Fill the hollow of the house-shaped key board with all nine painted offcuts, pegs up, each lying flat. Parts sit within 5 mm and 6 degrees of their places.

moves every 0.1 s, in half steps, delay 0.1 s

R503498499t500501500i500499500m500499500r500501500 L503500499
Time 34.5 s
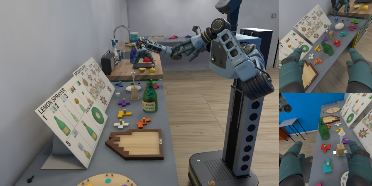C522 R498584600505548412402519505112t519434631i519566631m481566631r481434631e566584661 L549554512432561542570537561112t519566631i519434631m481434631r481566631e612575442

R506504501504504491500t500512500i500488500m500488500r500512500 L510492482
R511512500508512477500 L522480455
R518522499516526457500t500511500i500489500m500489500r500511500 L534478432
R523530497524538439500t500510499i500490499m500490499r500510499 L538486421e541542500
R527536494529548428500t500511500i500490500m500490500r500510500 L533496434
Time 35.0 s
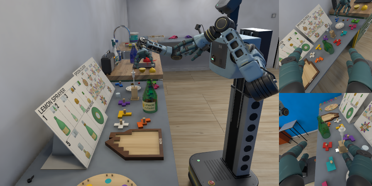C522 R500587600505553415408536517088t519448631i519553632m481553632r481447632e568583663 L553552504432560542571537561112t519566631i519434631m481434631r481566631e618577440

R525540493531554422500t500511500i500489500m500489500r500511500 L521500457
R523540492531558422500t500512500i500489500m500489500r500511500
R523538492533560423500t500512500i500489500m500489500r500511500
R521538492532564425500t500512500i500489500m500489500r500511500
R520538489533566427500t500512500i500489500m500489500r500511500
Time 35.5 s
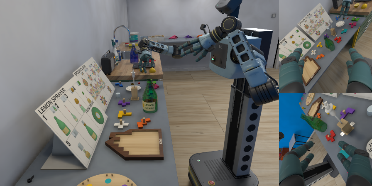C522 R504594599506565425447566553058t519464631i519539631m481539631r481461631e569582665 L555552498432561542571537561112t519566631i519434631m481434631r481566631e619581441

R517540486533568429500t500511500i500488500m500488500r500512500
R513540484534570432500t500505500i500489500m500489500r500511500
R511542485533574434500t500504500i500494500m500494500r500506500
R509542484533576438500i500498499m500498499r500502499 L502500501
R505542483534578441500t500506499i500493498m500493498r500507498
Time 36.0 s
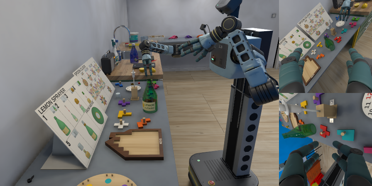C522 R507604596508579439519559578033t519476631i519525631m481525631r481475631e568580665 L555552498432561542570537561112t519566631i519434631m481434631r481566631e619581441

R503544482535580443500t500501500i500498500m500498500r500502500
R501546483535582448500
R498548484535584450500
R496548485535584454500
R495548487533584458500t500499500
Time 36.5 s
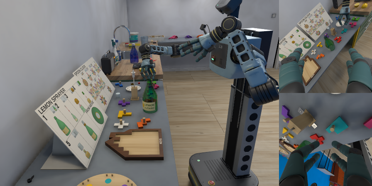C522 R506614593509588454576524560030t519478631i519523631m481523631r481477631e564580660 L555552498432561542570537561112t519566631i519434631m481434631r481566631e619581441

R496546489530574465500
R497538492524562473500
R498524495516542483500
R499514497510524491500
R500504500
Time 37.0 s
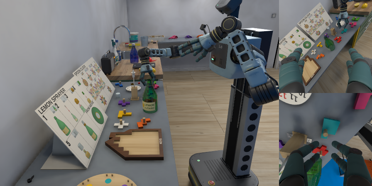C522 R505621591510593464596500527030t519477631i519523631m481523631r481477631e561581656 L555552498432561542570537561112t519566631i519434631m481434631r481566631e619581441

hold
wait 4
R504498502 L506498502
hold
hold
hold
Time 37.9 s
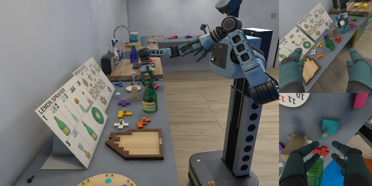C522 R505621591510593465597500526030t519477631i519523631m481523631r481477631e561581656 L555552498432561542570537561112t519566631i519434631m481434631r481566631e619581441

L501498503
hold
hold
R504512502
R502532501
R501550503500502500500
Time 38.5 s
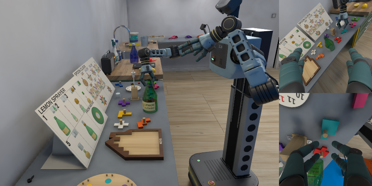C522 R505623591510593465597500526030t519477631i519523631m481523631r481477631e561581656 L555552499432561542570537561112t519566631i519434631m481434631r481566631e619581441

R501558503t500502500i500498500m500498500r500502500
R502550501t500505500i500494500m500494500r500506500
R504536502t500505500
R502520501t500505500i500494500m500494500r500506500
Rt500505500i500494500m500494500r500506500
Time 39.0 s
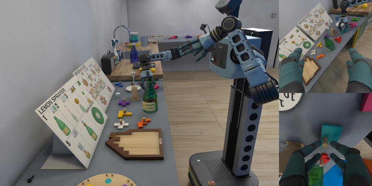C522 R505632591510593465597500525020t519482631i519518631m481518631r481482631e563584655 L555552499432561542570537561112t519566631i519434631m481434631r481566631e619581441

Rt500505500i500494500m500494500r500506500
Rt500505500i500494500m500494500r500506500
Rt500502499i500498499m500498499r500502499
Rt500505498i500493497m500493497r500507497
Rt500507497i500488495m500490495r500510495
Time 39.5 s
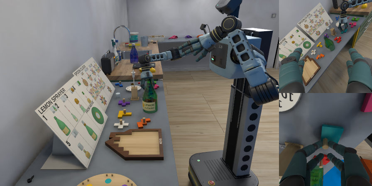C522 R505632591509593465597500525011t519486631i519513631m481512631r481488631e563584655 L555552499432561542570537561112t519566631i519434631m481434631r481566631e619581441

Rt500508497i500487495m500489495r500511495
R502496501m500492497r500508497
R502486501
R502474501
R502458501
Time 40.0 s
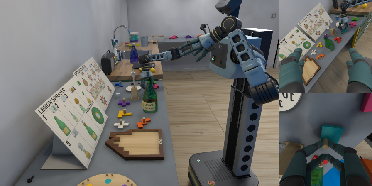C522 R505631591509593465597500525008t519487631i519512631m481506629r481494629e562584655 L555552499432561542570537561112t519566631i519434631m481434631r481566631e619581441

R505442498500504500500
R511424485500518500500
R522412468500538500500
R540412441500556500500
R558418416498568499500
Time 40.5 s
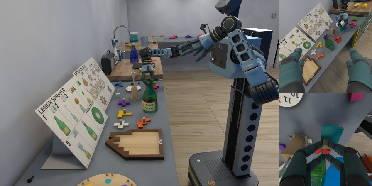C522 R508617587503593464600500509008t519487631i519512631m481506629r481494629e562580657 L555552499432561542571537561112t519566631i519434631m481434631r481566631e619581441

R571432395498574499500
R576444384498576499500
R576454378498578499500
R573462375498578499500
R570468371496578498500
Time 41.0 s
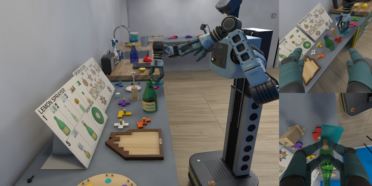C522 R521606564484593467591501459008t519487631i519512631m481506629r481494629e557579649 L555552499432561542570537561112t519566631i519434631m481434631r481566631e619581441

R565472369496578498500
R558476364496578498500
R550478363498578499500
R534480364498576499500
R518482373497572501500
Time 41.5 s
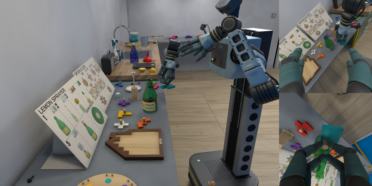C522 R530601537471593479557500418008t519487631i519512631m481506629r481494629e551576620 L555552498432561542570537561112t519566631i519434631m481434631r481566631e619581441

R499484395497560501500
R488488421497546501500 L503498503
R487492455497528501500
hold
hold
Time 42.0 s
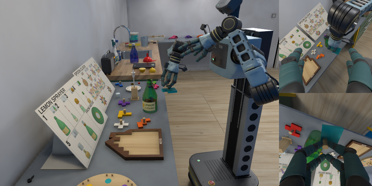C522 R529599521465593488530499405008t519487631i519512631m481506629r481494629e553571601 L555552498432561542570537561112t519566631i519434631m481434631r481566631e619581441

hold
hold
hold
hold
hold
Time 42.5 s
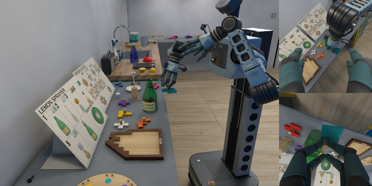C522 R529599521465593488530499405008t519487631i519512631m481506629r481494629e553571601 L555552498432561542570537561112t519566631i519434631m481434631r481566631e619581441

R498498504
hold
hold
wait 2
R503500503 B501502499
B503507498
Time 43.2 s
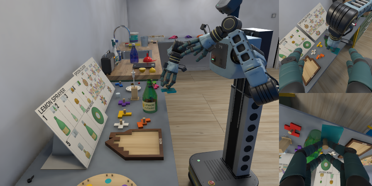C522 R528599522465593488530499405008t519487631i519512631m481506629r481494629e553571601 L555552498432561542570537561112t519566631i519434631m481434631r481566631e619581441

B506515496
B509524494
B512532492
B514538491
B516544489
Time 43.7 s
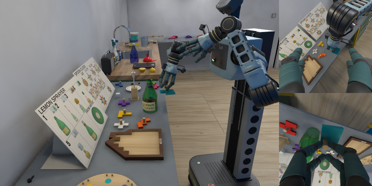C522 R525599515465593488528499404008t519487631i519512631m481506629r481494629e551571593 L552552491433561543571537559112t519566631i519434631m481434631r481566631e615581432

B519549487
B521554486
B523558485
B524561484
B524563484
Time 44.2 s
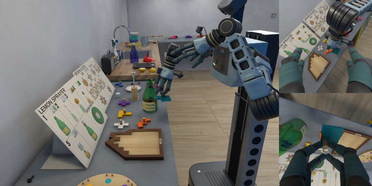C522 R515599490464593490523499403008t519487631i519512631m481506629r481494629e544571565 L541552465435561546574537556112t519566631i519434631m481434631r481566631e598581401

B524564484
B525564484
B525563484
B524561484
B522558485
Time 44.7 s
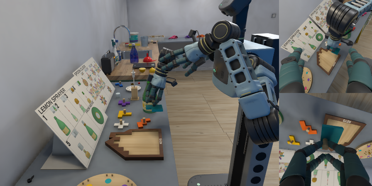C522 R502599463464593493517499402008t519487631i519512631m481506629r481494629e536571537 L526552437438561550578537551112t519566631i519434631m481434631r481566631e580581369

B520554486
R505496504500500500500 B518549487
B517543489
R502498505 B515537491
B512530492
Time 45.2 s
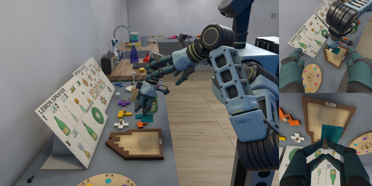C522 R492599445464593494513499401008t519487631i519512631m481506629r481494629e530571519 L515552417440561553580537548112t519566631i519434631m481434631r481566631e568580350

B508523494
B505515496
B503507498
hold
hold
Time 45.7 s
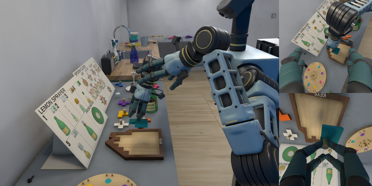C522 R487599437464593495511499401008t519487631i519512631m481506629r481494629e526571511 L509552409441561554581537546112t519566631i519434631m481434631r481566631e561580341

hold
hold
hold
hold
hold
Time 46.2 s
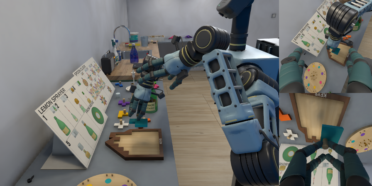C522 R487599437464593495511499401008t519487631i519512631m481506629r481494629e526571510 L509552409441561554581537546112t519566631i519434631m481434631r481566631e561581341

hold
R482518506
R460540507
R437570510
R428590511
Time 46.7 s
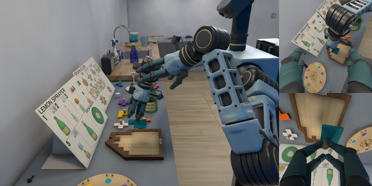C522 R485601437464593495511499401008t519488631i519512631m481506629r481494629e526572510 L509552409441561554581537546112t519566631i519434631m481434631r481566631e561581341

R436594512
R455582509
R477554508
R492528503
hold
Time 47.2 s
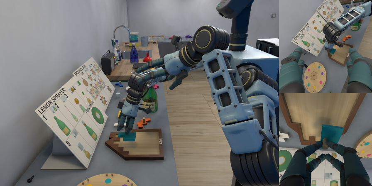C522 R473618439464593495511499401008t519487631i519512631m481506629r481494629e528577510 L509552409441561554581537546112t519566631i519434631m481434631r481566631e561581341

hold
hold
hold
R504514502
R504530500501500498500
R504540500
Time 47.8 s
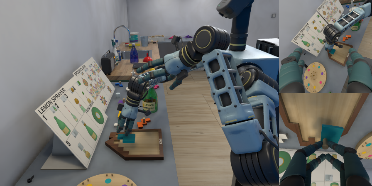C522 R473620439464593495511499401008t519488631i519512631m481506629r481494629e528578510 L509552409441561554581537546112t519566631i519434631m481434631r481566631e561581341

R504538500
R502530501
R502522501
R503518503
R504516502
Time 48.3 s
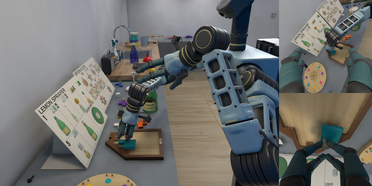C522 R473627439465593496511499401008t519488631i519512631m481506629r481494629e529580509 L509552409441561554581537546112t519566631i519434631m481434631r481566631e561581341

R500514500
R496512498498498499500t500506498i500491496m500496498r500504498
R496510498t500502499i500497499m500499499r500501499
Rt500499500i500501500m500501500r500499500
R502504501t500497500i500503500m500503500r500497500
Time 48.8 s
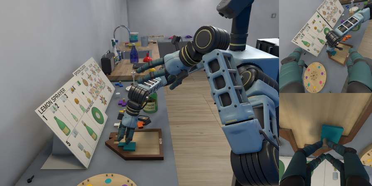C522 R472630438465593495512499401009t519487631i519512631m481506629r481494629e529581508 L509552409441561554581537546112t519566631i519434631m481434631r481566631e561581341

Rt500495500i500505500m500505500r500495500
Rt500493500i500507500m500509501r500491501
Rt500496500i500505500m500509502r500491502
Rm500508502r500492502
hold
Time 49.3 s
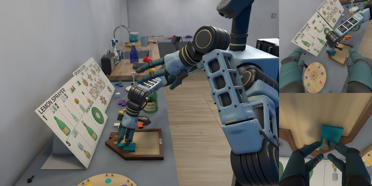C522 R472630438465594495512499401023t519480631i519519631m481515630r481485630e529582508 L509552409441561554581537546112t519566631i519434631m481434631r481566631e561581341

hold
R501476503t500497500i500504500m500505500r500495500
R498454506502498501500
R474442515504488500500i500503500m500504500r500496500
R446444534508476497500
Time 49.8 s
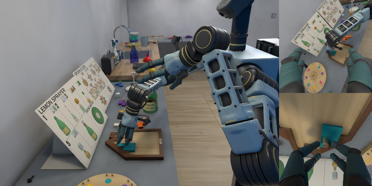C522 R472627438465593495513499401028t519478631i519522631m481522631r481478631e528579508 L509552409441561554581537546112t519566631i519434631m481434631r481566631e561581341

R429450565511464494500t500499500
R426454597513456490500
R435460622515452491500
R448464637515450491500
R458470643514448493500
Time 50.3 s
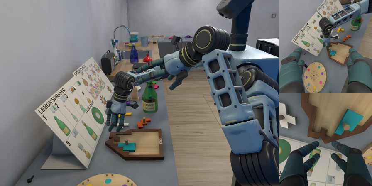C522 R459617454471596494538506408030t519477631i519523631m481523631r481477631e526572516 L509552409441561554581537546112t519566631i519434631m481434631r481566631e561581341

R467474649512448492500
R475480650512446492500
R480484653511446489500
R484488654510446491500
R490490655510448491500
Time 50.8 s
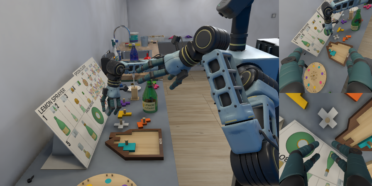C522 R453613480479597493566509426030t519477631i519523631m481523631r481477631e526570530 L509552409441561554581537546112t519566631i519434631m481434631r481566631e561581341

R496494657508448491500
R500498657508446491500
R507502657506446492500
R513506658506446492500
R520514657504446491500
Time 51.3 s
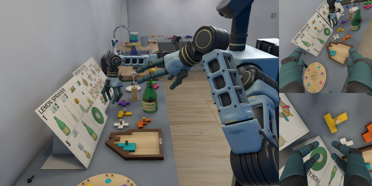C522 R453613514489599492591507458030t519477631i519523631m481523631r481477631e531568547 L509552409441561554581537546112t519566631i519434631m481434631r481566631e561581341

R527522655504446491500
R537532648503448493500
R544538636503450493500
R547540609502458494500
R543538582502466496500
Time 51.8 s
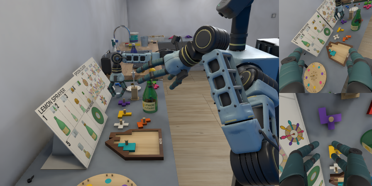C522 R459618544498600491600502493030t519477631i519523631m481523631r481477631e537569558 L509552409441561554581537546112t519566631i519434631m481434631r481566631e561581341

R532526548
R518514523501490498500
hold
hold
hold
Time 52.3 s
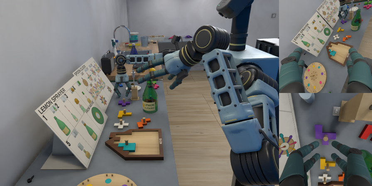C522 R464622552500600491600500505030t519477631i519523631m481523631r481477631e540570561 L509552409441561554581537546112t519566631i519434631m481434631r481566631e561581341

hold
hold
R503498499
R503498497
hold
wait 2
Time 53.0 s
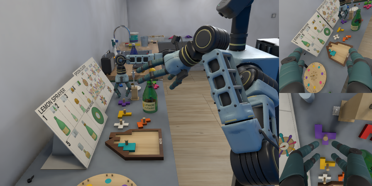C522 R464622552500600491600500505030t519477631i519523631m481523631r481477631e540570562 L509552409441561554581537546112t519566631i519434631m481434631r481566631e561581341

R504520500
R504540500
R504556500
R503556499t500504500i500495500m500496500r500504500
R503544499
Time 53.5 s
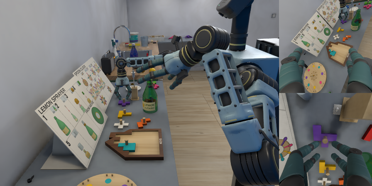C522 R464628551501600491600500505030t519477631i519523631m481523631r481477631e541572561 L509552409441561554581537546112t519566631i519434631m481434631r481566631e561581341

R503530499t500504500i500495500m500496500r500504500
Rt500504500i500495500m500496500r500504500
Rt500504500i500495500m500496500r500504500
Rt500504500i500495500m500496500r500504500
Rt500504500i500495500m500496500r500504500
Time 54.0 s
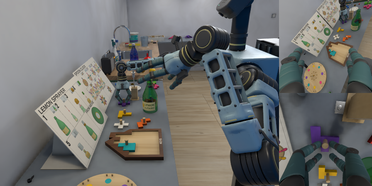C522 R464634551500600491600500505015t519484631i519515631m481516631r481484631e541574560 L509552409441561554581537546112t519566631i519434631m481434631r481566631e561581341

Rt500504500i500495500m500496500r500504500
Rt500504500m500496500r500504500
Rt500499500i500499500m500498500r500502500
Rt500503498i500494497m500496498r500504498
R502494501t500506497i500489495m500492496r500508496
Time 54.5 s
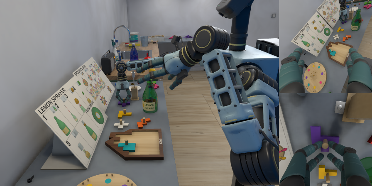C522 R464633551500600492600500505011t519486631i519512632m481512631r481488631e541574560 L509552409441561554581537546112t519566631i519434631m481434631r481566631e561581341

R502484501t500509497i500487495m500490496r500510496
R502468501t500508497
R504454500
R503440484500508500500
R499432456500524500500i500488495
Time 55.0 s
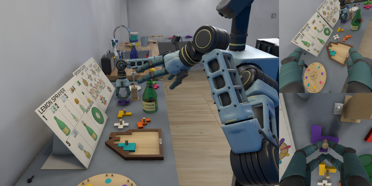C522 R464627551500600492600500504007t519488630i519511631m481506628r481494628e541572561 L509552409441561554581537546112t519566631i519434631m481434631r481566631e561581341

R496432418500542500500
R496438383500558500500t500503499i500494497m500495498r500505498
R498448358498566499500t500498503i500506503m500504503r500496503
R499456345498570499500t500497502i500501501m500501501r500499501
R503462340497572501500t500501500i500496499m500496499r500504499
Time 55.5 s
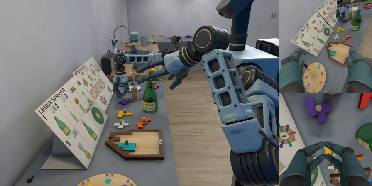C522 R463617532497600492596500473000t519491630i519506630m481508630r481492630e538570559 L509552409441561554581537546112t519566631i519434631m481434631r481566631e561581341

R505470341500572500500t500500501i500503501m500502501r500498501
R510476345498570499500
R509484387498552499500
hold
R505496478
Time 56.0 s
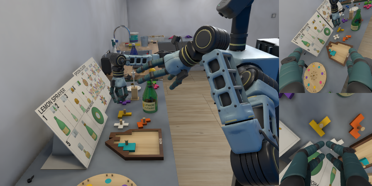C522 R463611502494600494574500433003t519490631i519509631m481510631r481490631e531569546 L509552409441561554581537546112t519566631i519434631m481434631r481566631e561581341

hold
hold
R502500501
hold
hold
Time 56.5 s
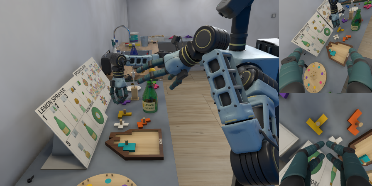C522 R463611502494600493573500432003t519490631i519509631m481510631r481490631e531569546 L509552409441561554581537546112t519566631i519434631m481434631r481566631e561581341

R504460502t500492500i500509500m500508500r500492500
R504428502t500487500i500514500m500513500r500487500
R504426502
Ri500508500
hold
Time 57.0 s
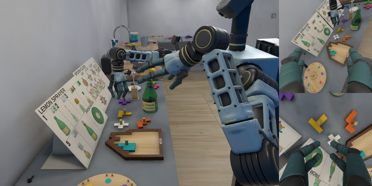C522 R463602502494600493573500432028t519478631i519522631m481521631r481479631e530565545 L509552409441561554581537546112t519566631i519434631m481434631r481566631e561581341

R501494503
hold
hold
B500504500
B499515501
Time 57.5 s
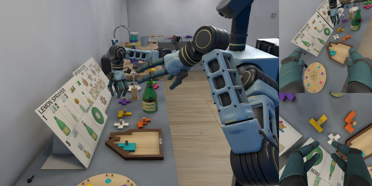C522 R463601502494600493573500432030t519477631i519523631m481523631r481477631e530565545 L509552409441561554581537546112t519566631i519434631m481434631r481566631e561581341

B499528502
B499536502
B499532502
B499519501
R502500510
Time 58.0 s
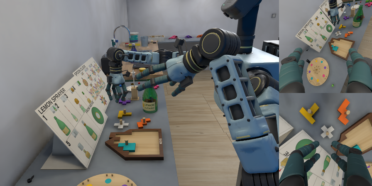C522 R462601484494600494574500432030t519477631i519523631m481523631r481477631e529565530 L509552391441560554580536547112t519566631i519434631m481434631r481566631e561581326

hold
hold
hold
hold
hold
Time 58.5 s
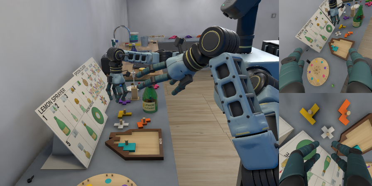C522 R463601487494600493574500432030t519477631i519523631m481523631r481477631e529565531 L509552395441561553580537547112t519566631i519434631m481434631r481566631e561581327

hold
hold
R502504531500492500500
R502508557500484500500
R502512597500474500500
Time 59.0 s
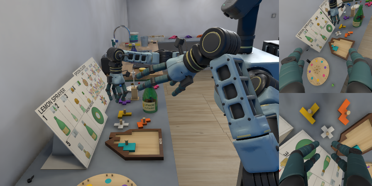C522 R463602490494600493576500435030t519477631i519523631m481523631r481477631e530565532 L509552395441561553580537547112t519566631i519434631m481434631r481566631e561581327

R502516627500466500500
R502520649500462500500
R502522658502460501500
R502526658502458501500
R503528656502458501500
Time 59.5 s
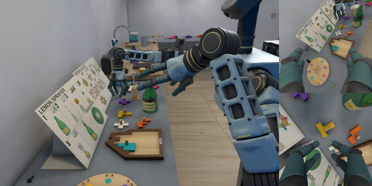C522 R463606518496600492590500456030t519477631i519523631m481523631r481477631e537566544 L509552395441561553580537547112t519566631i519434631m481434631r481566631e561581327

R504534654502458501500
R505542652502458501500
R505552646502458501500
R504560632502460501500
R505560606502468501500
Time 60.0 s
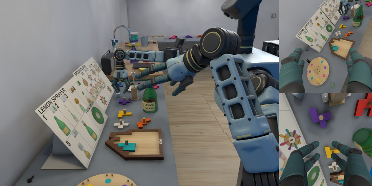C522 R464615547499600491599500483030t519477631i519523631m481523631r481477631e541566549 L509552395441561553580537547112t519566631i519434631m481434631r481566631e561581327

R504556576502474501500
R503538545
hold
R502506505
hold
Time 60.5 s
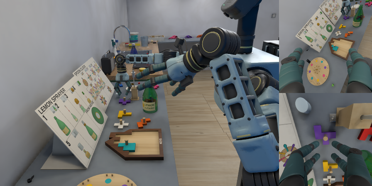C522 R464622557500600491600500494030t519477631i519523631m481523631r481477631e540568547 L509552395441561553580537547112t519566631i519434631m481434631r481566631e561581327

hold
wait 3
R501498498
hold
hold
hold
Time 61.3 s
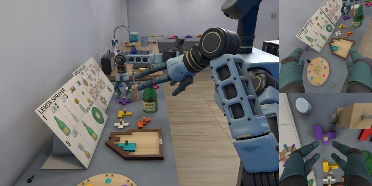C522 R464622557500600492600500494030t519477631i519523631m481523631r481477631e539568547 L509552395441561553580537547112t519566631i519434631m481434631r481566631e561581327

R505518498
R507538499
R507554499
R505558498t500506500i500495500m500496500r500504500
R503546499
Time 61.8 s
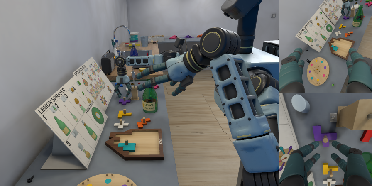C522 R464628557500600492600500494030t519477631i519523631m481523631r481477631e540571547 L509552395441561553580537547112t519566631i519434631m481434631r481566631e561581327

R503532499t500506500i500495500m500496500r500504500
R503514499499500502500t500506500i500495500m500496500r500504500
Rt500506500i500495500m500496500r500504500
Rt500506500i500495500m500496500r500504500
Ri500495500m500496500r500504500
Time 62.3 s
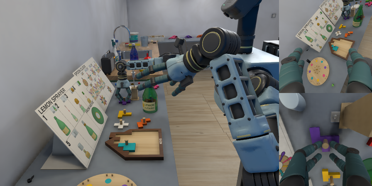C522 R464633557499600491600500495013t519487632i519516631m481517631r481483631e540572546 L509552395441561553580537547112t519566631i519434631m481434631r481566631e561581327

Rt500501499i500499500m500496500r500504500
Rm500496500r500504500
Rt500503499i500497499m500499500r500501500
Rt500506498i500492497m500496498r500504498
R504494500t500509497i500487495m500492496r500508496
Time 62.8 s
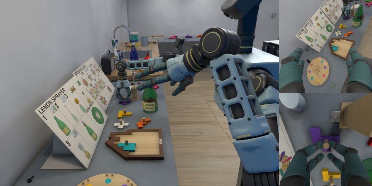C522 R464633557499600491600500495011t519488631i519515632m481512631r481488631e540572546 L509552395441561553580537547112t519566631i519434631m481434631r481566631e561581327

R504484500t500509496i500485494m500490495r500510495
R504468500m500492497r500508497
R502454501t500508497
R503442482500508500500m500496499r500504499
R507438453500524500500
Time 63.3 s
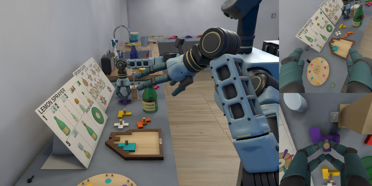C522 R464630557499600491600501495008t519490631i519514631m481506628r481494628e540571548 L509552395441561553580537547112t519566631i519434631m481434631r481566631e561581327

R515442415500542500500
R520452382500558500500
R526462359498568499500
R527472346498572499500
R526480342498572499500
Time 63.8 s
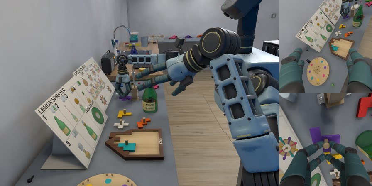C522 R466619541496600493595501467008t519490631i519514631m481506628r481494628e544570552 L509552395441561553580537547112t519566631i519434631m481434631r481566631e561581327

R527484340498572499500
R529490341498572499500
R529492341498572499500
R530496343497572501500
R530498343497572501500
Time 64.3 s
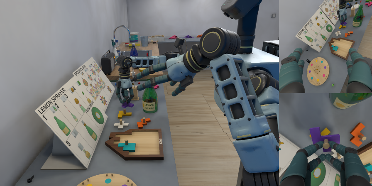C522 R471616507493600496564501423008t519490631i519514631m481506628r481494628e540572546 L509552395441561553580537547112t519566631i519434631m481434631r481566631e561581327

R531500346497574501500
R531502346498574499500
R531506350498572499500
R534512356498570499500
R531516372497562501500
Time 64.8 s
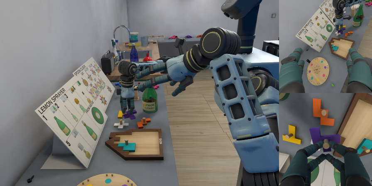C522 R476617476491600500519501402008t519490631i519514631m481506628r481494628e531575530 L509552395441561553580537547112t519566631i519434631m481434631r481566631e561581327

R527518396497552501500
R519514430499536502500
R512508462
R506504485
hold
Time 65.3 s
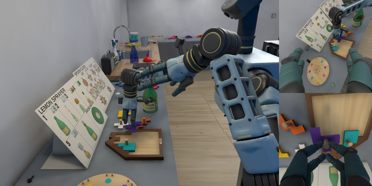C522 R480620458491600502490501401008t519490631i519514631m481506628r481494628e528577519 L509552394441561553580537547112t519566631i519434631m481434631r481566631e561581327

hold
hold
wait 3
R502498505
hold
hold
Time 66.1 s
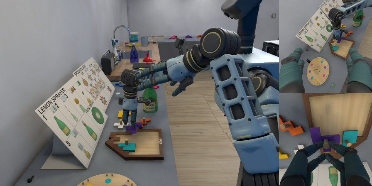C522 R480620458491600502490501401008t519490631i519514631m481506628r481494628e528577520 L509552394441561553580537547112t519566631i519434631m481434631r481566631e561581327

hold
hold
R503514503498504499500
R503530503498508499500
R503540503
R503538503
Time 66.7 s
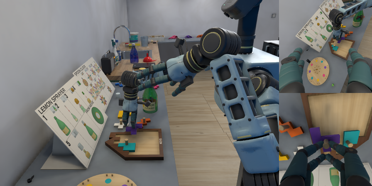C522 R480623459491600501487500401008t519490631i519514631m481506628r481494628e528578520 L509552394441561553580537547112t519566631i519434631m481434631r481566631e561581327

R504530502
R504524502
R502520501499500502500
R501516503
R500514504
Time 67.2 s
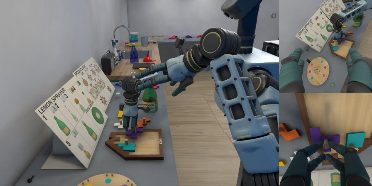C522 R480629459491600501486500401008t519490631i519514631m481506628r481494628e529581520 L509552394441561553580537547112t519566631i519434631m481434631r481566631e561581327

R499512506t500506498i500489496m500497499r500503499
R499510506t500502500i500496499m500499500r500501500
R500508504500502500500t500499500i500501500m500501500r500499500
Rt500497500i500503500m500503500r500497500
Rt500495500i500505500m500505500r500495500
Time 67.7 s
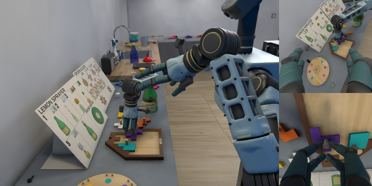C522 R479631459491600501485500401012t519488631i519516632m481508629r481492629e530582520 L509552394441561553580537547112t519566631i519434631m481434631r481566631e561581327

R504500502500500500500t500491499i500507499m500509501r500491501
Rt500493500i500504500m500509502r500491502
Rt500496500i500501500m500507502r500493502
Ri500499500m500505501r500495501
Rm500503501r500497501
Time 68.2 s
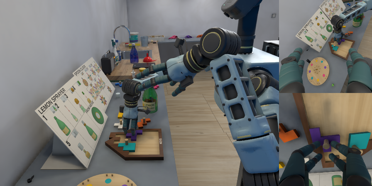C522 R479631459491600502485500401024t519480631i519521631m481517630r481483630e530582520 L509552394441561553580537547112t519566631i519434631m481434631r481566631e561581327

hold
R501486503t500497500i500503500m500505501r500495501
R501466503m500504500r500496500
R498442510498486499500
R491426522498464499500
R478420545496438498500
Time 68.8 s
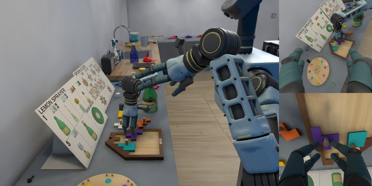C522 R479626460491600501489500401029t519477631i519523631m481522631r481478631e529579521 L509552394441561553580537547112t519566631i519434631m481434631r481566631e561581327

R469422574494416498500
R461430596493404497500
R456442612492398499500
R455454620492396503500
R455464624491396505500
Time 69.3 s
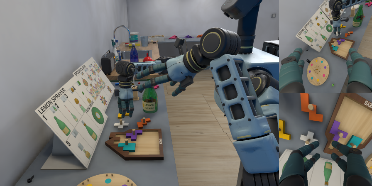C522 R472612475495600492546495411030t519477631i519523631m481523631r481477631e531572532 L509552395441561554580537547112t519566631i519434631m481434631r481566631e561581327

R458472628491394507500
R459480631490396509500
R461492631488396512500
R463502628487400514500
R468514615487410514500
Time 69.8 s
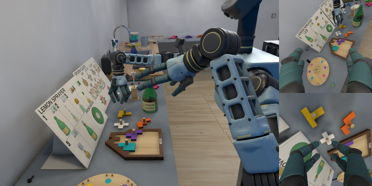C522 R464608501499598482593494463030t519477631i519523631m481523631r481477631e534568540 L509552395441561553580537547112t519566631i519434631m481434631r481566631e561581327

R476524592490426513500
R486524564493448510500
R494518534
hold
hold
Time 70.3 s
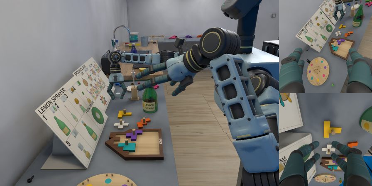C522 R460611516501597475600500504030t519477631i519523631m481523631r481477631e535568540 L509552395441561553580537547112t519566631i519434631m481434631r481566631e561581327

hold
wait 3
R503498499
R503498497
hold
hold
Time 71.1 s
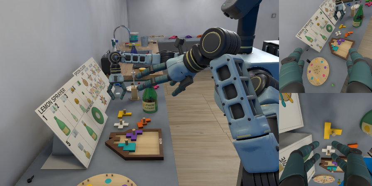C522 R460612516501597476600500505030t519477631i519523631m481523631r481477631e535568540 L509552395441561553580537547112t519566631i519434631m481434631r481566631e561581327

hold
hold
B500498500
B501493500
B502485500
B504476500
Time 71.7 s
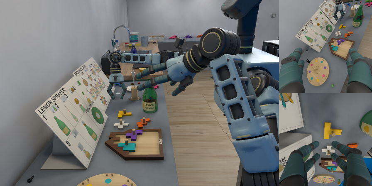C522 R460611517501597476600500505030t519477631i519523631m481523631r481477631e534568543 L509552396441560554580537547112t519566631i519434631m481434631r481566631e561581329

B505467500
B506459500
B506453500
B507447500
B508441501
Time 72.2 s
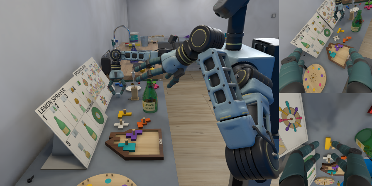C522 R458612540501597476600500505030t519477631i519523631m481523631r481477631e533568565 L507552419441561553580537547112t519566631i519434631m481434631r481566631e559581351

B509436501
B509432500
B509430500
B509428500
B510427500
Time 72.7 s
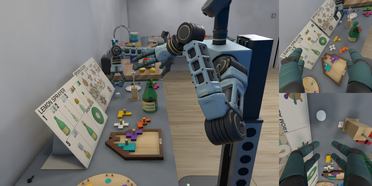C522 R455612571501597476600500505030t519477631i519523631m481523631r481477631e530568592 L504552450441561553580537547112t519566631i519434631m481434631r481566631e557581379

B510427500
B510428500
B509430500
B509433500
B509438501
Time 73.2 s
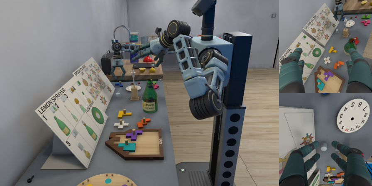C522 R451612612501597476600500505030t519477631i519523631m481523631r481477631e526568637 L501552491441561553580537547112t519566631i519434631m481434631r481566631e553581423

B508443501
B507449500
B506455500
B505462500
B504469500
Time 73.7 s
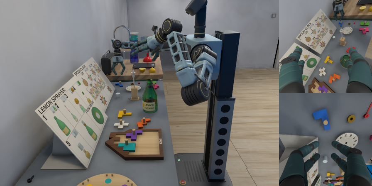C522 R449612638501597476600500505030t519477631i519523631m481523631r481477631e524568662 L499552517441561553580537547112t519566631i519434631m481434631r481566631e551581448

B503478500
B502487500
hold
hold
hold
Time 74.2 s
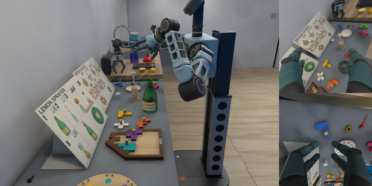C522 R448612644501597476600500505030t519477631i519523631m481523631r481477631e523568669 L498552523441561553580537547112t519566631i519434631m481434631r481566631e551581455

hold
hold
R503506503
R504538495
R507568490
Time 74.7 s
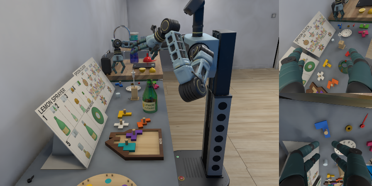C522 R448613643501597476600500505030t519477631i519523631m481523631r481477631e523568669 L498552523441561553580537547112t519566631i519434631m481434631r481566631e551581455

R507568490
hold
hold
hold
hold
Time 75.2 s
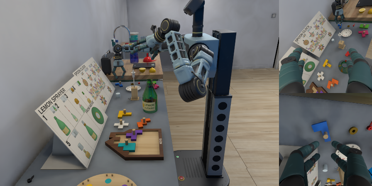C522 R449622642501597476600500505030t519477631i519523631m481523631r481477631e524572669 L498552523441561553580537547112t519566631i519434631m481434631r481566631e551581455

R502518501500502500500
R504540502
R504556502
R504558502t500506500i500494500m500495500r500505500
R504544502
R504530502
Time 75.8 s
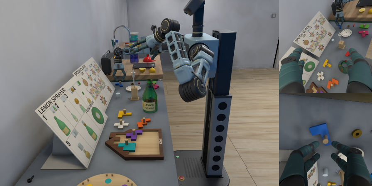C522 R449630642501597476600500505025t519480631i519521631m481521631r481479631e524576668 L498552523441561553580537547112t519566631i519434631m481434631r481566631e551581455

R504516502t500506500i500494500m500495500r500505500
Rt500506500i500494500m500495500r500505500
Rt500506500i500494500
Ri500495500m500495500r500505500
R503498499t500501499i500499499m500495500r500505500
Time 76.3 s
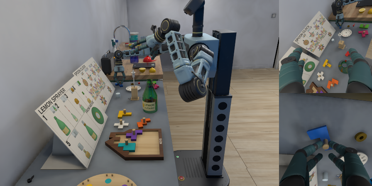C522 R449633642501597476600500504010t519487632i519514632m481514631r481486631e525576667 L498552523441561553580537547112t519566631i519434631m481434631r481566631e551581455

Rt500504498i500495498m500497499r500503499
Rt500507497i500490496m500494497r500506497
Rt500509496i500485494m500491495r500509495
R502492501m500492496r500508496
R502482501
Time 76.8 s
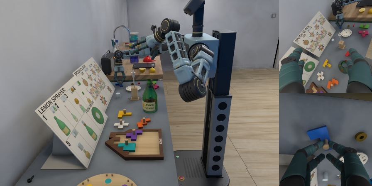C522 R449633642501597476600500504008t519489631i519513631m481508629r481492629e525576667 L498552523441561553580537547112t519566631i519434631m481434631r481566631e551581455

R502468501t500508497
R502454501
R504434502
R503410499
R503400499
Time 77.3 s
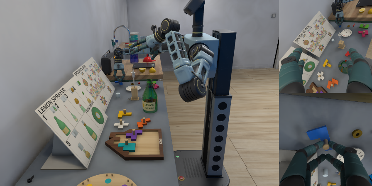C522 R449625642501597476600500504008t519489631i519513631m481506628r481494628e524573669 L498552523441561553580537547112t519566631i519434631m481434631r481566631e551581455

R503404499
R504426500
R504456502
hold
R502494501
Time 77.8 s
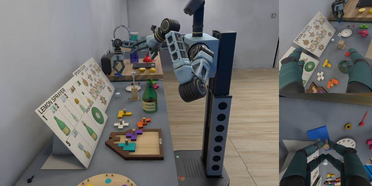C522 R449610642501597476600500504008t519489631i519513631m481506628r481494628e524567669 L498552523441561553580537547112t519566631i519434631m481434631r481566631e551581455

hold
hold
B500501500
B500505500
B499510500
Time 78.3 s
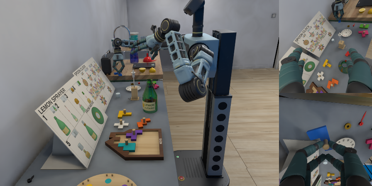C522 R449610642501597476600500504008t519489631i519513631m481506628r481494628e523567669 L498552523441561553580537547112t519566631i519434631m481434631r481566631e551581455

B498516500
B498521500
B498527500
B498532500
B497536500
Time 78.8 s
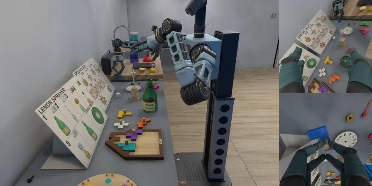C522 R450610630501597476600500504008t519489631i519513631m481506628r481494628e524567657 L499552511441561553580537547112t519566631i519434631m481434631r481566631e551581442

B497541500
B496545500
B496550499
B495554499
B495558500
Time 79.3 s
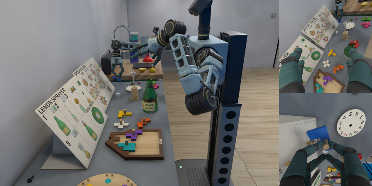C522 R451610607501597476600500504008t519489631i519513631m481506628r481494628e525567633 L499552487441561553580537547112t519566631i519434631m481434631r481566631e552581418

B495561500
B495564500
B495566499
B494568500
B494571500
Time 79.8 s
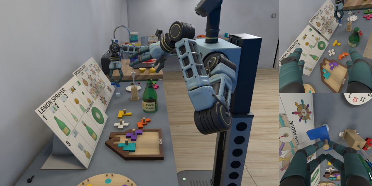C522 R452610573501597476600500504008t519489631i519513631m481506628r481494628e526567600 L500552453441561553580537547112t519566631i519434631m481434631r481566631e553581385

B494573500
B494573499
B494574499
B494574500
Rt500507498i500485494 B494574500
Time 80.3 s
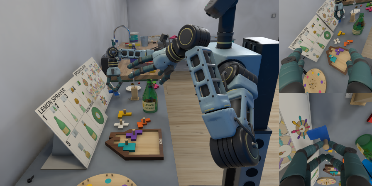C522 R453610535501597476600500504008t519489631i519513631m481506628r481494628e527567562 L502552415441561553580537547112t519566631i519434631m481434631r481566631e554581347

B494574500
B494573499
B494572500
B494569500
B494567500
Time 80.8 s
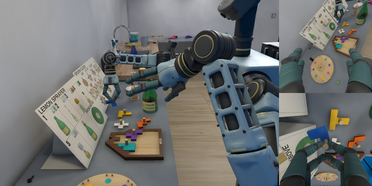C522 R454610497501597476600500504008t519488631i519512631m481506628r481494628e529567524 L503552378441561554580537547112t519566631i519434631m481434631r481566631e555581310

B495565499
B495563499
B495559500
B495555500
B496551500
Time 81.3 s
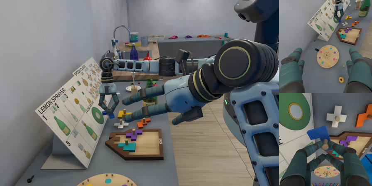C522 R455610469501597476600500504008t519488631i519512631m481506628r481494628e530567498 L504552349441561554581537547112t519566631i519434631m481434631r481566631e555581284

B496548499
B497543500
B497538500
B497533500
B497529500
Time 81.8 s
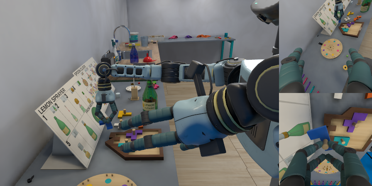C522 R456610444501597476600500504008t519488631i519512631m481506628r481494628e530567471 L504552324441561554581537547112t519566631i519434631m481434631r481566631e556581257

B498524500
B499518500
B499512500
B500507500
hold
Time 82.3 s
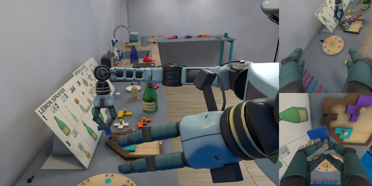C522 R456610436501597476600500504008t519488631i519512631m481506628r481494628e531567463 L504552316441561554581537547112t519566631i519434631m481434631r481566631e556581249

hold
hold
hold
hold
R515494496500516500500
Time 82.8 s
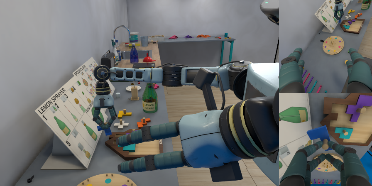C522 R456610436501597476600500504008t519488631i519512631m481506628r481494628e531567462 L504552316441561554581537546112t519566631i519434631m481434631r481566631e556581248

R530492491500536500500
R549490486500562500500
R564490482500582500500
R575492478498594499500
R579498477498598499500t500509496i500487494
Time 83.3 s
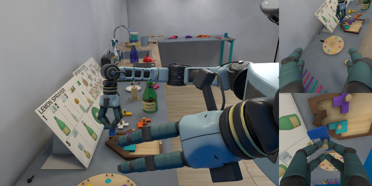C522 R464608433491597478593501464008t519488631i519512631m481506628r481494628e539570473 L504552316441561554581537546112t519566631i519434631m481434631r481566631e556581248

R581504478498600499500
R580508480498600499500
R582514481498600499500
R581518483498600499500
R582522485498602499500
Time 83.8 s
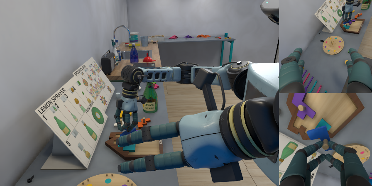C522 R478610430479597487555501417008t519489631i519512631m481506628r481494628e549571481 L504552316441561554581537546112t519566631i519434631m481434631r481566631e556581248

R582528487498602499500
R579532488498598499500
R573538488498592499500
R560536491498578499500
R545532496498562499500
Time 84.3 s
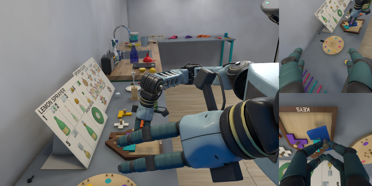C522 R494617427475597503486500401008t519489631i519512631m481506628r481494628e555574484 L504552316441561554581537546112t519566631i519434631m481434631r481566631e556581248

R528522497500540500500
hold
R507504499501508498500
hold
hold
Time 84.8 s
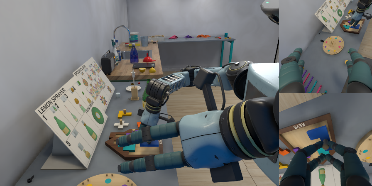C522 R498620426477597508469500405008t519489631i519512631m481506628r481494628e555576484 L504552316441561554581537546112t519566631i519434631m481434631r481566631e556581248

hold
R501514503499502497500
R499530502
R499540502499504497500
R502538501
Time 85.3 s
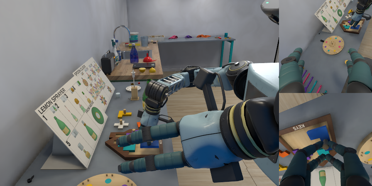C522 R498623427479597508468500405008t519489631i519512631m481506628r481494628e555577483 L504552316441561554581537546112t519566631i519434631m481434631r481566631e556581248

R502530501
R503524499
R502520501
R503518499
R505516498
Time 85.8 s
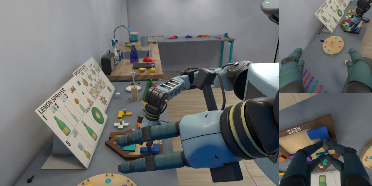C522 R497629427479597508467500406008t519489631i519512631m481506628r481494628e556578483 L504552316441561554581537546112t519566631i519434631m481434631r481566631e556581248

R506512496t500506498i500489495m500497499r500503499
R506508496t500502500i500496499m500499500r500501500
R505506498t500499500i500501500m500501500r500499500
R503504499t500497500i500503500m500503500r500497500
R503502499t500495499i500505500m500505500r500495500
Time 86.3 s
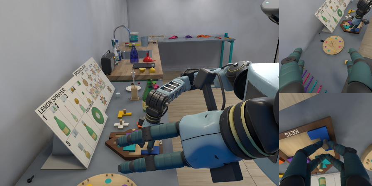C522 R498631426479597508467500406010t519487631i519514632m481507628r481493628e556579483 L504552316441561554581537546112t519566631i519434631m481434631r481566631e556581248

Rt500493499i500507499m500508501r500492501
Rt500495500i500505500m500509502r500491502
hold
Rm500505502r500495502
Rm500503501r500497501
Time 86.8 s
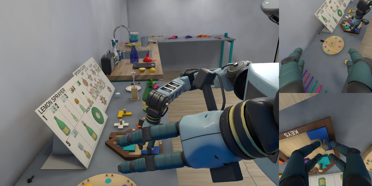C522 R498631426479597508467500406023t519480631i519520631m481518630r481482630e556579483 L504552316441561554581537546112t519566631i519434631m481434631r481566631e556581248

hold
R502488501t500497500i500503500m500505501r500495501
R502466501
R501446518500506500500t500497500m500504500r500496500e501474509
R497436549500518500500m500502500r500498500e516464520
R495442589502532501500e537458531
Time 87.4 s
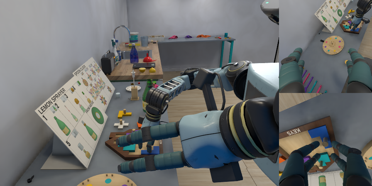C522 R498626427479597508466500406029t519477631i519522631m481522631r481478631e556576484 L504552316441561554581537546112t519566631i519434631m481434631r481566631e556581248

R491452627504544502500e554458536
R489466652504550502500e565458536
R489478663506554502500
R489488667506554502500
R489494667507554505500
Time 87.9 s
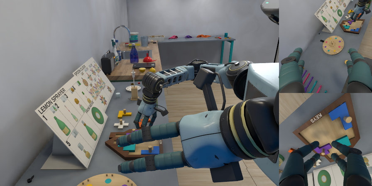C522 R496618453482597516439501421030t519477631i519523631m481523631r481477631e569568491 L504552316441561554581537546112t519566631i519434631m481434631r481566631e556581248

R490502665506554507500
R492510662508552508500
R493518643508546508500
R496522616508538508500
R498522580506528507500
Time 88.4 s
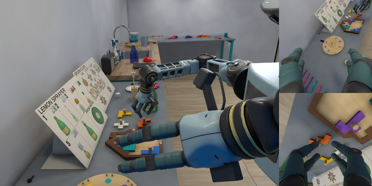C522 R495619485485596525415501447030t519477631i519523631m481523631r481477631e576565493 L504552316441561554581537546112t519566631i519434631m481434631r481566631e556581248

hold
R501506518
hold
hold
hold
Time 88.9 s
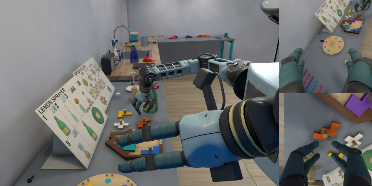C522 R494621493485595528411500455030t519477631i519523631m481523631r481477631e577565493 L504552316441561554581537546112t519566631i519434631m481434631r481566631e556581248

R501520498e493512497
R501540498e493530495
R503556499e498540495
R503556499500500500500t500505500i500494500m500495500r500505500e496540494
R503546499e498532495
R503530499t500505500m500495500r500505500
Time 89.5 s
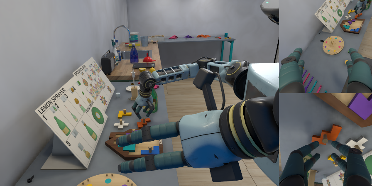C522 R494630493486595528411500455026t519479631i519521631m481521631r481479631e577571493 L504552316441561554581537546112t519566631i519434631m481434631r481566631e556581248

R503516499t500505500i500494500m500495500r500505500
Rt500505500i500494500m500495500r500505500
Rt500505500i500494500m500495500r500505500
Rt500505500i500495500m500495500r500505500
Rt500501499i500497499m500498499r500502499
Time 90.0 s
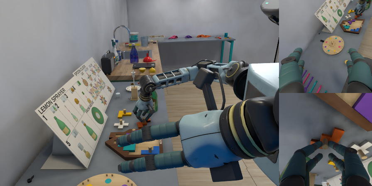C522 R494633493486595528411500455012t519486631i519513632m481515631r481485631e577572492 L504552316441561554581537546112t519566631i519434631m481434631r481566631e556581248

Rt500504498i500493497m500495498r500505498
Rt500507497i500488494m500491496r500509496
Rt500508497i500488494m500490496r500510496
R503492499t500509497i500488495
R503482499
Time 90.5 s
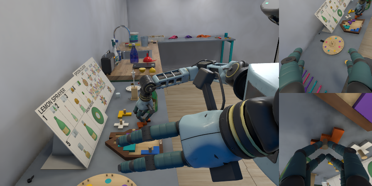C522 R494633493486595528411500455008t519487631i519511631m481507628r481493628e577572492 L504552316441561554581537546112t519566631i519434631m481434631r481566631e556581248

R503468499t500508497
R503452499
R501442492500488500500
R501438478500464500500
R501442457501438498500
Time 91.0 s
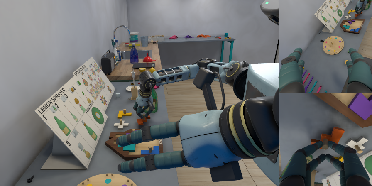C522 R494625492485595528412500452008t519487631i519512631m481506628r481494628e578569493 L504552316441561554581537546112t519566631i519434631m481434631r481566631e556581248

R502448434500418500500
R507456414500406500500
R508464401498398499500
R510470395498396499500
R512476392498396499500
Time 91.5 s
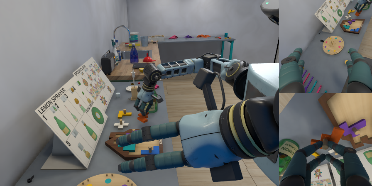C522 R494616477472595515453500412008t519487631i519512631m481506628r481494628e582563494 L504552316441561554581537546112t519566631i519434631m481434631r481566631e556581248

R514482391498396499500
R515484389498396499500
R517486390498394499500
R519488390498394499500
R520490391497394501500
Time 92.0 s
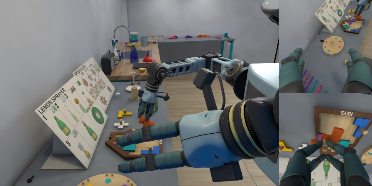C522 R496612455470595493522500403008t519487631i519512631m481506628r481494628e580565494 L504552316441561554581537546112t519566631i519434631m481434631r481566631e556581248

R520494391497396501500
R522494392497396501500
R524498393498396499500
R525500395500396500500
R527502396500396500500
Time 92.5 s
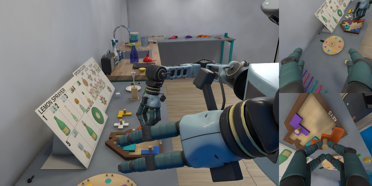C522 R500611436480595476577500436008t519487631i519512631m481506628r481494628e573572492 L504552316441561554581537546112t519566631i519434631m481434631r481566631e556581248

R525504400499398502500
R526508404497400501500
R525510417498410499500
R520512433498426499500
R515510454498450499500
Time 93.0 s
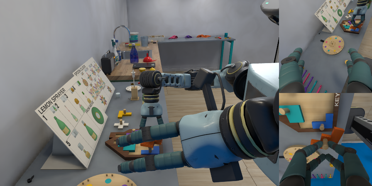C522 R505613414502595469600499506008t519487631i519512631m481506628r481494628e556584481 L504552316441561554581537546112t519566631i519434631m481434631r481566631e556581248

R508508475497472501500
hold
hold
hold
hold
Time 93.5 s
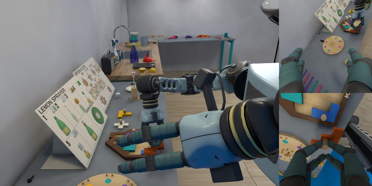C522 R506614410508595468597500523008t519487631i519512631m481506628r481494628e553585479 L504552316441561554581537546112t519566631i519434631m481434631r481566631e556581248

hold
R503498499502500501500
B503497500
B512488500
R501500503 B523476501
B532466502
B534463502
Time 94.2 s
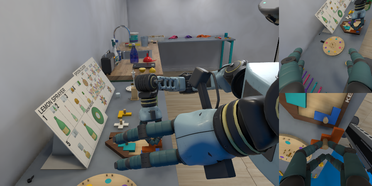C522 R503614413507595470597500523008t519487631i519512631m481506628r481494628e549585484 L502552319441560554580537547112t519566631i519434631m481434631r481566631e552581253

B531467501
B521477501
hold
hold
hold
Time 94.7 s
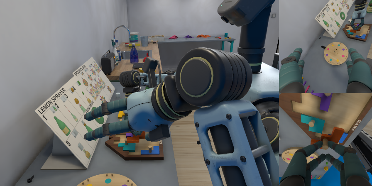C522 R489615429508595469597500523008t519487631i519512631m481506628r481494628e536585498 L488552336441561553580537547112t519566631i519434631m481434631r481566631e541581267

hold
hold
hold
hold
hold
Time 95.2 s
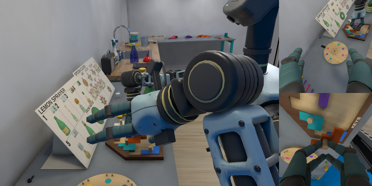C522 R490615428508595469597500523008t519487631i519512631m481506628r481494628e537585498 L488552335441561553580537547112t519566631i519434631m481434631r481566631e541581266

hold
hold
hold
hold
hold
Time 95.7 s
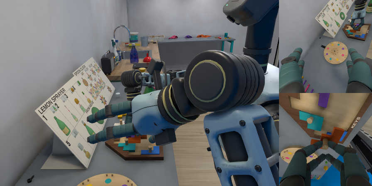C522 R490614428508595469597500523008t519487631i519512631m481506628r481494628e537585498 L489552334441561553580537547112t519566631i519434631m481434631r481566631e541581266

R502502501
R502518501
R500534500
R502534501
hold
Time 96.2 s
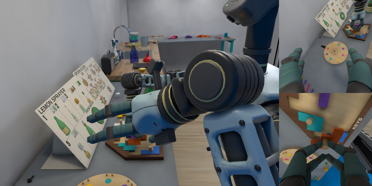C522 R490618428508595469597500523008t519487631i519512631m481506628r481494628e537586498 L489552334441561553580537547112t519566631i519434631m481434631r481566631e541581266

hold
hold
hold
R500514500498504499500
R500530500496506498500
R502538501
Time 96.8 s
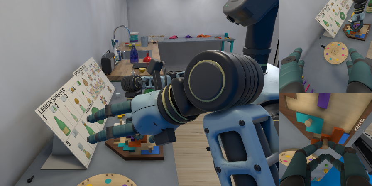C522 R490620428508595469597500523008t519487631i519512631m481506628r481494628e538586498 L489552334441561553580537547112t519566631i519434631m481434631r481566631e541581266

R502538501
R502530501
R502524501
R502520501
R502518501
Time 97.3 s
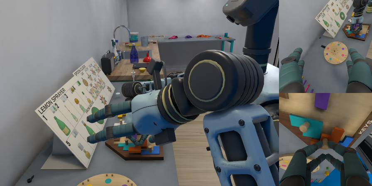C522 R490627428508594468598499521008t519487631i519512631m481506628r481494628e540589498 L489552334441561553580537547112t519566631i519434631m481434631r481566631e541581266

hold
hold
hold
hold
R502502501499502502500
R503506499500504500500t500506498i500490496m500496498r500504498
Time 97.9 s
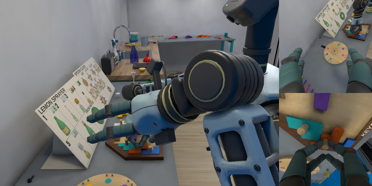C522 R490629428508594468598499521008t519487631i519512631m481506628r481494628e541589498 L489552334441561553580537547112t519566631i519434631m481434631r481566631e541581266

R503508499t500502500i500497499m500499500r500501500
R501508498500502500500t500499500i500501500m500501500r500499500
R500504500t500497500i500503500m500503500r500497500
Rt500495500i500505500m500505500r500495500
Rt500493499i500507499m500509501r500491501
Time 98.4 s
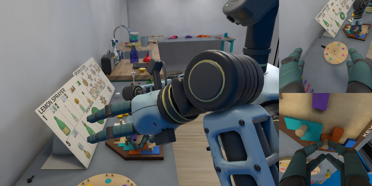C522 R490631428507594467598499519013t519485631i519514631m481508629r481492629e541589498 L489552334441561553580537547112t519566631i519434631m481434631r481566631e541581266

Rt500496500i500505500m500509502r500491502
Rm500508502r500492502
hold
hold
R502476501t500497500i500504500m500505500r500495500
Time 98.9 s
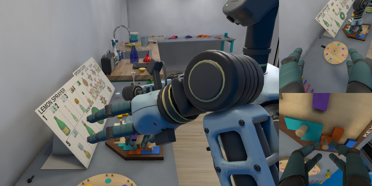C522 R490631428507594467598500519023t519480631i519519631m481518631r481482631e541589498 L489552334441561553580537547112t519566631i519434631m481434631r481566631e541581266

R501454503500504500500m500505500r500495500
R495444517507522494500t500497500
R486448533514544488500
R476460557520568483500
R468470575523584482500
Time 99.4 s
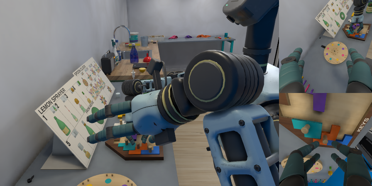C522 R488622431506595470600496505030t519477631i519523631m481523631r481477631e539586499 L489552334441561553580537547112t519566631i519434631m481434631r481566631e541581266

R464480589525592482500
R463486597526596485500
R463490602525598487500
R464492604526598489500
R466494605525600493500
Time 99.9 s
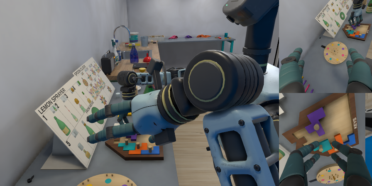C522 R481619449503599484582489444030t519477631i519523631m481523631r481477631e541582502 L489552335441561553580537547112t519566631i519434631m481434631r481566631e541581266

R467494608524600495500
R469496608524600499500
R471498609523600501500
R472498610522600505500
R474498611520600509500
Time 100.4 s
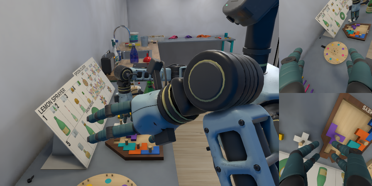C522 R474618471500600499526499403030t519477631i519523631m481523631r481477631e543578504 L489552335441561553580537547112t519566631i519434631m481434631r481566631e541581266

R477498610520598513500
R481498611520598515500
R483500610519598517500
R484500608518598519500
R487504607518598523500
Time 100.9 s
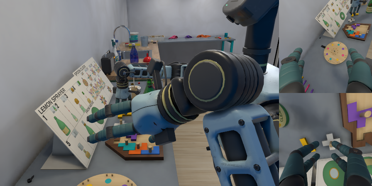C522 R470618491496599512465510407030t519477631i519523631m481523631r481477631e545577505 L489552335441561553580537547112t519566631i519434631m481434631r481566631e541581266

R487506606517598527500
R490508600516594529500
R490510594513588530500
R493512577512574527500
R496514559510558522500
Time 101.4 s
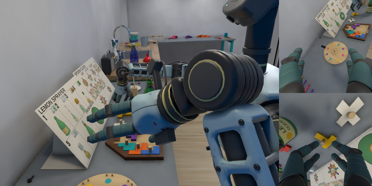C522 R467620514493596528411507455030t519477631i519523631m481523631r481477631e547577506 L489552335441561553580537547112t519566631i519434631m481434631r481566631e541581266

R500510535506536516500
hold
hold
hold
hold
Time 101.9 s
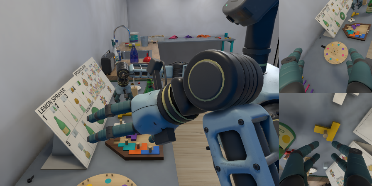C522 R467621521491594533403500475030t519477631i519523631m481523631r481477631e548577507 L489552335441561553580537547112t519566631i519434631m481434631r481566631e541581266

R501520498
R501540498
R501554498
R503556499t500505500i500495500m500496500r500504500
R503544499
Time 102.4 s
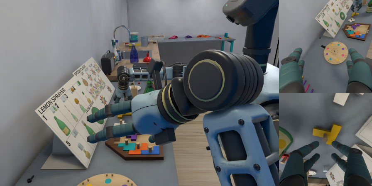C522 R467629521491594533403500474029t519478631i519523631m481523631r481477631e548579506 L489552335441561553580537547112t519566631i519434631m481434631r481566631e541581266

R503530499t500505500i500495500m500496500r500504500
R503516499t500505500i500495500m500496500r500504500
Rt500505500i500495500m500496500r500504500
Rt500505500i500495500m500496500r500504500
Rt500505500i500495500m500496500r500504500
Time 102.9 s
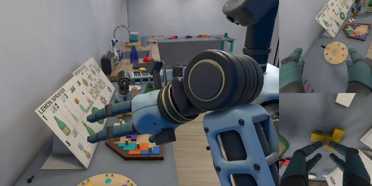C522 R467633521491594533403500474014t519485631i519516631m481517631r481483631e548580506 L489552335441561553580537547112t519566631i519434631m481434631r481566631e541581266

Rt500504500i500495500m500496500r500504500
Rt500500499i500499500m500496500r500504500
Rt500499499i500500499m500496500r500504500
Rt500503499i500496499m500499500r500501500
R503492499t500507499i500491497m500495498r500505498
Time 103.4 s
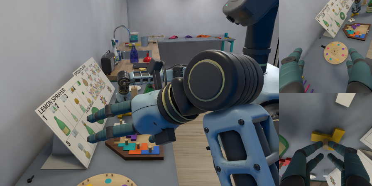C522 R467633521491594533403500474012t519487631i519514631m481512631r481488631e548580506 L489552335441561553580537547112t519566631i519434631m481434631r481566631e541581266

R503482499t500510497i500486495m500491496r500509496
R503466499m500491496r500509496
R503452499t500509496i500485494m500493497r500507497
R497442486501488498500
R490434463500466500500t500508497
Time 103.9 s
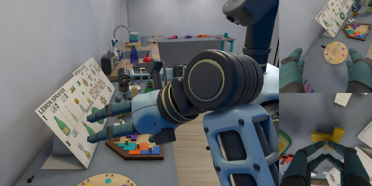C522 R467626520491594533404500473008t519489631i519513631m481506628r481494628e548578506 L489552335441561553580537547112t519566631i519434631m481434631r481566631e541581266

R482436429500440500500
R476444398500420500500
R472456373500408500500
R468466360500402500500
R469474354500398500500
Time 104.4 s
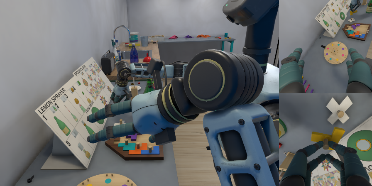C522 R461616501476594525429500430008t519489631i519513631m481506628r481494628e548577506 L489552335441561553580537547112t519566631i519434631m481434631r481566631e541581266

R470478352500398500500
R471482350498398499500
R473484349498398499500
R474486347498398499500
R476488348499398502500
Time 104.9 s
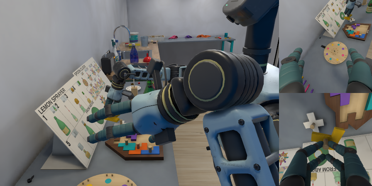C522 R454612471467594503491501400008t519489631i519513631m481506628r481494628e539580502 L489552335441561553580537547112t519566631i519434631m481434631r481566631e541581266

R478492349499398502500
R478492349497398501500
R479494350498398499500
R481496351498398499500
R482498353499398502500
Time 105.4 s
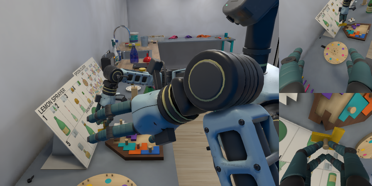C522 R449611440473594481558500419008t519489631i519513631m481506628r481494628e526582490 L489552335441561553580537547112t519566631i519434631m481434631r481566631e541581266

R484500354499398502500
R485504357499400502500
R487508362499404502500
R489512378499414502500
R492512403499428502500
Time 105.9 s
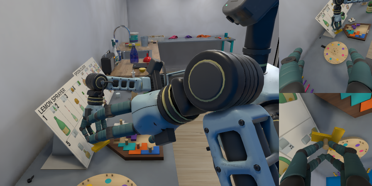C522 R446612414489594468595500468008t519489631i519513631m481506628r481494628e514581475 L489552334441561553580537547112t519566631i519434631m481434631r481566631e541581266

R496510433499450502500
R500506465499472502500
hold
hold
hold
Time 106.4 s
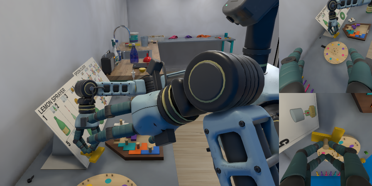C522 R445614403498594466600500495008t519489631i519513631m481506628r481494628e509579463 L489552334441561553580537547112t519566631i519434631m481434631r481566631e541581266

hold
hold
hold
R503500503
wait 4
B497495502
B492487507
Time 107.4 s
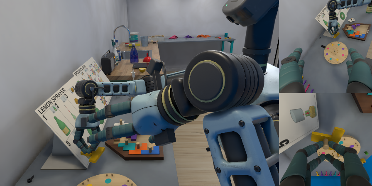C522 R445614403498594466600500495008t519489631i519513631m481506628r481494628e509579463 L489552334441561553580537547112t519566631i519434631m481434631r481566631e541581266

B486476513
R507496509 B480467517
B475458521
B471451525
B468445528
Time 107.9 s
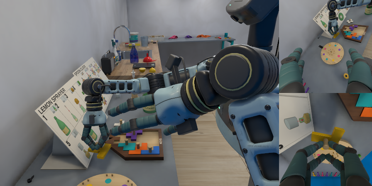C522 R452614409500594466600500500008t519489631i519513631m481506628r481494628e514579473 L500552342439561551578537551112t519566631i519434631m481434631r481566631e555580277

B466442530
B465440531
B465439531
B466440530
B468443529
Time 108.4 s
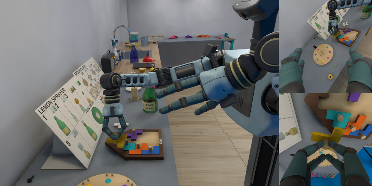C522 R470614426503594467599501512008t519489631i519513631m481506628r481494628e524579498 L525552365433561543571537559112t519566631i519434631m481434631r481566631e590581310

B470449527
B473455523
B478463519
B483471515
B489481510
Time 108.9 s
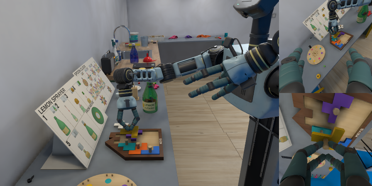C522 R482614440506594467598501520008t519489631i519513631m481506628r481494628e529579514 L542551384430561537566537565112t519566631i519434631m481434631r481566631e610581332

B494491505
hold
hold
hold
hold
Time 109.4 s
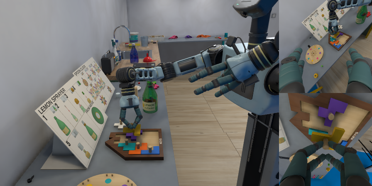C522 R483614441507594467598500521008t519489631i519513631m481506628r481494628e529579516 L543552386429561536565537566112t519566631i519434631m481434631r481566631e612581334

hold
hold
hold
hold
R502518501
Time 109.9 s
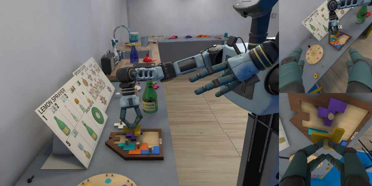C522 R483614441507594467598500521008t519489631i519513631m481506628r481494628e529579516 L544552386429561536565537566112t519566631i519434631m481434631r481566631e612581334

R503534503
R503534503
R503522503
R503508503500502500500
hold
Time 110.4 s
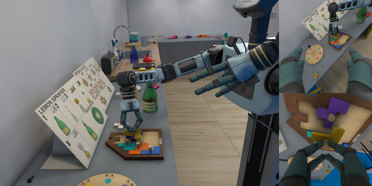C522 R483619441507594467598500522008t519489631i519513631m481506628r481494628e530581516 L544552386429561536565537566112t519566631i519434631m481434631r481566631e612581334

hold
hold
R502514501498502499500
R502528501497504497500
R502538501
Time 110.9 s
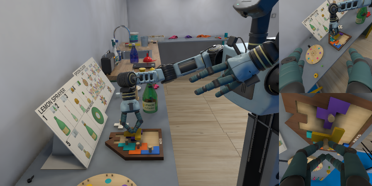C522 R483621441507594467598500520008t519489631i519513631m481506628r481494628e530582516 L544552386429561536565537566112t519566631i519434631m481434631r481566631e612581334

R502536501
R503530503
R503524503500502500500
R501520503
R501516503
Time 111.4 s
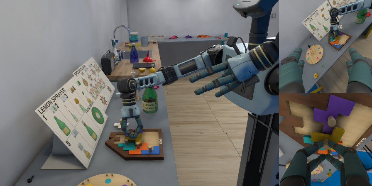C522 R484627441507594466598499518008t519489631i519513631m481506628r481494628e531584516 L544552386429561536565537566112t519566631i519434631m481434631r481566631e612581334

R502512501
hold
hold
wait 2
R501502503500498500500
R502504501t500506498i500488496m500497499r500503499
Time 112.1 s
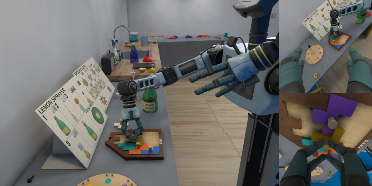C522 R484629441507594466598499518008t519489631i519513631m481506628r481494628e532585516 L544552386429561536565537566112t519566631i519434631m481434631r481566631e612581334

R502506501500496500500t500502500i500496499m500499500r500501500
R502506501t500499500i500501500m500501500r500499500
Rt500497500i500503500m500503500r500497500
Rt500495499i500505499m500505500r500495500
Rt500492499i500507499m500508501r500492501
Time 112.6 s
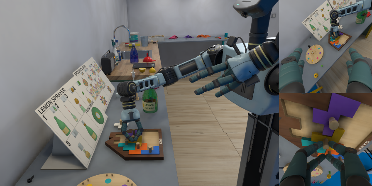C522 R484630441508594466598499520013t519487631i519515632m481508629r481492629e532585515 L544552386429561536565537566112t519566631i519434631m481434631r481566631e612581334

Rt500494500i500504500m500509502r500491502
Rt500497500i500502500r500492502
Rm500505502
Rm500503501
hold
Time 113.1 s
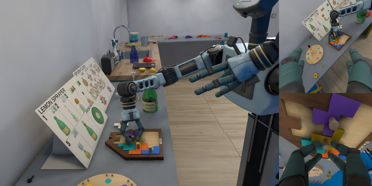C522 R484630441508594466598499520023t519480631i519520631m481518631r481482631e532585515 L544552386429561536565537566112t519566631i519434631m481434631r481566631e612581334

R503486503t500497500i500503499m500505500r500495500
R503464503i500503500
R491442511500502500500t500497500
R470428524500506500500
R453418549500510500500
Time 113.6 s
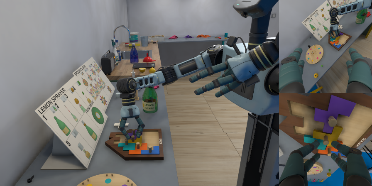C522 R482623442508594466598499519029t519477631i519522631m481523631r481477631e530582516 L544552386429561536565537566112t519566631i519434631m481434631r481566631e612581334

R445414579500514500500
R449412604502516501500
R457418625502518501500
R468426636502518501500
R476434642502518501500
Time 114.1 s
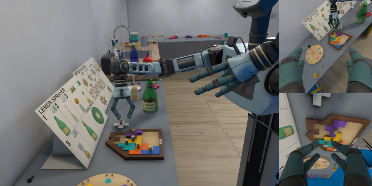C522 R473608459504594466600499510029t519477631i519523631m481523631r481477631e529575523 L544552386429561536565537566112t519566631i519434631m481434631r481566631e612581334

R485442648502516501500
R490448650502516501500
R497454653500516500500
R506462655500518500500
R512470655500518500500
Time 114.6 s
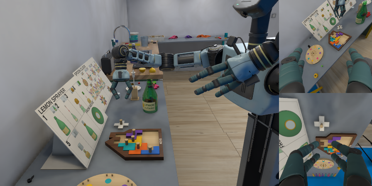C522 R470597491499594466600500496029t519477631i519523631m481523631r481477631e535571544 L544552386429561536565537566112t519566631i519434631m481434631r481566631e612581334

R520478657502516501500
R526486657502516501500
R533494656502516501500
R541506653500516500500
R550516648500516500500
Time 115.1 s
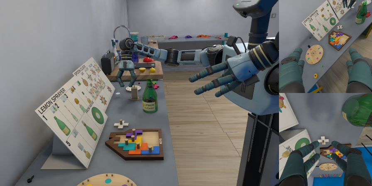C522 R475594523494594467599501485029t519477631i519523631m481523631r481477631e547569562 L544552386429561536565537566112t519566631i519434631m481434631r481566631e612581334

R559530641500516500500
R570542632500518500500
R580558619500518500500
R587570607501518498500
R592580590501516498500
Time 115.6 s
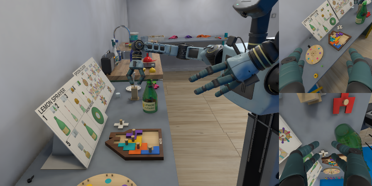C522 R489604548490594467596501473029t519477631i519523631m481523631r481477631e570562578 L544552387429561536565537566112t519566631i519434631m481434631r481566631e612581334

R596588571500516500500
R588584553500514500500
R574574536498512499500
R554552521498508499500
R530530511
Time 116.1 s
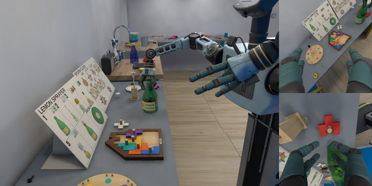C522 R505620559487594468593501464029t519477631i519523631m481523631r481477631e586547581 L544552386429561536565537566112t519566631i519434631m481434631r481566631e612581334

R514512504500502500500
hold
R503500499
hold
R503502499
R503518499
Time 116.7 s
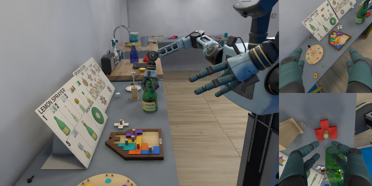C522 R506621559487594468593501463029t519477631i519523631m481523631r481477631e587546581 L544552387429561536565537566112t519566631i519434631m481434631r481566631e612581334

R504538500
R504552500
R503556499t500504500i500495500m500495500r500504500
R503544499
R503532499t500504500i500494500
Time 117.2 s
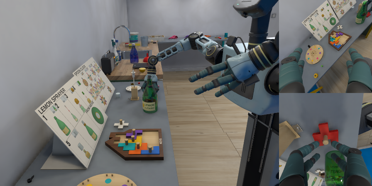C522 R506630559487594468593500463024t519480631i519520631m481520631r481479631e584549581 L544552387429561536565537566112t519566631i519434631m481434631r481566631e612581334

Rt500504500i500494500m500495500r500504500
Rt500504500i500495500m500495500r500504500
Rt500504500i500494500r500504500
Rt500504500i500495500m500495500r500504500
Rt500504500m500495500r500504500
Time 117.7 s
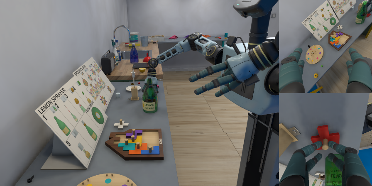C522 R506633559487594468593501463012t519485631i519513631m481515631r481484631e584550581 L544552387429561536565537566112t519566631i519434631m481434631r481566631e612581334

Rt500500501i500499499r500504500
Rt500499500i500499499r500504500
Rt500502500i500497499r500501500
Rt500506498i500492498m500495498r500504499
Ri500491497m500494497r500504498
R503498497t500504498i500493497m500496498r500503498
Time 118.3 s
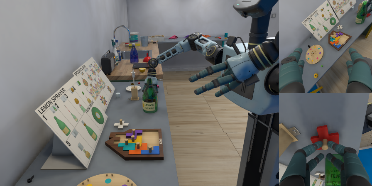C522 R506633559487594468593501463009t519486631i519511631m481509630r481489630e584550581 L544552387429561536565537566112t519566631i519434631m481434631r481566631e612581334

Rt500505498i500492497m500498499r500502499
Rm500499500
hold
hold
R501488498i500492497m500498499r500502499
R501476498i500491497
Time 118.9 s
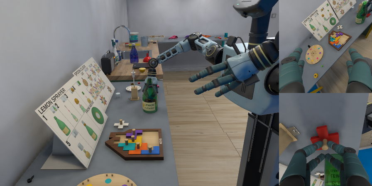C522 R507632559487594468593501463008t519486631i519511631m481506629r481491629e584549581 L544552387429561536565537566112t519566631i519434631m481434631r481566631e612581334

R503458499t500506498
R500444500500502500500m500498499r500502499
R491422501500510500500i500491496r500503499
R480402500500520500500i500490496
R467380495500530500500
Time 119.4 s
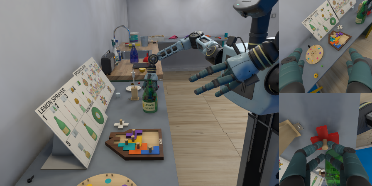C522 R506623559486594468592501461008t519487631i519511631m481505629r481492629e586546581 L544552387429561536565537566112t519566631i519434631m481434631r481566631e612581334

R456366486500538500500m500497499
R445362470500542500500t500507497i500489495m500496498r500504498
R438366452500542500500t500508497i500487495m500495498r500505498
R430384429500542500500t500505498m500493497r500507497
R426406408499544502500t500499502i500506503m500505503r500498503e390618481
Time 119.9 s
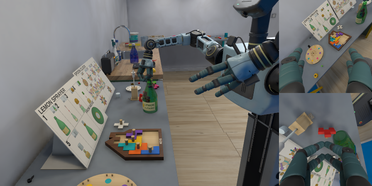C522 R496597554479594474579501439000t519491629i519504629m481505629r481492629e581549581 L544552387429561536565537566112t519566631i519434631m481434631r481566631e612581334

R425436390499546502500t500499501i500502501m500501501r500500501e370632458
R425460375497546501500t500503499i500496498m500495498r500505498e360622431
R431484362499546502500t500499501i500504501m500503501r500499501
R437502353499544502500t500499501
R454510378501534503500
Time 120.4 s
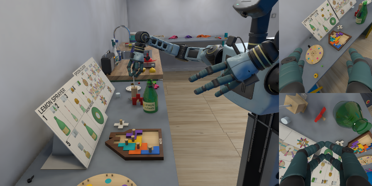C522 R480587533472594481557500418000t519491630i519506630m481507630r481492630e556571569 L543552387429561536565537566112t519566631i519434631m481434631r481566631e612581334

R474506424
hold
R501500492499504502500
hold
hold
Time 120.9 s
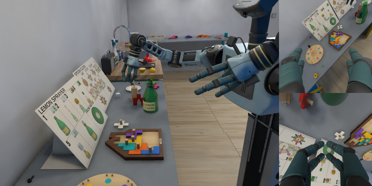C522 R475588520469594485546501411004t519490631i519510631m481509631r481490631e550573564 L544552386429561536565537566112t519566631i519434631m481434631r481566631e612581334

hold
hold
hold
hold
hold
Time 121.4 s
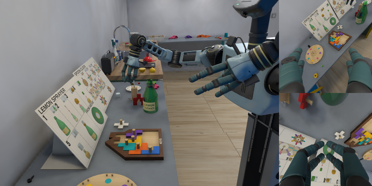C522 R475588520469594485546501411004t519490631i519510631m481509631r481490631e550573564 L544552386429561536565537566112t519566631i519434631m481434631r481566631e612581334

hold
R503456499t500497500i500503500m500504500r500497500
R503414499t500487500i500513500m500514500r500487500e470466478
R503384499m500513500e465444476
R503386499e471434481
R504418500e481448488
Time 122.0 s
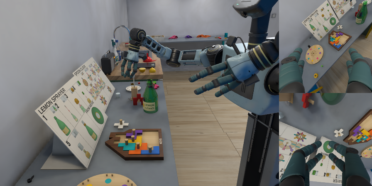C522 R475576520469594485546501411025t519479631i519520631m481520631r481480631e545567561 L544552386429561536565537566112t519566631i519434631m481434631r481566631e612581334

R504454502
hold
hold
R502498501
hold
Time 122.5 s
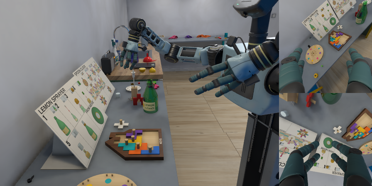C522 R475568520469594485546501411030t519477631i519523631m481523631r481477631e544563560 L544552386429561536565537566112t519566631i519434631m481434631r481566631e612581334

B502498495
B507492482
B513484464
B519476448
B523471438
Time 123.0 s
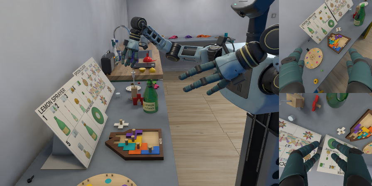C522 R476567532467594487540502408030t519477631i519523631m481523631r481477631e546563566 L535552394432560541570537562112t519566631i519434631m481434631r481566631e603581337

B523470436
B521473441
B516479454
B510488473
hold
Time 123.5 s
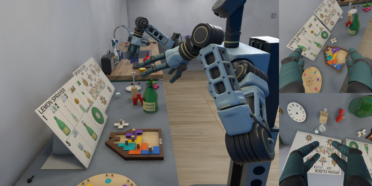C522 R480569575466594493520500402030t519477631i519523631m481523631r481477631e558563594 L510551428442561553581537546112t519566631i519434631m481434631r481566631e562581358

hold
hold
hold
hold
hold
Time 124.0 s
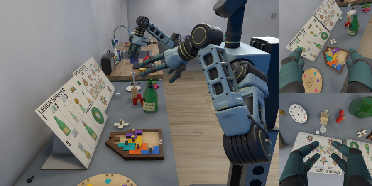C522 R481568573466594494521501402030t519477631i519523631m481523631r481477631e558563594 L511552426441561554581537546112t519566631i519434631m481434631r481566631e562581358

hold
hold
hold
hold
hold
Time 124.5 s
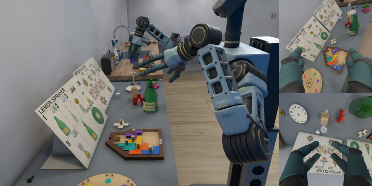C522 R481568574466594494521501402030t519477631i519523631m481523631r481477631e558563594 L511552427441561554581537546112t519566631i519434631m481434631r481566631e562581358

R505512489506484502500e510498507
R510526476511466505500e519496512
R517546460518440508500
R521562450525422508500
R524574445527410509500
R526580444528406510500
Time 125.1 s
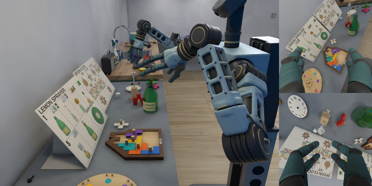C522 R482574569464593493545510411030t519477631i519523631m481523631r481477631e562564596 L511552427442561554581537546112t519566631i519434631m481434631r481566631e562581358

R527582446529404513500
R528584449530404515500
R530584454530404515500
R531586459530404515500
R529588462530406515500
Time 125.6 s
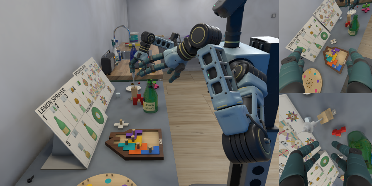C522 R487592557463592488589532467030t519477631i519523631m481523631r481477631e571568600 L511552427442561554581537546112t519566631i519434631m481434631r481566631e562581358

R527590468532406516500
R527592472533406519500
R525590478533406519500
R524590484533408520500
R521586487531414520500
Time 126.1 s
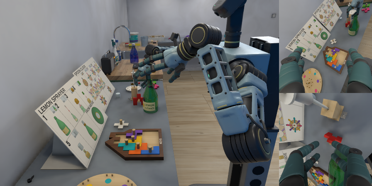C522 R492611551461591484584542535030t519477631i519523631m481523631r481477631e577570602 L511552427442561554581537546112t519566631i519434631m481434631r481566631e562581358

R518574493526426515500
R512558497520442513500
R509536499514464508500
R504518500507482505500
hold
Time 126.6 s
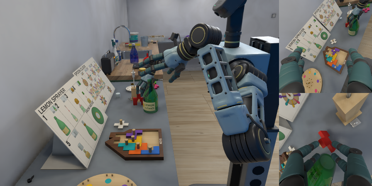C522 R495624550460590482556540572030t519477631i519523631m481523631r481477631e580571602 L511552427442561554581537546112t519566631i519434631m481434631r481566631e562581358

hold
hold
R502494501
R500488500
R498478499
R494468499500498500500
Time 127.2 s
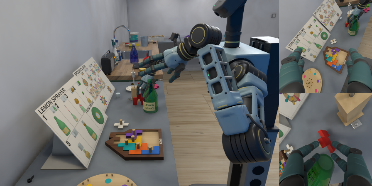C522 R494623550460590481555540573030t519477631i519523631m481523631r481477631e580570602 L511552427441561554581537546112t519566631i519434631m481434631r481566631e562581358

R489460500506490496500
R484454502514480493500
R475460502524464489500
R469468502532450486500
R465482500539438484500
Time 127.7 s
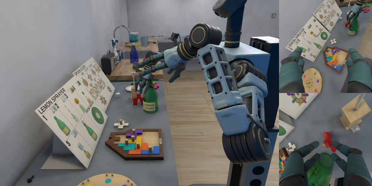C522 R491616550466593484547531582030t519477631i519523631m481523631r481477631e572573600 L511552427441561554581537546112t519566631i519434631m481434631r481566631e562581358

R468490499542434483500
R470498498540438482500
R474502500535448484500
R483502499524464491500
R491502501
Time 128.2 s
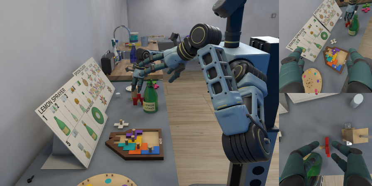C522 R485615551482598498511504599030t519477631i519523631m481523631r481477631e558575592 L511552427441561554581537546112t519566631i519434631m481434631r481566631e562581358

hold
hold
hold
hold
R502512501
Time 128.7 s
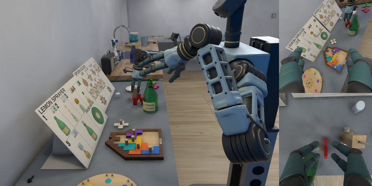C522 R484615551483599501505500600030t519477631i519523631m481523631r481477631e557575591 L511552427441561554581537546112t519566631i519434631m481434631r481566631e562581358

R504526502500502500500
R504538502
R504540502t500505500i500495500m500495500r500506500
R504534502
R502522501t500505500i500495500
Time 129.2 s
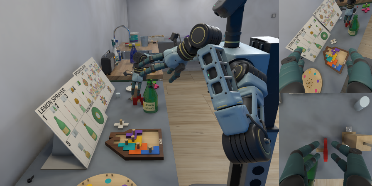C522 R484621551483599501506500600024t519480631i519520631m481520631r481480631e558577591 L511552427441561554581537546112t519566631i519434631m481434631r481566631e562581358

R502512501t500505500i500495500m500495500r500506500
Rt500505500i500495500m500495500r500506500
Rt500505500i500495500m500495500
Rt500505500i500495500m500495500r500505500
Rt500504500i500495500m500495500
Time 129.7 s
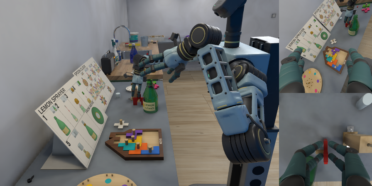C522 R484623551483599501506500600010t519487631i519514631m481514631r481487631e558577591 L511552427441561554581537546112t519566631i519434631m481434631r481566631e562581358

Rt500502499i500496499m500496499r500505498
Rt500504497i500493496m500492496r500510495
Rt500501500i500499500m500497499r500503499
Rt500500501m500496500
hold
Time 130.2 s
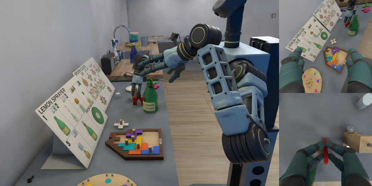C522 R484623551483599501506500600001t519491630i519508630m481513631r481488631e558577591 L511552427441561554581537546112t519566631i519434631m481434631r481566631e562581358

R504492500m500495500
R503478499m500495499r500504499
R494464493492508508500m500494498
R479458482477520518500r500505499
R462466466460536528500m500494498r500506499
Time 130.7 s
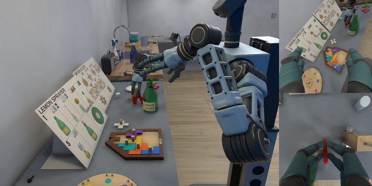C522 R484620550481598499508502600004t519490631i519510631m481512632r481487632e558577592 L511552427441561554581537546112t519566631i519434631m481434631r481566631e562581358

R445480455445548537500m500494498r500506498
R436500446434554537500m500493497r500507497
R429516443425554538500
R429530443420552533500r500508497
R431538447418548528500m500492497
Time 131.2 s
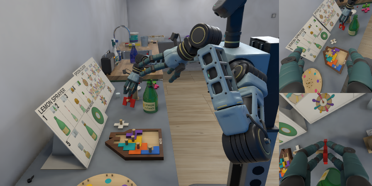C522 R470618539452582470535549580004t519490631i519510631m481512632r481488632e563582593 L511552427442561554581537546112t519566631i519434631m481434631r481566631e562581358

R441544455424542524500
R454546465436532518500r500509497
R470538478453522513500
R485524489473512508500m500491496r500510496
hold
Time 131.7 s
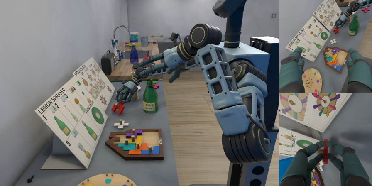C522 R460626532435560453541579545004t519490631i519510631m481512632r481488632e566591590 L511552427442561554581537546112t519566631i519434631m481434631r481566631e562581358

hold
R503500499m500490496r500511495
hold
R503500499
R502508501m500489496r500511495
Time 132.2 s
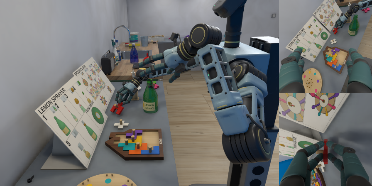C522 R460626532434559453541581543004t519490631i519510631m481512632r481488632e566591590 L511552427441561554581537546112t519566631i519434631m481434631r481566631e562581358

R502516501t500494500i500506500m500495496r500505496
R502520501t500487500i500513500m500504497r500497497
R502516501m500506497r500495497
R502512501m500508498r500493498
R504506502m500508500r500492500
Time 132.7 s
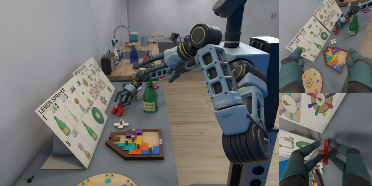C522 R460629532434558453541581543026t519479631i519520631m481515629r481485629e566592589 L511552427441561554581537546112t519566631i519434631m481434631r481566631e562581358

R507500505m500506502r500493502
R513494510m500504502
R517488516r500497502
R521480522
R521468522
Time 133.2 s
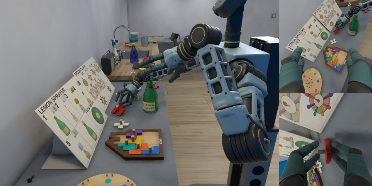C522 R462629534434558453541581543030t519477631i519523631m481523631r481477631e568591591 L511552427441561554581537546112t519566631i519434631m481434631r481566631e562581358

R520460519
R514468513
R508480506
hold
hold
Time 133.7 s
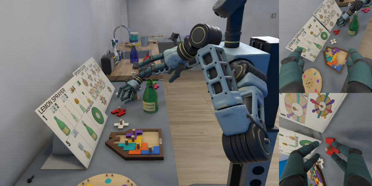C522 R464623537434559453541581543030t519477631i519523631m481523631r481477631e571588594 L511552427441561554581537546112t519566631i519434631m481434631r481566631e562581358

hold
R501494494494508489500
R498490488487518475500
R494484478479530456500
R490480472474540443500
R489482465471546435500
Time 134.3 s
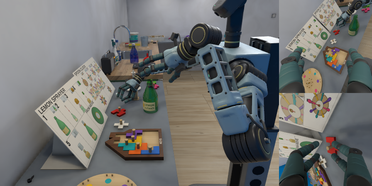C522 R464622535437563454552578535030t519477631i519523631m481523631r481477631e568588592 L511552427441561554581537546112t519566631i519434631m481434631r481566631e562581358

R487482464472552434500
R487486464474556434500
R486488466478558434500
R486492468480560435500
R486496468484562436500
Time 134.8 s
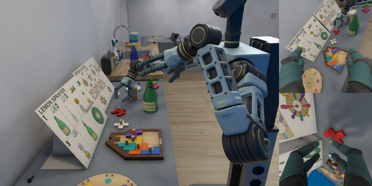C522 R461620528456580460589545492030t519477631i519523631m481523631r481477631e552588581 L511552427441561554581537546112t519566631i519434631m481434631r481566631e562581358

R485500470487564438500
R486502472490562441500
R490506478494554452500
R493506486496542463500
R497504492499526478500
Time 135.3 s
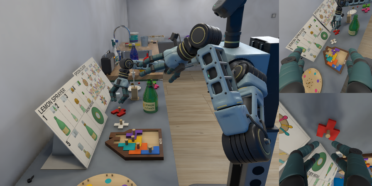C522 R458621523476591467588506453030t519477631i519523631m481523631r481477631e540585569 L510552426441561554581537546112t519566631i519434631m481434631r481566631e562581358

hold
hold
hold
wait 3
R501500503
hold
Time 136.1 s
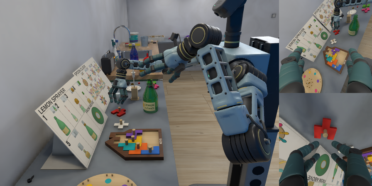C522 R457621522479593468584500445030t519477631i519523631m481523631r481477631e539584568 L511552427441561554581537546112t519566631i519434631m481434631r481566631e562581358

hold
hold
R504518502
R504538502
R506554502
R504556502t500505500i500495500m500496500r500505500
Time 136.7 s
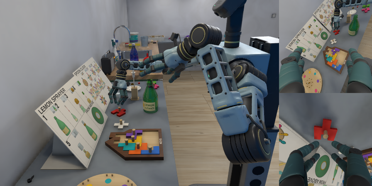C522 R457625522479593468584500445030t519477631i519523631m481523631r481477631e540586567 L511552427441561554581537546112t519566631i519434631m481434631r481566631e562581358

R504546502
R502530501t500505500i500495500m500496500r500505500
R503516499t500505500i500495500m500496500r500505500
R503506499t500505500i500495500m500496500r500505500
Rt500505500i500495500m500496500r500505500
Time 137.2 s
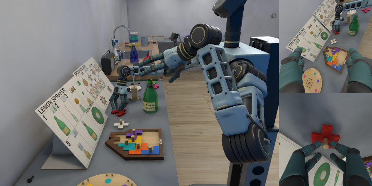C522 R457632522479593468584500445017t519484631i519517631m481518631r481483631e540588567 L511552427441561554581537546112t519566631i519434631m481434631r481566631e562581358

Rt500505500i500495500m500496500r500505500
Rt500504500i500495500m500496500r500505500
Rt500501500i500499500m500496501
Ri500500499m500496501
Rt500504499i500495498m500498499r500503499
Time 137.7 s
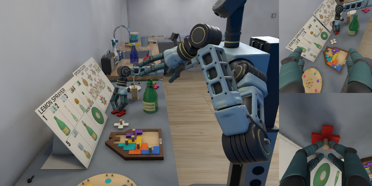C522 R458632522479592468584500445010t519487632i519514632m481513631r481489631e540588567 L511552427441561554581537546112t519566631i519434631m481434631r481566631e562581358

R502494501t500507497i500490496m500495497r500507497
R502482501t500510496i500485495m500491495r500511495
R502466501
R502452501
R502440501500512500500
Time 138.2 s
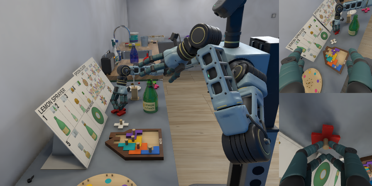C522 R458630522479593468584500446008t519489631i519513631m481508629r481495629e540587567 L511552427442561554581537546112t519566631i519434631m481434631r481566631e562581358

R499434502500534500500i500486494
R497426497500560500500
R496420489500582500500
R493416480500594500500
R492416468499598502500
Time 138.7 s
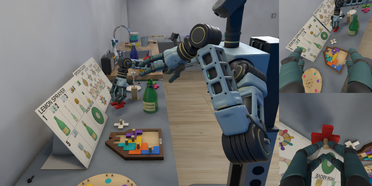C522 R457616521470593477562500422008t519489631i519513631m481508629r481495629e539583568 L511552427441561554581537546112t519566631i519434631m481434631r481566631e562581358

R490424457499600502500
R492430449499596502500
R493442449499588502500
R497454457500572500500
R498468469499552502500
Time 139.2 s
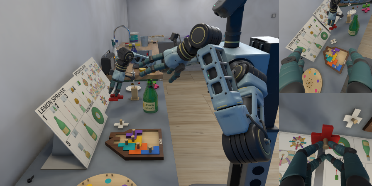C522 R454602513462592500502500400008t519489631i519513631m481508629r481495629e531577557 L511552426441561554581537546112t519566631i519434631m481434631r481566631e562581358

hold
hold
hold
hold
hold
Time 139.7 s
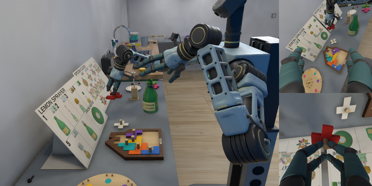C522 R454599510462592506484500401008t519489631i519513631m481508629r481495629e530575553 L511552427441561554581537546112t519566631i519434631m481434631r481566631e562581358

B499501501
B496505510
B489512527
B480520546
B474527559
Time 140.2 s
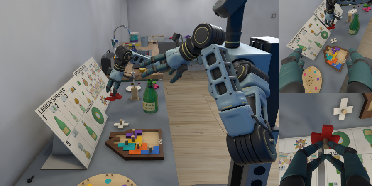C522 R454600504462592504488499401008t519489631i519513631m481508629r481495629e529575548 L513552423440561552579537549112t519566631i519434631m481434631r481566631e568581355

B472529564
B473528561
B478523550
B486515533
B494506515
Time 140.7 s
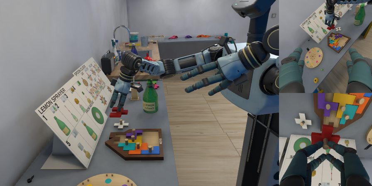C522 R466598456461592497508501400008t519489631i519513631m481508629r481495629e529575517 L541552388430560539567537564112t519566631i519434631m481434631r481566631e607581335

hold
hold
hold
R508494497500500500500
hold
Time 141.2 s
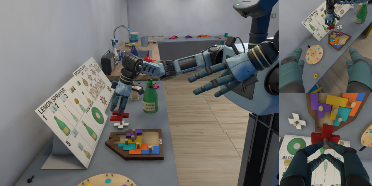C522 R467599452462592496511500401008t519489631i519513631m481508629r481495629e530575513 L543552386429561537566537566112t519566631i519434631m481434631r481566631e612581334

hold
hold
R500506504
R501542503
R501580503
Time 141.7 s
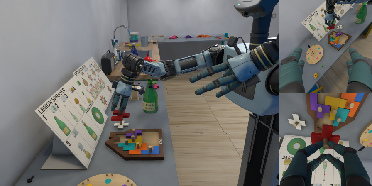C522 R467599452462592496511500401008t519489631i519513631m481508629r481495629e530575513 L544552386429561537566537566112t519566631i519434631m481434631r481566631e612581333

R501608503
R500610504
R500580504
hold
hold
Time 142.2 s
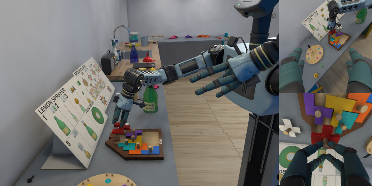C522 R467618452462592496511500401008t519489631i519513631m481508629r481495629e532584515 L544552386429561537566537566112t519566631i519434631m481434631r481566631e612581333

hold
hold
hold
R501516503496498500500
R502530501494498499500
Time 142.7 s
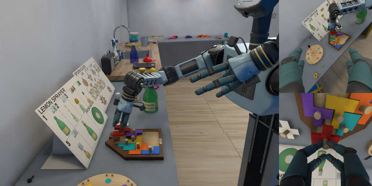C522 R467619452462592496511500401008t519489631i519513631m481508629r481495629e532584515 L544552386429561537566537566112t519566631i519434631m481434631r481566631e612581334

R502540501
R502536501
R503530503
R503524503
R503520503
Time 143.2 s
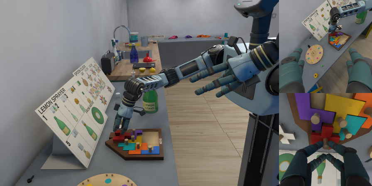C522 R467626452462592493512497401008t519489631i519513631m481508629r481495629e534587516 L544552386429561537566537566112t519566631i519434631m481434631r481566631e612581334

R502518501
hold
R502506501
hold
hold
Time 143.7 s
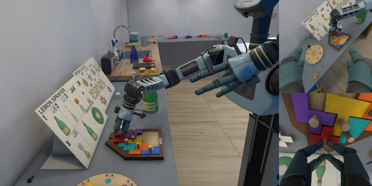C522 R467629452462592493512497401008t519489631i519513631m481508629r481495629e534588516 L544552386429561537566537566112t519566631i519434631m481434631r481566631e612581334

hold
R501502503500498500500
R501504503t500506498i500489495m500496498r500504498
R501506503t500502499i500496498m500499499r500501499
R501506503t500499500i500501500m500501500r500499500
Rt500497500i500503500m500503500r500497500
Rt500495500i500505500m500505500r500495500
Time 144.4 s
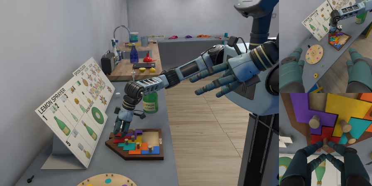C522 R467630452462592493513497401011t519487631i519514631m481509629r481494629e534589516 L544552386429561537566537566112t519566631i519434631m481434631r481566631e612581334

Rt500492499i500507499m500507501r500489501
Rt500494500i500505500m500507502r500489502
Rt500497500i500502500m500506502r500491502
hold
Rm500503501r500497501
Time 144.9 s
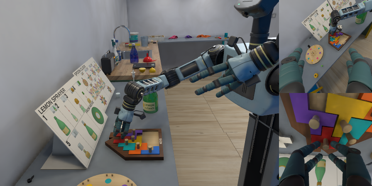C522 R467630452462592493513497401024t519480631i519520631m481516630r481484630e534589516 L544552386429561537566537566112t519566631i519434631m481434631r481566631e612581334

hold
R504488502t500497500i500503500m500505500r500495500
R504466502
R486450513500502500500t500497500
R458448532500508500500m500502500
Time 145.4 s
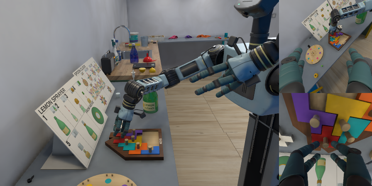C522 R466626452462592493512497401028t519478631i519522631m481522631r481478631e534587516 L544552386429561537566537566112t519566631i519434631m481434631r481566631e612581334

R444450565501514498500
R451450603502520496500
R474446632500522496500
R501446650500524496500
R523448655501524498500
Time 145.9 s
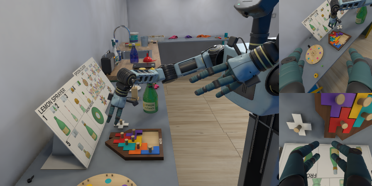C522 R459616471464593497500497400030t519477631i519523631m481523631r481477631e533582525 L544552386429561537566537566112t519566631i519434631m481434631r481566631e612581334

R538452655501524498500
R549456654502524496500
R555460652502524496500
R561462652503524497500
R563466653503524497500
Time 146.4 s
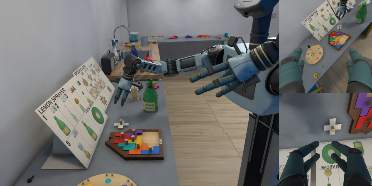C522 R468607501465593503484497401030t519477631i519523631m481523631r481477631e541581548 L544552386429561537566537566112t519566631i519434631m481434631r481566631e612581334

R565468652503524497500
R568470651503524497500
R569472649503524497500
R571474650503524497500
R571476650503524497500
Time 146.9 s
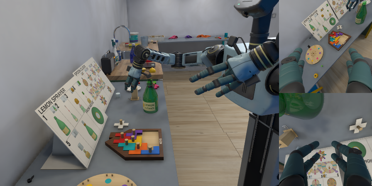C522 R481602531466594510468499405030t519477631i519523631m481523631r481477631e558574569 L544552386429561537566537566112t519566631i519434631m481434631r481566631e612581334

R571476650503524499500
R571478650503524499500
R571480650503524499500
R569484649503524499500e619364516
R568486651502524501500e607390500
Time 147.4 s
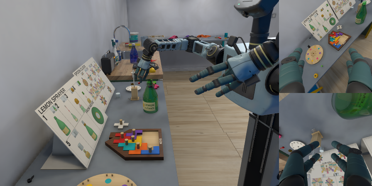C522 R494598559469594516455501411030t519477631i519523631m481523631r481477631e578554580 L544552386429561537566537566112t519566631i519434631m481434631r481566631e612581334

R565490652502524501500e595420493
R565494654504526502500e581440489
R562498655504526502500e566460489
R559504656504526502500
R555510656503524503500
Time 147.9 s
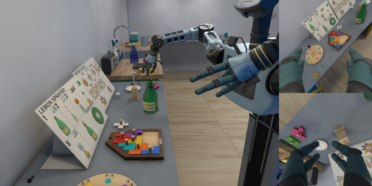C522 R508597592471593523439501421030t519477631i519523631m481523631r481477631e599536578 L544552386429561537566537566112t519566631i519434631m481434631r481566631e612581333

R550516656505524504500
R544524656505524504500
R536534655506524502500
R526546653506524502500
R512558649506524502500
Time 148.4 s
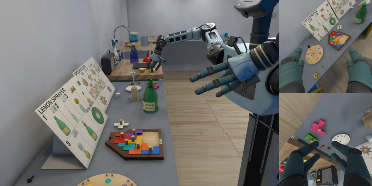C522 R516603623473592529427500432030t519477631i519523631m481523631r481477631e600538579 L544552386429561537566537566112t519566631i519434631m481434631r481566631e612581333

R497568640505524504500
R480578628507522505500
R470578605507520505500
R466572579507516505500
R474554550506512502500
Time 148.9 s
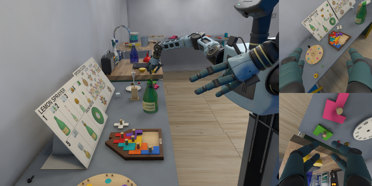C522 R513617649475590535418500443030t519477631i519523631m481523631r481477631e585552581 L544552386429561537566537566112t519566631i519434631m481434631r481566631e612581333

R483532523
hold
hold
R502502496500500500500
hold
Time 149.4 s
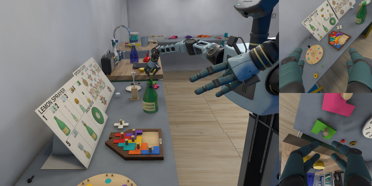C522 R511621652476590537416500446030t519477631i519523631m481523631r481477631e580557580 L544552386429561537566537566112t519566631i519434631m481434631r481566631e612581333

hold
R502520496
R502538494
R502554494
R502556496t500505500i500495500m500496500r500504500
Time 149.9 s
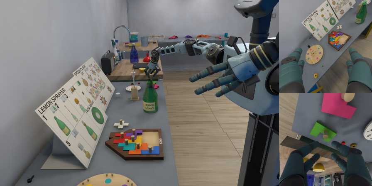C522 R511626651476590537416500445030t519477631i519523631m481523631r481477631e579559580 L544552386429561536566537566112t519566631i519434631m481434631r481566631e612581333

R501544498
R501530498t500505500i500494500m500496500r500504500
Rt500505500i500494500m500496500r500504500
Rt500505500i500494500m500496500r500504500
R503500499t500505500i500495500m500496500r500504500
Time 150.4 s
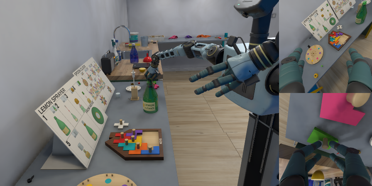C522 R511632651476590537416500445016t519484631i519516631m481518631r481482631e577561580 L544552386429561536566537566112t519566631i519434631m481434631r481566631e612581333

Rt500505500i500495500m500496500r500504500
Rt500504500i500499500m500496500r500504500
Rt500500499m500496500r500504500
Rt500499499m500496500r500504500
Rt500504499i500493498m500497499r500502499
Rt500508498i500489496m500494497r500506497
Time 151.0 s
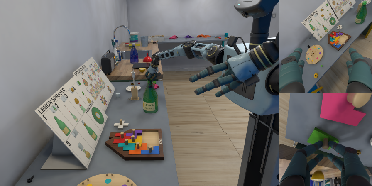C522 R511632651476590537416500445011t519486631i519514632m481512631r481488631e577562580 L544552386429561536566537566112t519566631i519434631m481434631r481566631e612581333

Rt500511497i500485494m500491496r500509496
R504496495m500492496
hold
hold
hold
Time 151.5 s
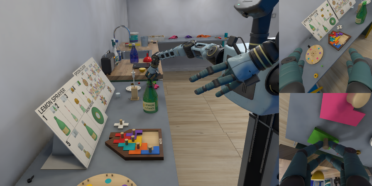C522 R511632651476590537416500445008t519489631i519513632m481506628r481493628e578561580 L544552386429561536566537566112t519566631i519434631m481434631r481566631e612581333

hold
R501486498
R501474498
R501456498
R502442496
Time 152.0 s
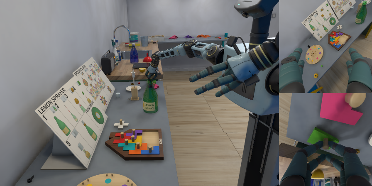C522 R511629651476590537416500445008t519489631i519513632m481506628r481493628e578560580 L544552386429561536566537566112t519566631i519434631m481434631r481566631e612581333

R504422486500494500500
R502402470500486500500
R501388442500476500500e564438508
R500382413500470500500
R500388387500468500500
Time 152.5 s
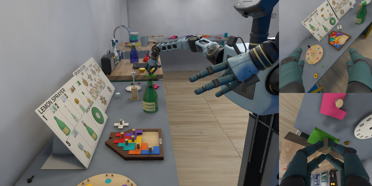C522 R510611644473590535422500437008t519489631i519513632m481506628r481493628e588549581 L544552386429561536566537566112t519566631i519434631m481434631r481566631e612581334

R500398372500468500500
R500408358497466501500
R500418352498466499500
R500426348498466499500
R502434344498466499500e544474488
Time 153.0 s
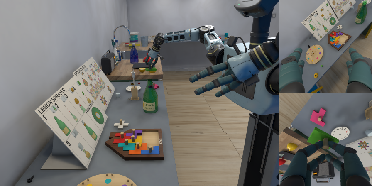C522 R509594620466589529436501423008t519489631i519513632m481506628r481493628e599539579 L544552386429561536566537566112t519566631i519434631m481434631r481566631e612581334

R500442341498466499500
R499446339497466501500
R499452339498466499500
R500458337496466498500
R499464334496466498500
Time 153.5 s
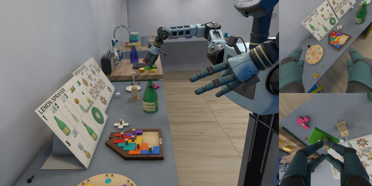C522 R508582585460589520457501410008t519489631i519513632m481506628r481493628e607534577 L544552386429561536566537566112t519566631i519434631m481434631r481566631e612581334

R500468332496466498500e481508505
R500474332498466499500e466514509
R500478332498466499500e451520512
R501484331497466501500e434528513
R501490335497466501500
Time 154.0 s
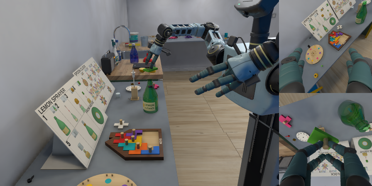C522 R507577556458590512476501403008t519489631i519513632m481506628r481493628e602535578 L544552386429561536566537566112t519566631i519434631m481434631r481566631e612581333

R502496359497470501500
R502500388498476499500
R502502409498480499500
R503502423496484498500e393616496
R500508413496484500500e360668471
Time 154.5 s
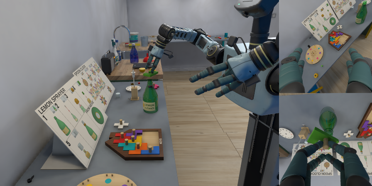C522 R507577530456590504494502400008t519489631i519513632m481506628r481493628e586544580 L544552386429561536566537566112t519566631i519434631m481434631r481566631e612581333

R499512386496480500500e341664439
R499518356497472501500e346612417
R501524335502468501500e366550412
R503532331502466501500e387520413
R505544337501466503500e405518412
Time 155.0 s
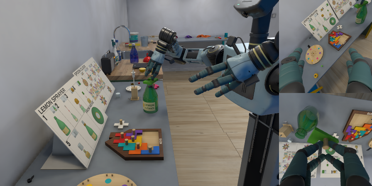C522 R506581502457590495512500401008t519489631i519513632m481506628r481493628e554569567 L544552386429561536566537566112t519566631i519434631m481434631r481566631e612580333

R503558345499466502500
R503572351499466502500
R503586360498466499500
R504600369498466499500
R505610382498466499500
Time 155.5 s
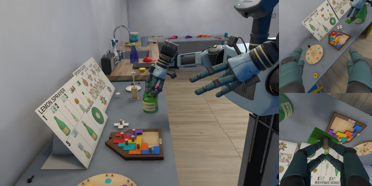C522 R506593475458590487532501405008t519489631i519513632m481506628r481493628e541575552 L544552386429561536566537566112t519566631i519434631m481434631r481566631e612580333

R505618398497468501500
R504614419497470501500
R504602441498476499500
R502574464498482499500
R503544482
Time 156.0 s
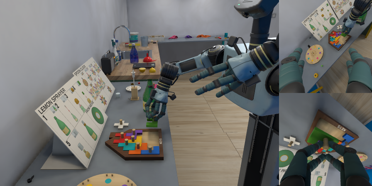C522 R506616455462590478551501414008t519489631i519513632m481506628r481493628e539586540 L544552386429561536566537566112t519566631i519434631m481434631r481566631e612581333

hold
hold
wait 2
R501500503
hold
R500500504
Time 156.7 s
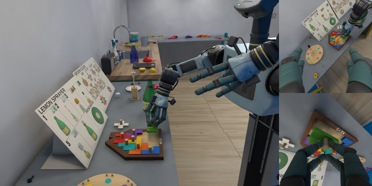C522 R506618454463590477553500415008t519489631i519513632m481506628r481493628e539587540 L544552386429561537566537566112t519566631i519434631m481434631r481566631e612581333

R499502506
hold
hold
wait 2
R503514499499498502500
R503530497498498504500
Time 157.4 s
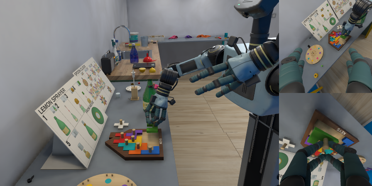C522 R506619455463590477553500415008t519489631i519513632m481506628r481493628e540587541 L544552386429561537566537566112t519566631i519434631m481434631r481566631e612581333

R503540497
R503538499498498504500
R502530501
R501524503
R501520503
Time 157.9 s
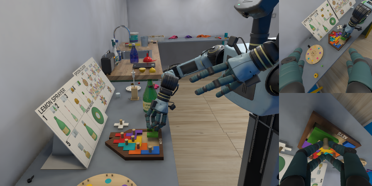C522 R506625454462589476554501416008t519489631i519513632m481506628r481493628e541590542 L544552386429561537566537566112t519566631i519434631m481434631r481566631e612581333

R503518503
R505514504
R507512505t500506498i500488496m500497499r500503499
R507510505t500502500i500496499m500499500r500501500
R505508504t500499500i500501500m500501500r500499500
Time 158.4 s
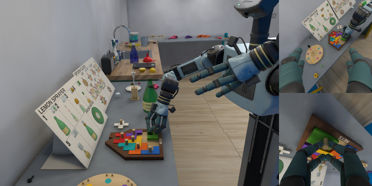C522 R506629455461589476554501416008t519489631i519513632m481506628r481493628e543591542 L544552386429561537566537566112t519566631i519434631m481434631r481566631e612581333

Rt500497500i500503500m500503500r500497500
Rt500495499i500505499m500505500r500495500
Rt500492499i500507499m500508501r500492501
Rt500494500i500505499m500509502r500491502
Rt500497500i500502500m500508502
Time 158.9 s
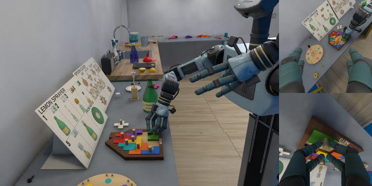C522 R506630455461589476554501416021t519482631i519519631m481512629r481487629e543592543 L544552386429561537566537566112t519566631i519434631m481434631r481566631e612581333

Rr500495502
Rr500497501
Rm500502501
R502486501t500497500i500503500m500505501r500495500
R502466501e491482501
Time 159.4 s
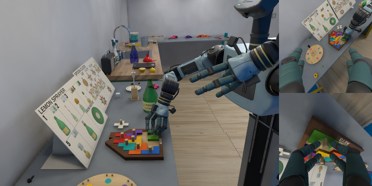C522 R506630455461589476554501416023t519480631i519520631m481519631r481481631e543592543 L544552386429561537566537566112t519566631i519434631m481434631r481566631e612581333

R486446512500510496500t500497500
R459438530499530491500m500502500
R423444554500554485500
R392456575501572483500
R370470590501584483500
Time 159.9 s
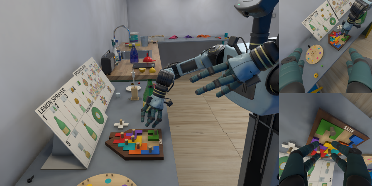C522 R497620462463591484534497406030t519477631i519523631m481523631r481477631e540586542 L544552386429561537566537566112t519566631i519434631m481434631r481566631e612581333

R362484600502590486500
R361494601504590491500
R368506600505590493500
R385512590505580498500
R408520574506566502500
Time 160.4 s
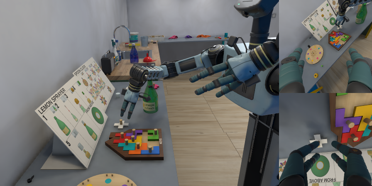C522 R470619482468595507474498403030t519477631i519523631m481523631r481477631e536582535 L544552386429561536566537566112t519566631i519434631m481434631r481566631e612581333

R439520552505546504500
R466514529505526504500
R487506514503512503500
hold
hold
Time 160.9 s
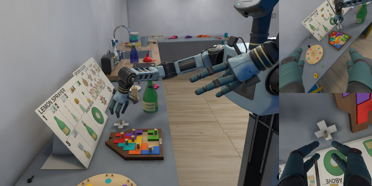C522 R462621488470594516455500411030t519477631i519523631m481523631r481477631e534582532 L544552386429561537566537566112t519566631i519434631m481434631r481566631e612581333

hold
R500520500
R500540500
R503554499
R502556501t500505500i500494500m500495500r500505500
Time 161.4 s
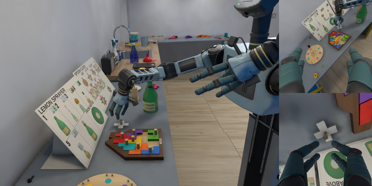C522 R462626488469594516455500411030t519477631i519523631m481523631r481477631e535583531 L544552386429561537566537566112t519566631i519434631m481434631r481566631e612581333

R502544501
R502530501t500505500m500495500
R504516502t500505500i500494500m500495500r500505500
Rt500505500i500494500m500495500r500505500
Rt500505500i500494500m500495500
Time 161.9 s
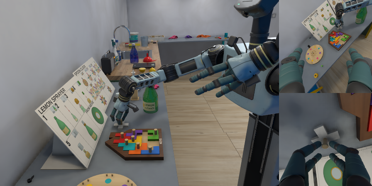C522 R462632488469594516455500411016t519484631i519516631m481517631r481483631e535585531 L544552386429561537566537566112t519566631i519434631m481434631r481566631e612581333

Rt500505500i500495500m500495500r500505500
Rt500501500i500499500m500495500r500505500
Rt500502499i500496498m500498499r500502499
Rt500505498i500491496m500494497r500505498
Rt500508497i500486494m500490495r500509496
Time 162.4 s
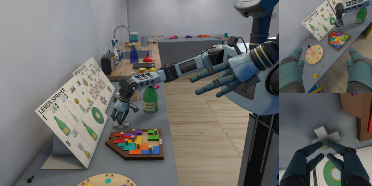C522 R462633488469594516455500411009t519487631i519512631m481511630r481489630e535586531 L544552386429561537566537566112t519566631i519434631m481434631r481566631e612581333

R502492501r500509496
R502482501t500509497i500486495m500493497r500507497
R502466501
R501454503
R506446496500488500500
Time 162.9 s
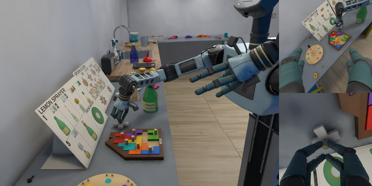C522 R462630488469594516455500411008t519488631i519512631m481506628r481493629e535585531 L544552386429561537566537566112t519566631i519434631m481434631r481566631e612581333

R515444485500468500500
R530450470500444500500
R546458452498426499500
R557466442498414499500
R565476434500408500500
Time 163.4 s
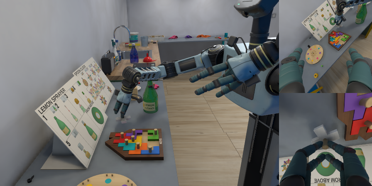C522 R468619481466594504489500401008t519488631i519512632m481506628r481493629e536582536 L544552386429561537566537566112t519566631i519434631m481434631r481566631e612581333

R569482431500406500500
R572490429500406500500
R574494429498406499500
R576496428498406499500
R575500432498408499500
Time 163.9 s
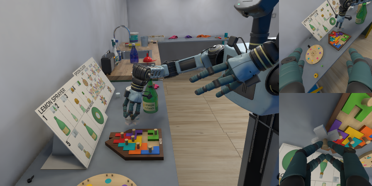C522 R481617466470594482551500414008t519488631i519512632m481506628r481493629e537583540 L544552386429561537566537566112t519566631i519434631m481434631r481566631e612581333

R574504434500410500500
R566510443500418500500
R556512455500432500500
R539512469498452499500
hold
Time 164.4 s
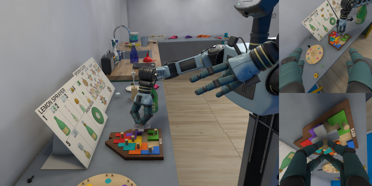C522 R494619455483594470587501452008t519488631i519512632m481506628r481493629e537584538 L544552386429561537566537566112t519566631i519434631m481434631r481566631e612581333

hold
R504500500
hold
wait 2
R501514503
R503528503499502497500
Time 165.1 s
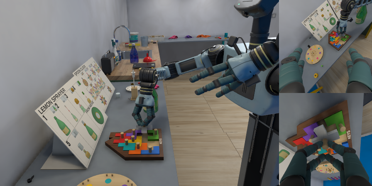C522 R495619454485594468590500456008t519488631i519512632m481506628r481493629e537584538 L544552386429561537566537566112t519566631i519434631m481434631r481566631e612581333

R503538503
R502536501498502499500
R502530501
R502524501
R502520501
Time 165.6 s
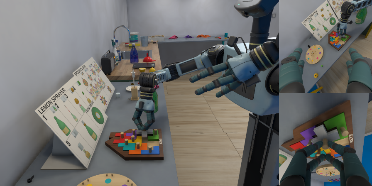C522 R495625454485594468589499455008t519488631i519512632m481506628r481493629e538587538 L544552386429561537566537566112t519566631i519434631m481434631r481566631e612581333

R503518503
hold
R501506503
hold
R502500501
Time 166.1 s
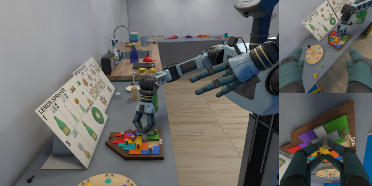C522 R495629454485594468589499455008t519488631i519512632m481506628r481493629e539588539 L544552386429561537566537566112t519566631i519434631m481434631r481566631e612581333

hold
hold
hold
R501502503
R501504503500502500500t500506498i500489496m500496499r500504499
R501506503t500502499i500496498m500499499r500501499
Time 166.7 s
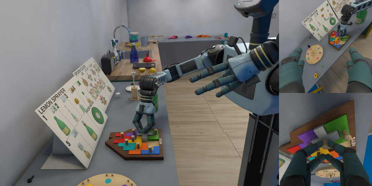C522 R495629454485593468589499455008t519488631i519512632m481506628r481493629e539588539 L544552386429561537566537566112t519566631i519434631m481434631r481566631e612581333

R501506503t500499500i500501500m500501500r500499500
Rt500497500i500503500m500503500r500497500
Rt500495500i500505500m500505500r500495500
Rt500493499i500508499m500509501r500492501
Rt500496500i500506499m500509502r500492502
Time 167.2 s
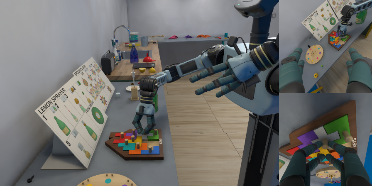C522 R495630454485594468589499454016t519483631i519515632m481509628r481490629e539588539 L544552386429561537566537566112t519566631i519434631m481434631r481566631e612581333

Rm500508502r500493502
Ri500501500
Rm500503501r500497501
Rm500502501
R502488501t500497500i500503500m500505501r500495500
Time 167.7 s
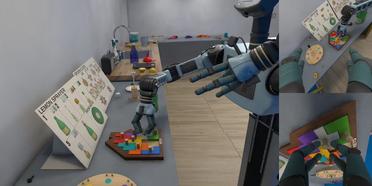C522 R495630454485594468589499454024t519480631i519520631m481518631r481482631e539588539 L544552386429561537566537566112t519566631i519434631m481434631r481566631e612581333

R502466501e490482498
R509438504500502500500t500497500m500504500
R525414508500504500500
R542396524500506500500
R556386546500510500500
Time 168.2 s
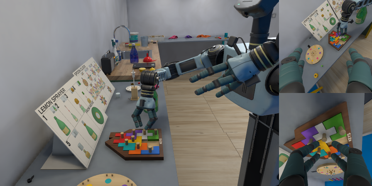C522 R497619455484593468588499453030t519477631i519523631m481523631r481477631e538584540 L544552386429561537566537566112t519566631i519434631m481434631r481566631e612581333

R566388574503512499500
R570400600503512499500
R570418621503512499500
R566438635501512498500
R562454646501512498500
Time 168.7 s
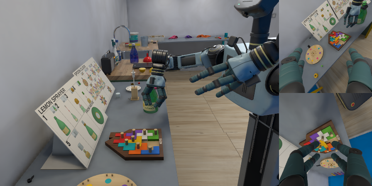C522 R509601471481593470584500446030t519477631i519523631m481523631r481477631e543577552 L544552386429561537566537566112t519566631i519434631m481434631r481566631e612581333

R559466652501512498500
R555476656503512499500
R552486657503512497500
R547492659503510497500e706358573
R544498660503512499500e709366535
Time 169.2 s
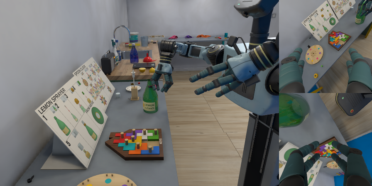C522 R521595504479594472579500439030t519477631i519523631m481523631r481477631e578556580 L544552386429561537566537566112t519566631i519434631m481434631r481566631e612581333

R539502663500512500500
R535506663500514500500
R530512663500514500500
R526516663502514501500
R521520664502512501500
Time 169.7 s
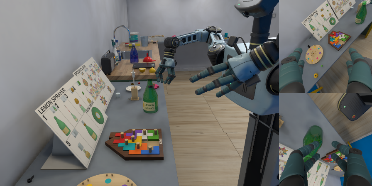C522 R528596536476593474573499432030t519477631i519523631m481523631r481477631e612539578 L544552386429561537566537566112t519566631i519434631m481434631r481566631e612581333

R517524664502512501500e560500482
R515528663503512499500e537508490
R511532663503512499500e519512497
R504536663503514499500e500514504
R498540662503514499500e482518512
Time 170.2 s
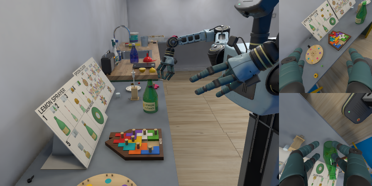C522 R530602569474593475568499426030t519477631i519523631m481523631r481477631e621541575 L544552386429561537566537566112t519566631i519434631m481434631r481566631e612581333

R490544661503514499500e466524518
R482546658502512501500
R472548656502512501500
R463552652502512501500
R451554644503512499500
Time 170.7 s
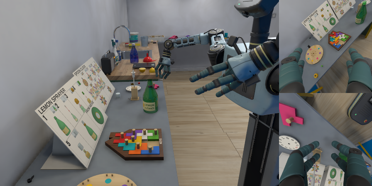C522 R527611600471593476561499421030t519477631i519523631m481523631r481477631e611546580 L544552386429561537566537566112t519566631i519434631m481434631r481566631e612581333

R439556633503514499500
R432550612504512500500
R435544585504510502500
R451530553
R469518526
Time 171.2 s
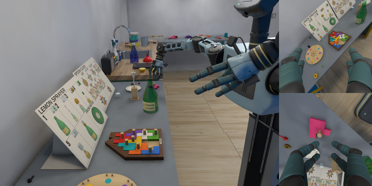C522 R516620623469593479555499417030t519477631i519523631m481523631r481477631e587556582 L544552387429561537566537566112t519566631i519434631m481434631r481566631e612581333

R486508507503502499500
R496502500
hold
hold
R502518496
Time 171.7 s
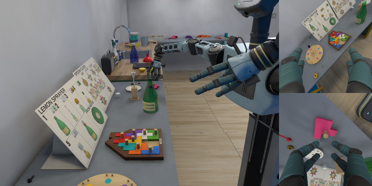C522 R514621624470593480555500416030t519477631i519523631m481523631r481477631e584558581 L544552386429561536566537566112t519566631i519434631m481434631r481566631e612581333

R502536496
R502552494
R503554497t500505500i500495500m500495500r500504500
R503544499
R503530499t500506500i500495500m500495500r500504500
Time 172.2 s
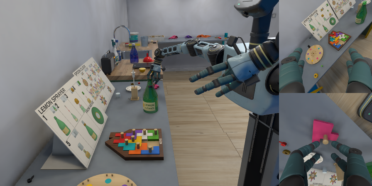C522 R514630624470593480555500416024t519480631i519520631m481520631r481479631e582559581 L544552386429561536566537566112t519566631i519434631m481434631r481566631e612581333

Rt500506500i500495500m500495500r500504500
Rt500506500i500495500m500495500r500504500
Rt500506500i500495500m500495500r500504500
R503498499i500495500m500495500r500504500
Rt500501500i500495500m500495500r500504500
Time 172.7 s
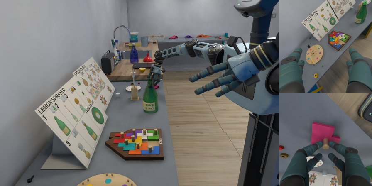C522 R514632623470593480555500416011t519488632i519515631m481514631r481485631e581560581 L544552386429561536566537566112t519566631i519434631m481434631r481566631e612581333

Ri500500499r500504500
Rt500502499i500498499m500499500r500502500
Rt500506498i500494498m500496498r500504499
Rt500509497i500488496m500491496r500508497
Rt500509496i500485494m500489495r500510495
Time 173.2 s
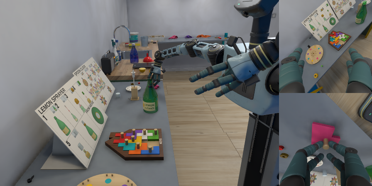C522 R514633624470593480555500416009t519489631i519514631m481508630r481490630e581560581 L544552386429561536566537566112t519566631i519434631m481434631r481566631e612581333

R502496494r500508496
Rt500509496
hold
hold
hold
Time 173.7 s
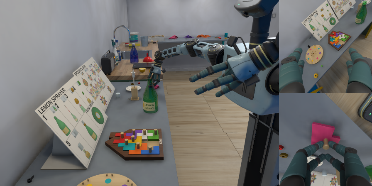C522 R514632623470593480555500416008t519489631i519513631m481505629r481493629e582560581 L544552386429561536566537566112t519566631i519434631m481434631r481566631e612581333

R503486499
R503474499
R503458499
R503444497
R501420492500502500500
R499398482500504500500
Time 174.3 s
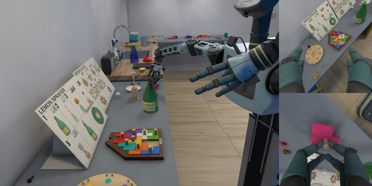C522 R514626623470593480555500416008t519489631i519513631m481505629r481493629e584557581 L544552386429561536566537566112t519566631i519434631m481434631r481566631e612581333

R495376461500506500500e550476506
R490366437499508502500
R486366411499508502500
R485374393500508500500
R481388377498508499500
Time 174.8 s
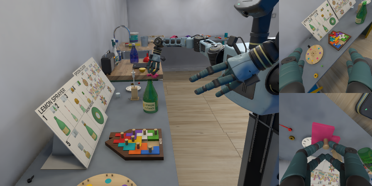C522 R512605615469593481551500414008t519489631i519513631m481505629r481493629e593553582 L544552386429561536566537566112t519566631i519434631m481434631r481566631e612581333

R479400365498508499500
R479412356497508501500
R479424350497506501500
R479434345498506499500e485502500
R479442341498506499500e471510501
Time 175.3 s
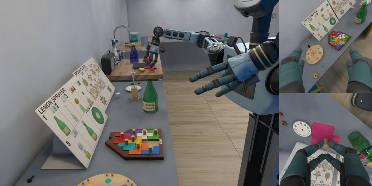C522 R507585589468593484546501411008t519489631i519513631m481505629r481493629e598549582 L544552386429561536566537566112t519566631i519434631m481434631r481566631e612581333

R478450338496508498500
R477456336496508500500
R478464334496508500500
R480470333497506501500
R481478331498506499500
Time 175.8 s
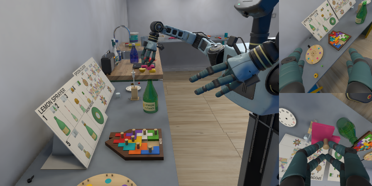C522 R501574555467593486540500408008t519489631i519513631m481505629r481493629e586552581 L544552386429561536566537566112t519566631i519434631m481434631r481566631e612581333

R481484331498506499500
R483492332498508499500
R485496332497508501500e369540440
R487504333497508501500e374530424
R489510332497508501500
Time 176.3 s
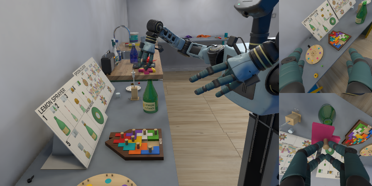C522 R497572522467593487535500406008t519489631i519513631m481505629r481493629e560561572 L544552386429561536566537566112t519566631i519434631m481434631r481566631e612581333

R491518333e392516408
R491526333497506501500e403504402
R494536336498506499500e413500398
R497544340498508499500
R499556345498508499500
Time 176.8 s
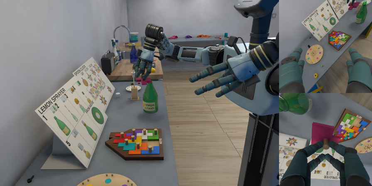C522 R494577488467594488531499405008t519489631i519513631m481505629r481493629e540563553 L544552386429561536566537566112t519566631i519434631m481434631r481566631e612580333

R502564348497508501500
R506578355497508501500t500508497i500485494
R510588361497508501500
R514602371497508501500
R518614382497506501500
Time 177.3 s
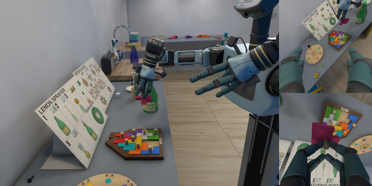C522 R494591458466594490525499403008t519489631i519513631m481505629r481493629e530568531 L544552386429561536566537566112t519566631i519434631m481434631r481566631e612580333

R522622398497506501500
R524624413498506499500e505562428
R523610436500506500500
R522590455
R514558478
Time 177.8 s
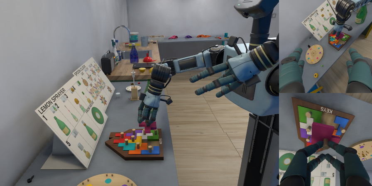C522 R497613439465593492520499402008t519489631i519513631m481505629r481493629e530578517 L544552386429561537566537566112t519566631i519434631m481434631r481566631e612581333

hold
hold
R501504503498500499500
hold
hold
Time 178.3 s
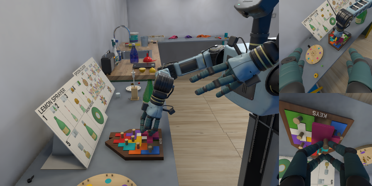C522 R498619437465593492520499402008t519489631i519513631m481505629r481493629e531580516 L544552386429561537566537566112t519566631i519434631m481434631r481566631e612581333

R501514503500502500500
R504528502
R504538502
R504538502
R501530503
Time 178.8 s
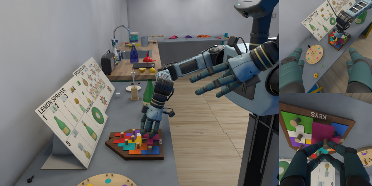C522 R499623437465594492519499402008t519489631i519513631m481505629r481493629e531582516 L544552386429561537566537566112t519566631i519434631m481434631r481566631e612581333

R501524503
R503520503
R503516503
R501510503
R501508503
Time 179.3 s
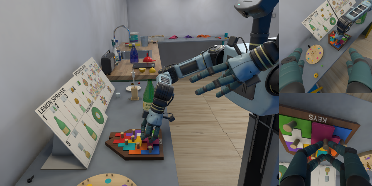C522 R499628437465593492519499402008t519489631i519513631m481505629r481493629e532583516 L544552386429561537566537566112t519566631i519434631m481434631r481566631e612581333

hold
hold
hold
R499492502
R499482502
R500480500
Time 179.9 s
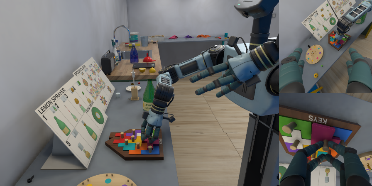C522 R499628437466594492519499402007t519489631i519513631m481505629r481493629e532584516 L544552386429561537566537566112t519566631i519434631m481434631r481566631e612581333

Rt500506498i500489496m500498499r500502499
Rt500504499i500493497m500501500r500499500
R503498503
hold
hold
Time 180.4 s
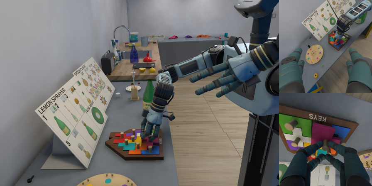C522 R499626436465593492519499402008t519488631i519513631m481506629r481491629e532583516 L544552386429561537566537566112t519566631i519434631m481434631r481566631e612581333

hold
hold
R502498505
R501500507
hold
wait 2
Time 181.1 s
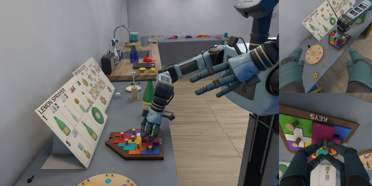C522 R499626437465593492519499402008t519488631i519513631m481506629r481491629e532583517 L544552386429561537566537566112t519566631i519434631m481434631r481566631e612581333

hold
R502498501506496501500
R504498500511494500500
R504504500511494500500
R504512500
R502518501
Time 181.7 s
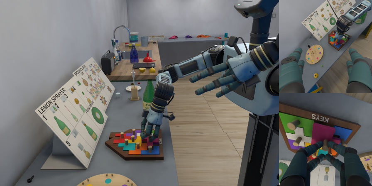C522 R499627437466594496521503402008t519488631i519513631m481506629r481491629e532582514 L544552386429561537566537566112t519566631i519434631m481434631r481566631e612581333

R501518503
R501512503
hold
hold
hold
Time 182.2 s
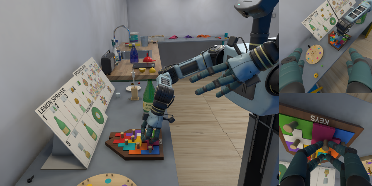C522 R499630437466594496522504402008t519488631i519513631m481506629r481491629e532583514 L544552386429561537566537566112t519566631i519434631m481434631r481566631e612581333

R502502501
R502506501t500504498i500495498
R502508501t500501500i500498500
R501508503t500499500i500501500m500501500r500499500
Rt500496500i500503500m500504500r500496500
Rt500495499i500505499m500506500r500494500
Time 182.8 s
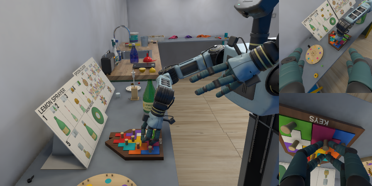C522 R499631437466594496522504402011t519487632i519514631m481507629r481491629e532584514 L544552386429561537566537566112t519566631i519434631m481434631r481566631e612581333

Rt500492499i500507499m500509501r500493501
Rt500495500i500504500m500509502r500493502
Rm500507502
Rm500505501r500496501
Rm500503501
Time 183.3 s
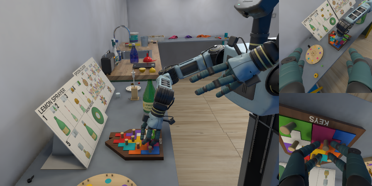C522 R499631437466594496522504402024t519480631i519520631m481517630r481482631e532584514 L544552386429561537566537566112t519566631i519434631m481434631r481566631e612581333

hold
R501486503
R501460503
R501434503
R504412502
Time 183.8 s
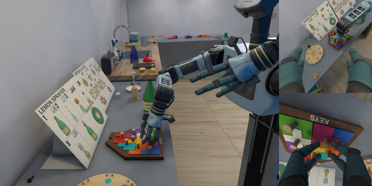C522 R499628437466594496521504402024t519480631i519520631m481519631r481481631e532583514 L544552386429561537566537566112t519566631i519434631m481434631r481566631e612581333

R504398502t500492500i500508500m500509500r500491500
R502386501
R501390503
R501404503
R503432503
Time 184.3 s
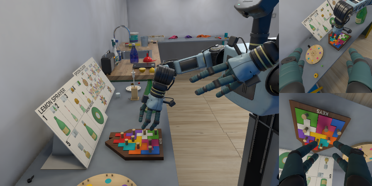C522 R499606437466594496522504402039t519472631i519527631m481527631r481472631e529574512 L544552386429561537566537566112t519566631i519434631m481434631r481566631e612581333

R501460503
hold
hold
hold
hold
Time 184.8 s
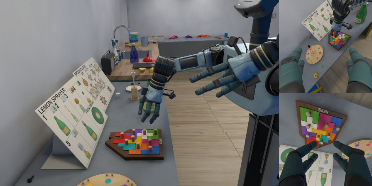C522 R499601437466594496522504402040t519472631i519528631m481528631r481472631e529571512 L544552386429561537566537566112t519566631i519434631m481434631r481566631e612581333

hold
hold
hold
hold
hold
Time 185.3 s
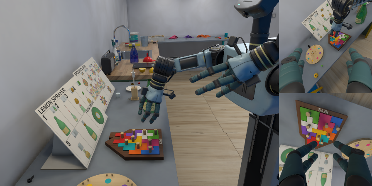C522 R499601437466594496522504402040t519472631i519528631m481528631r481472631e529571512 L544552386429561537566537566112t519566631i519434631m481434631r481566631e612581333

hold
hold
hold
hold
hold
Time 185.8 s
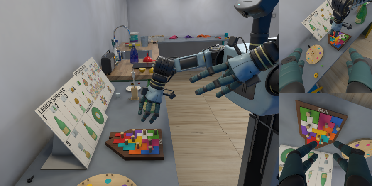C522 R499601437466594496522504402040t519472631i519528631m481528631r481472631e529571512 L544552386429561537566537566112t519566631i519434631m481434631r481566631e612581333

done
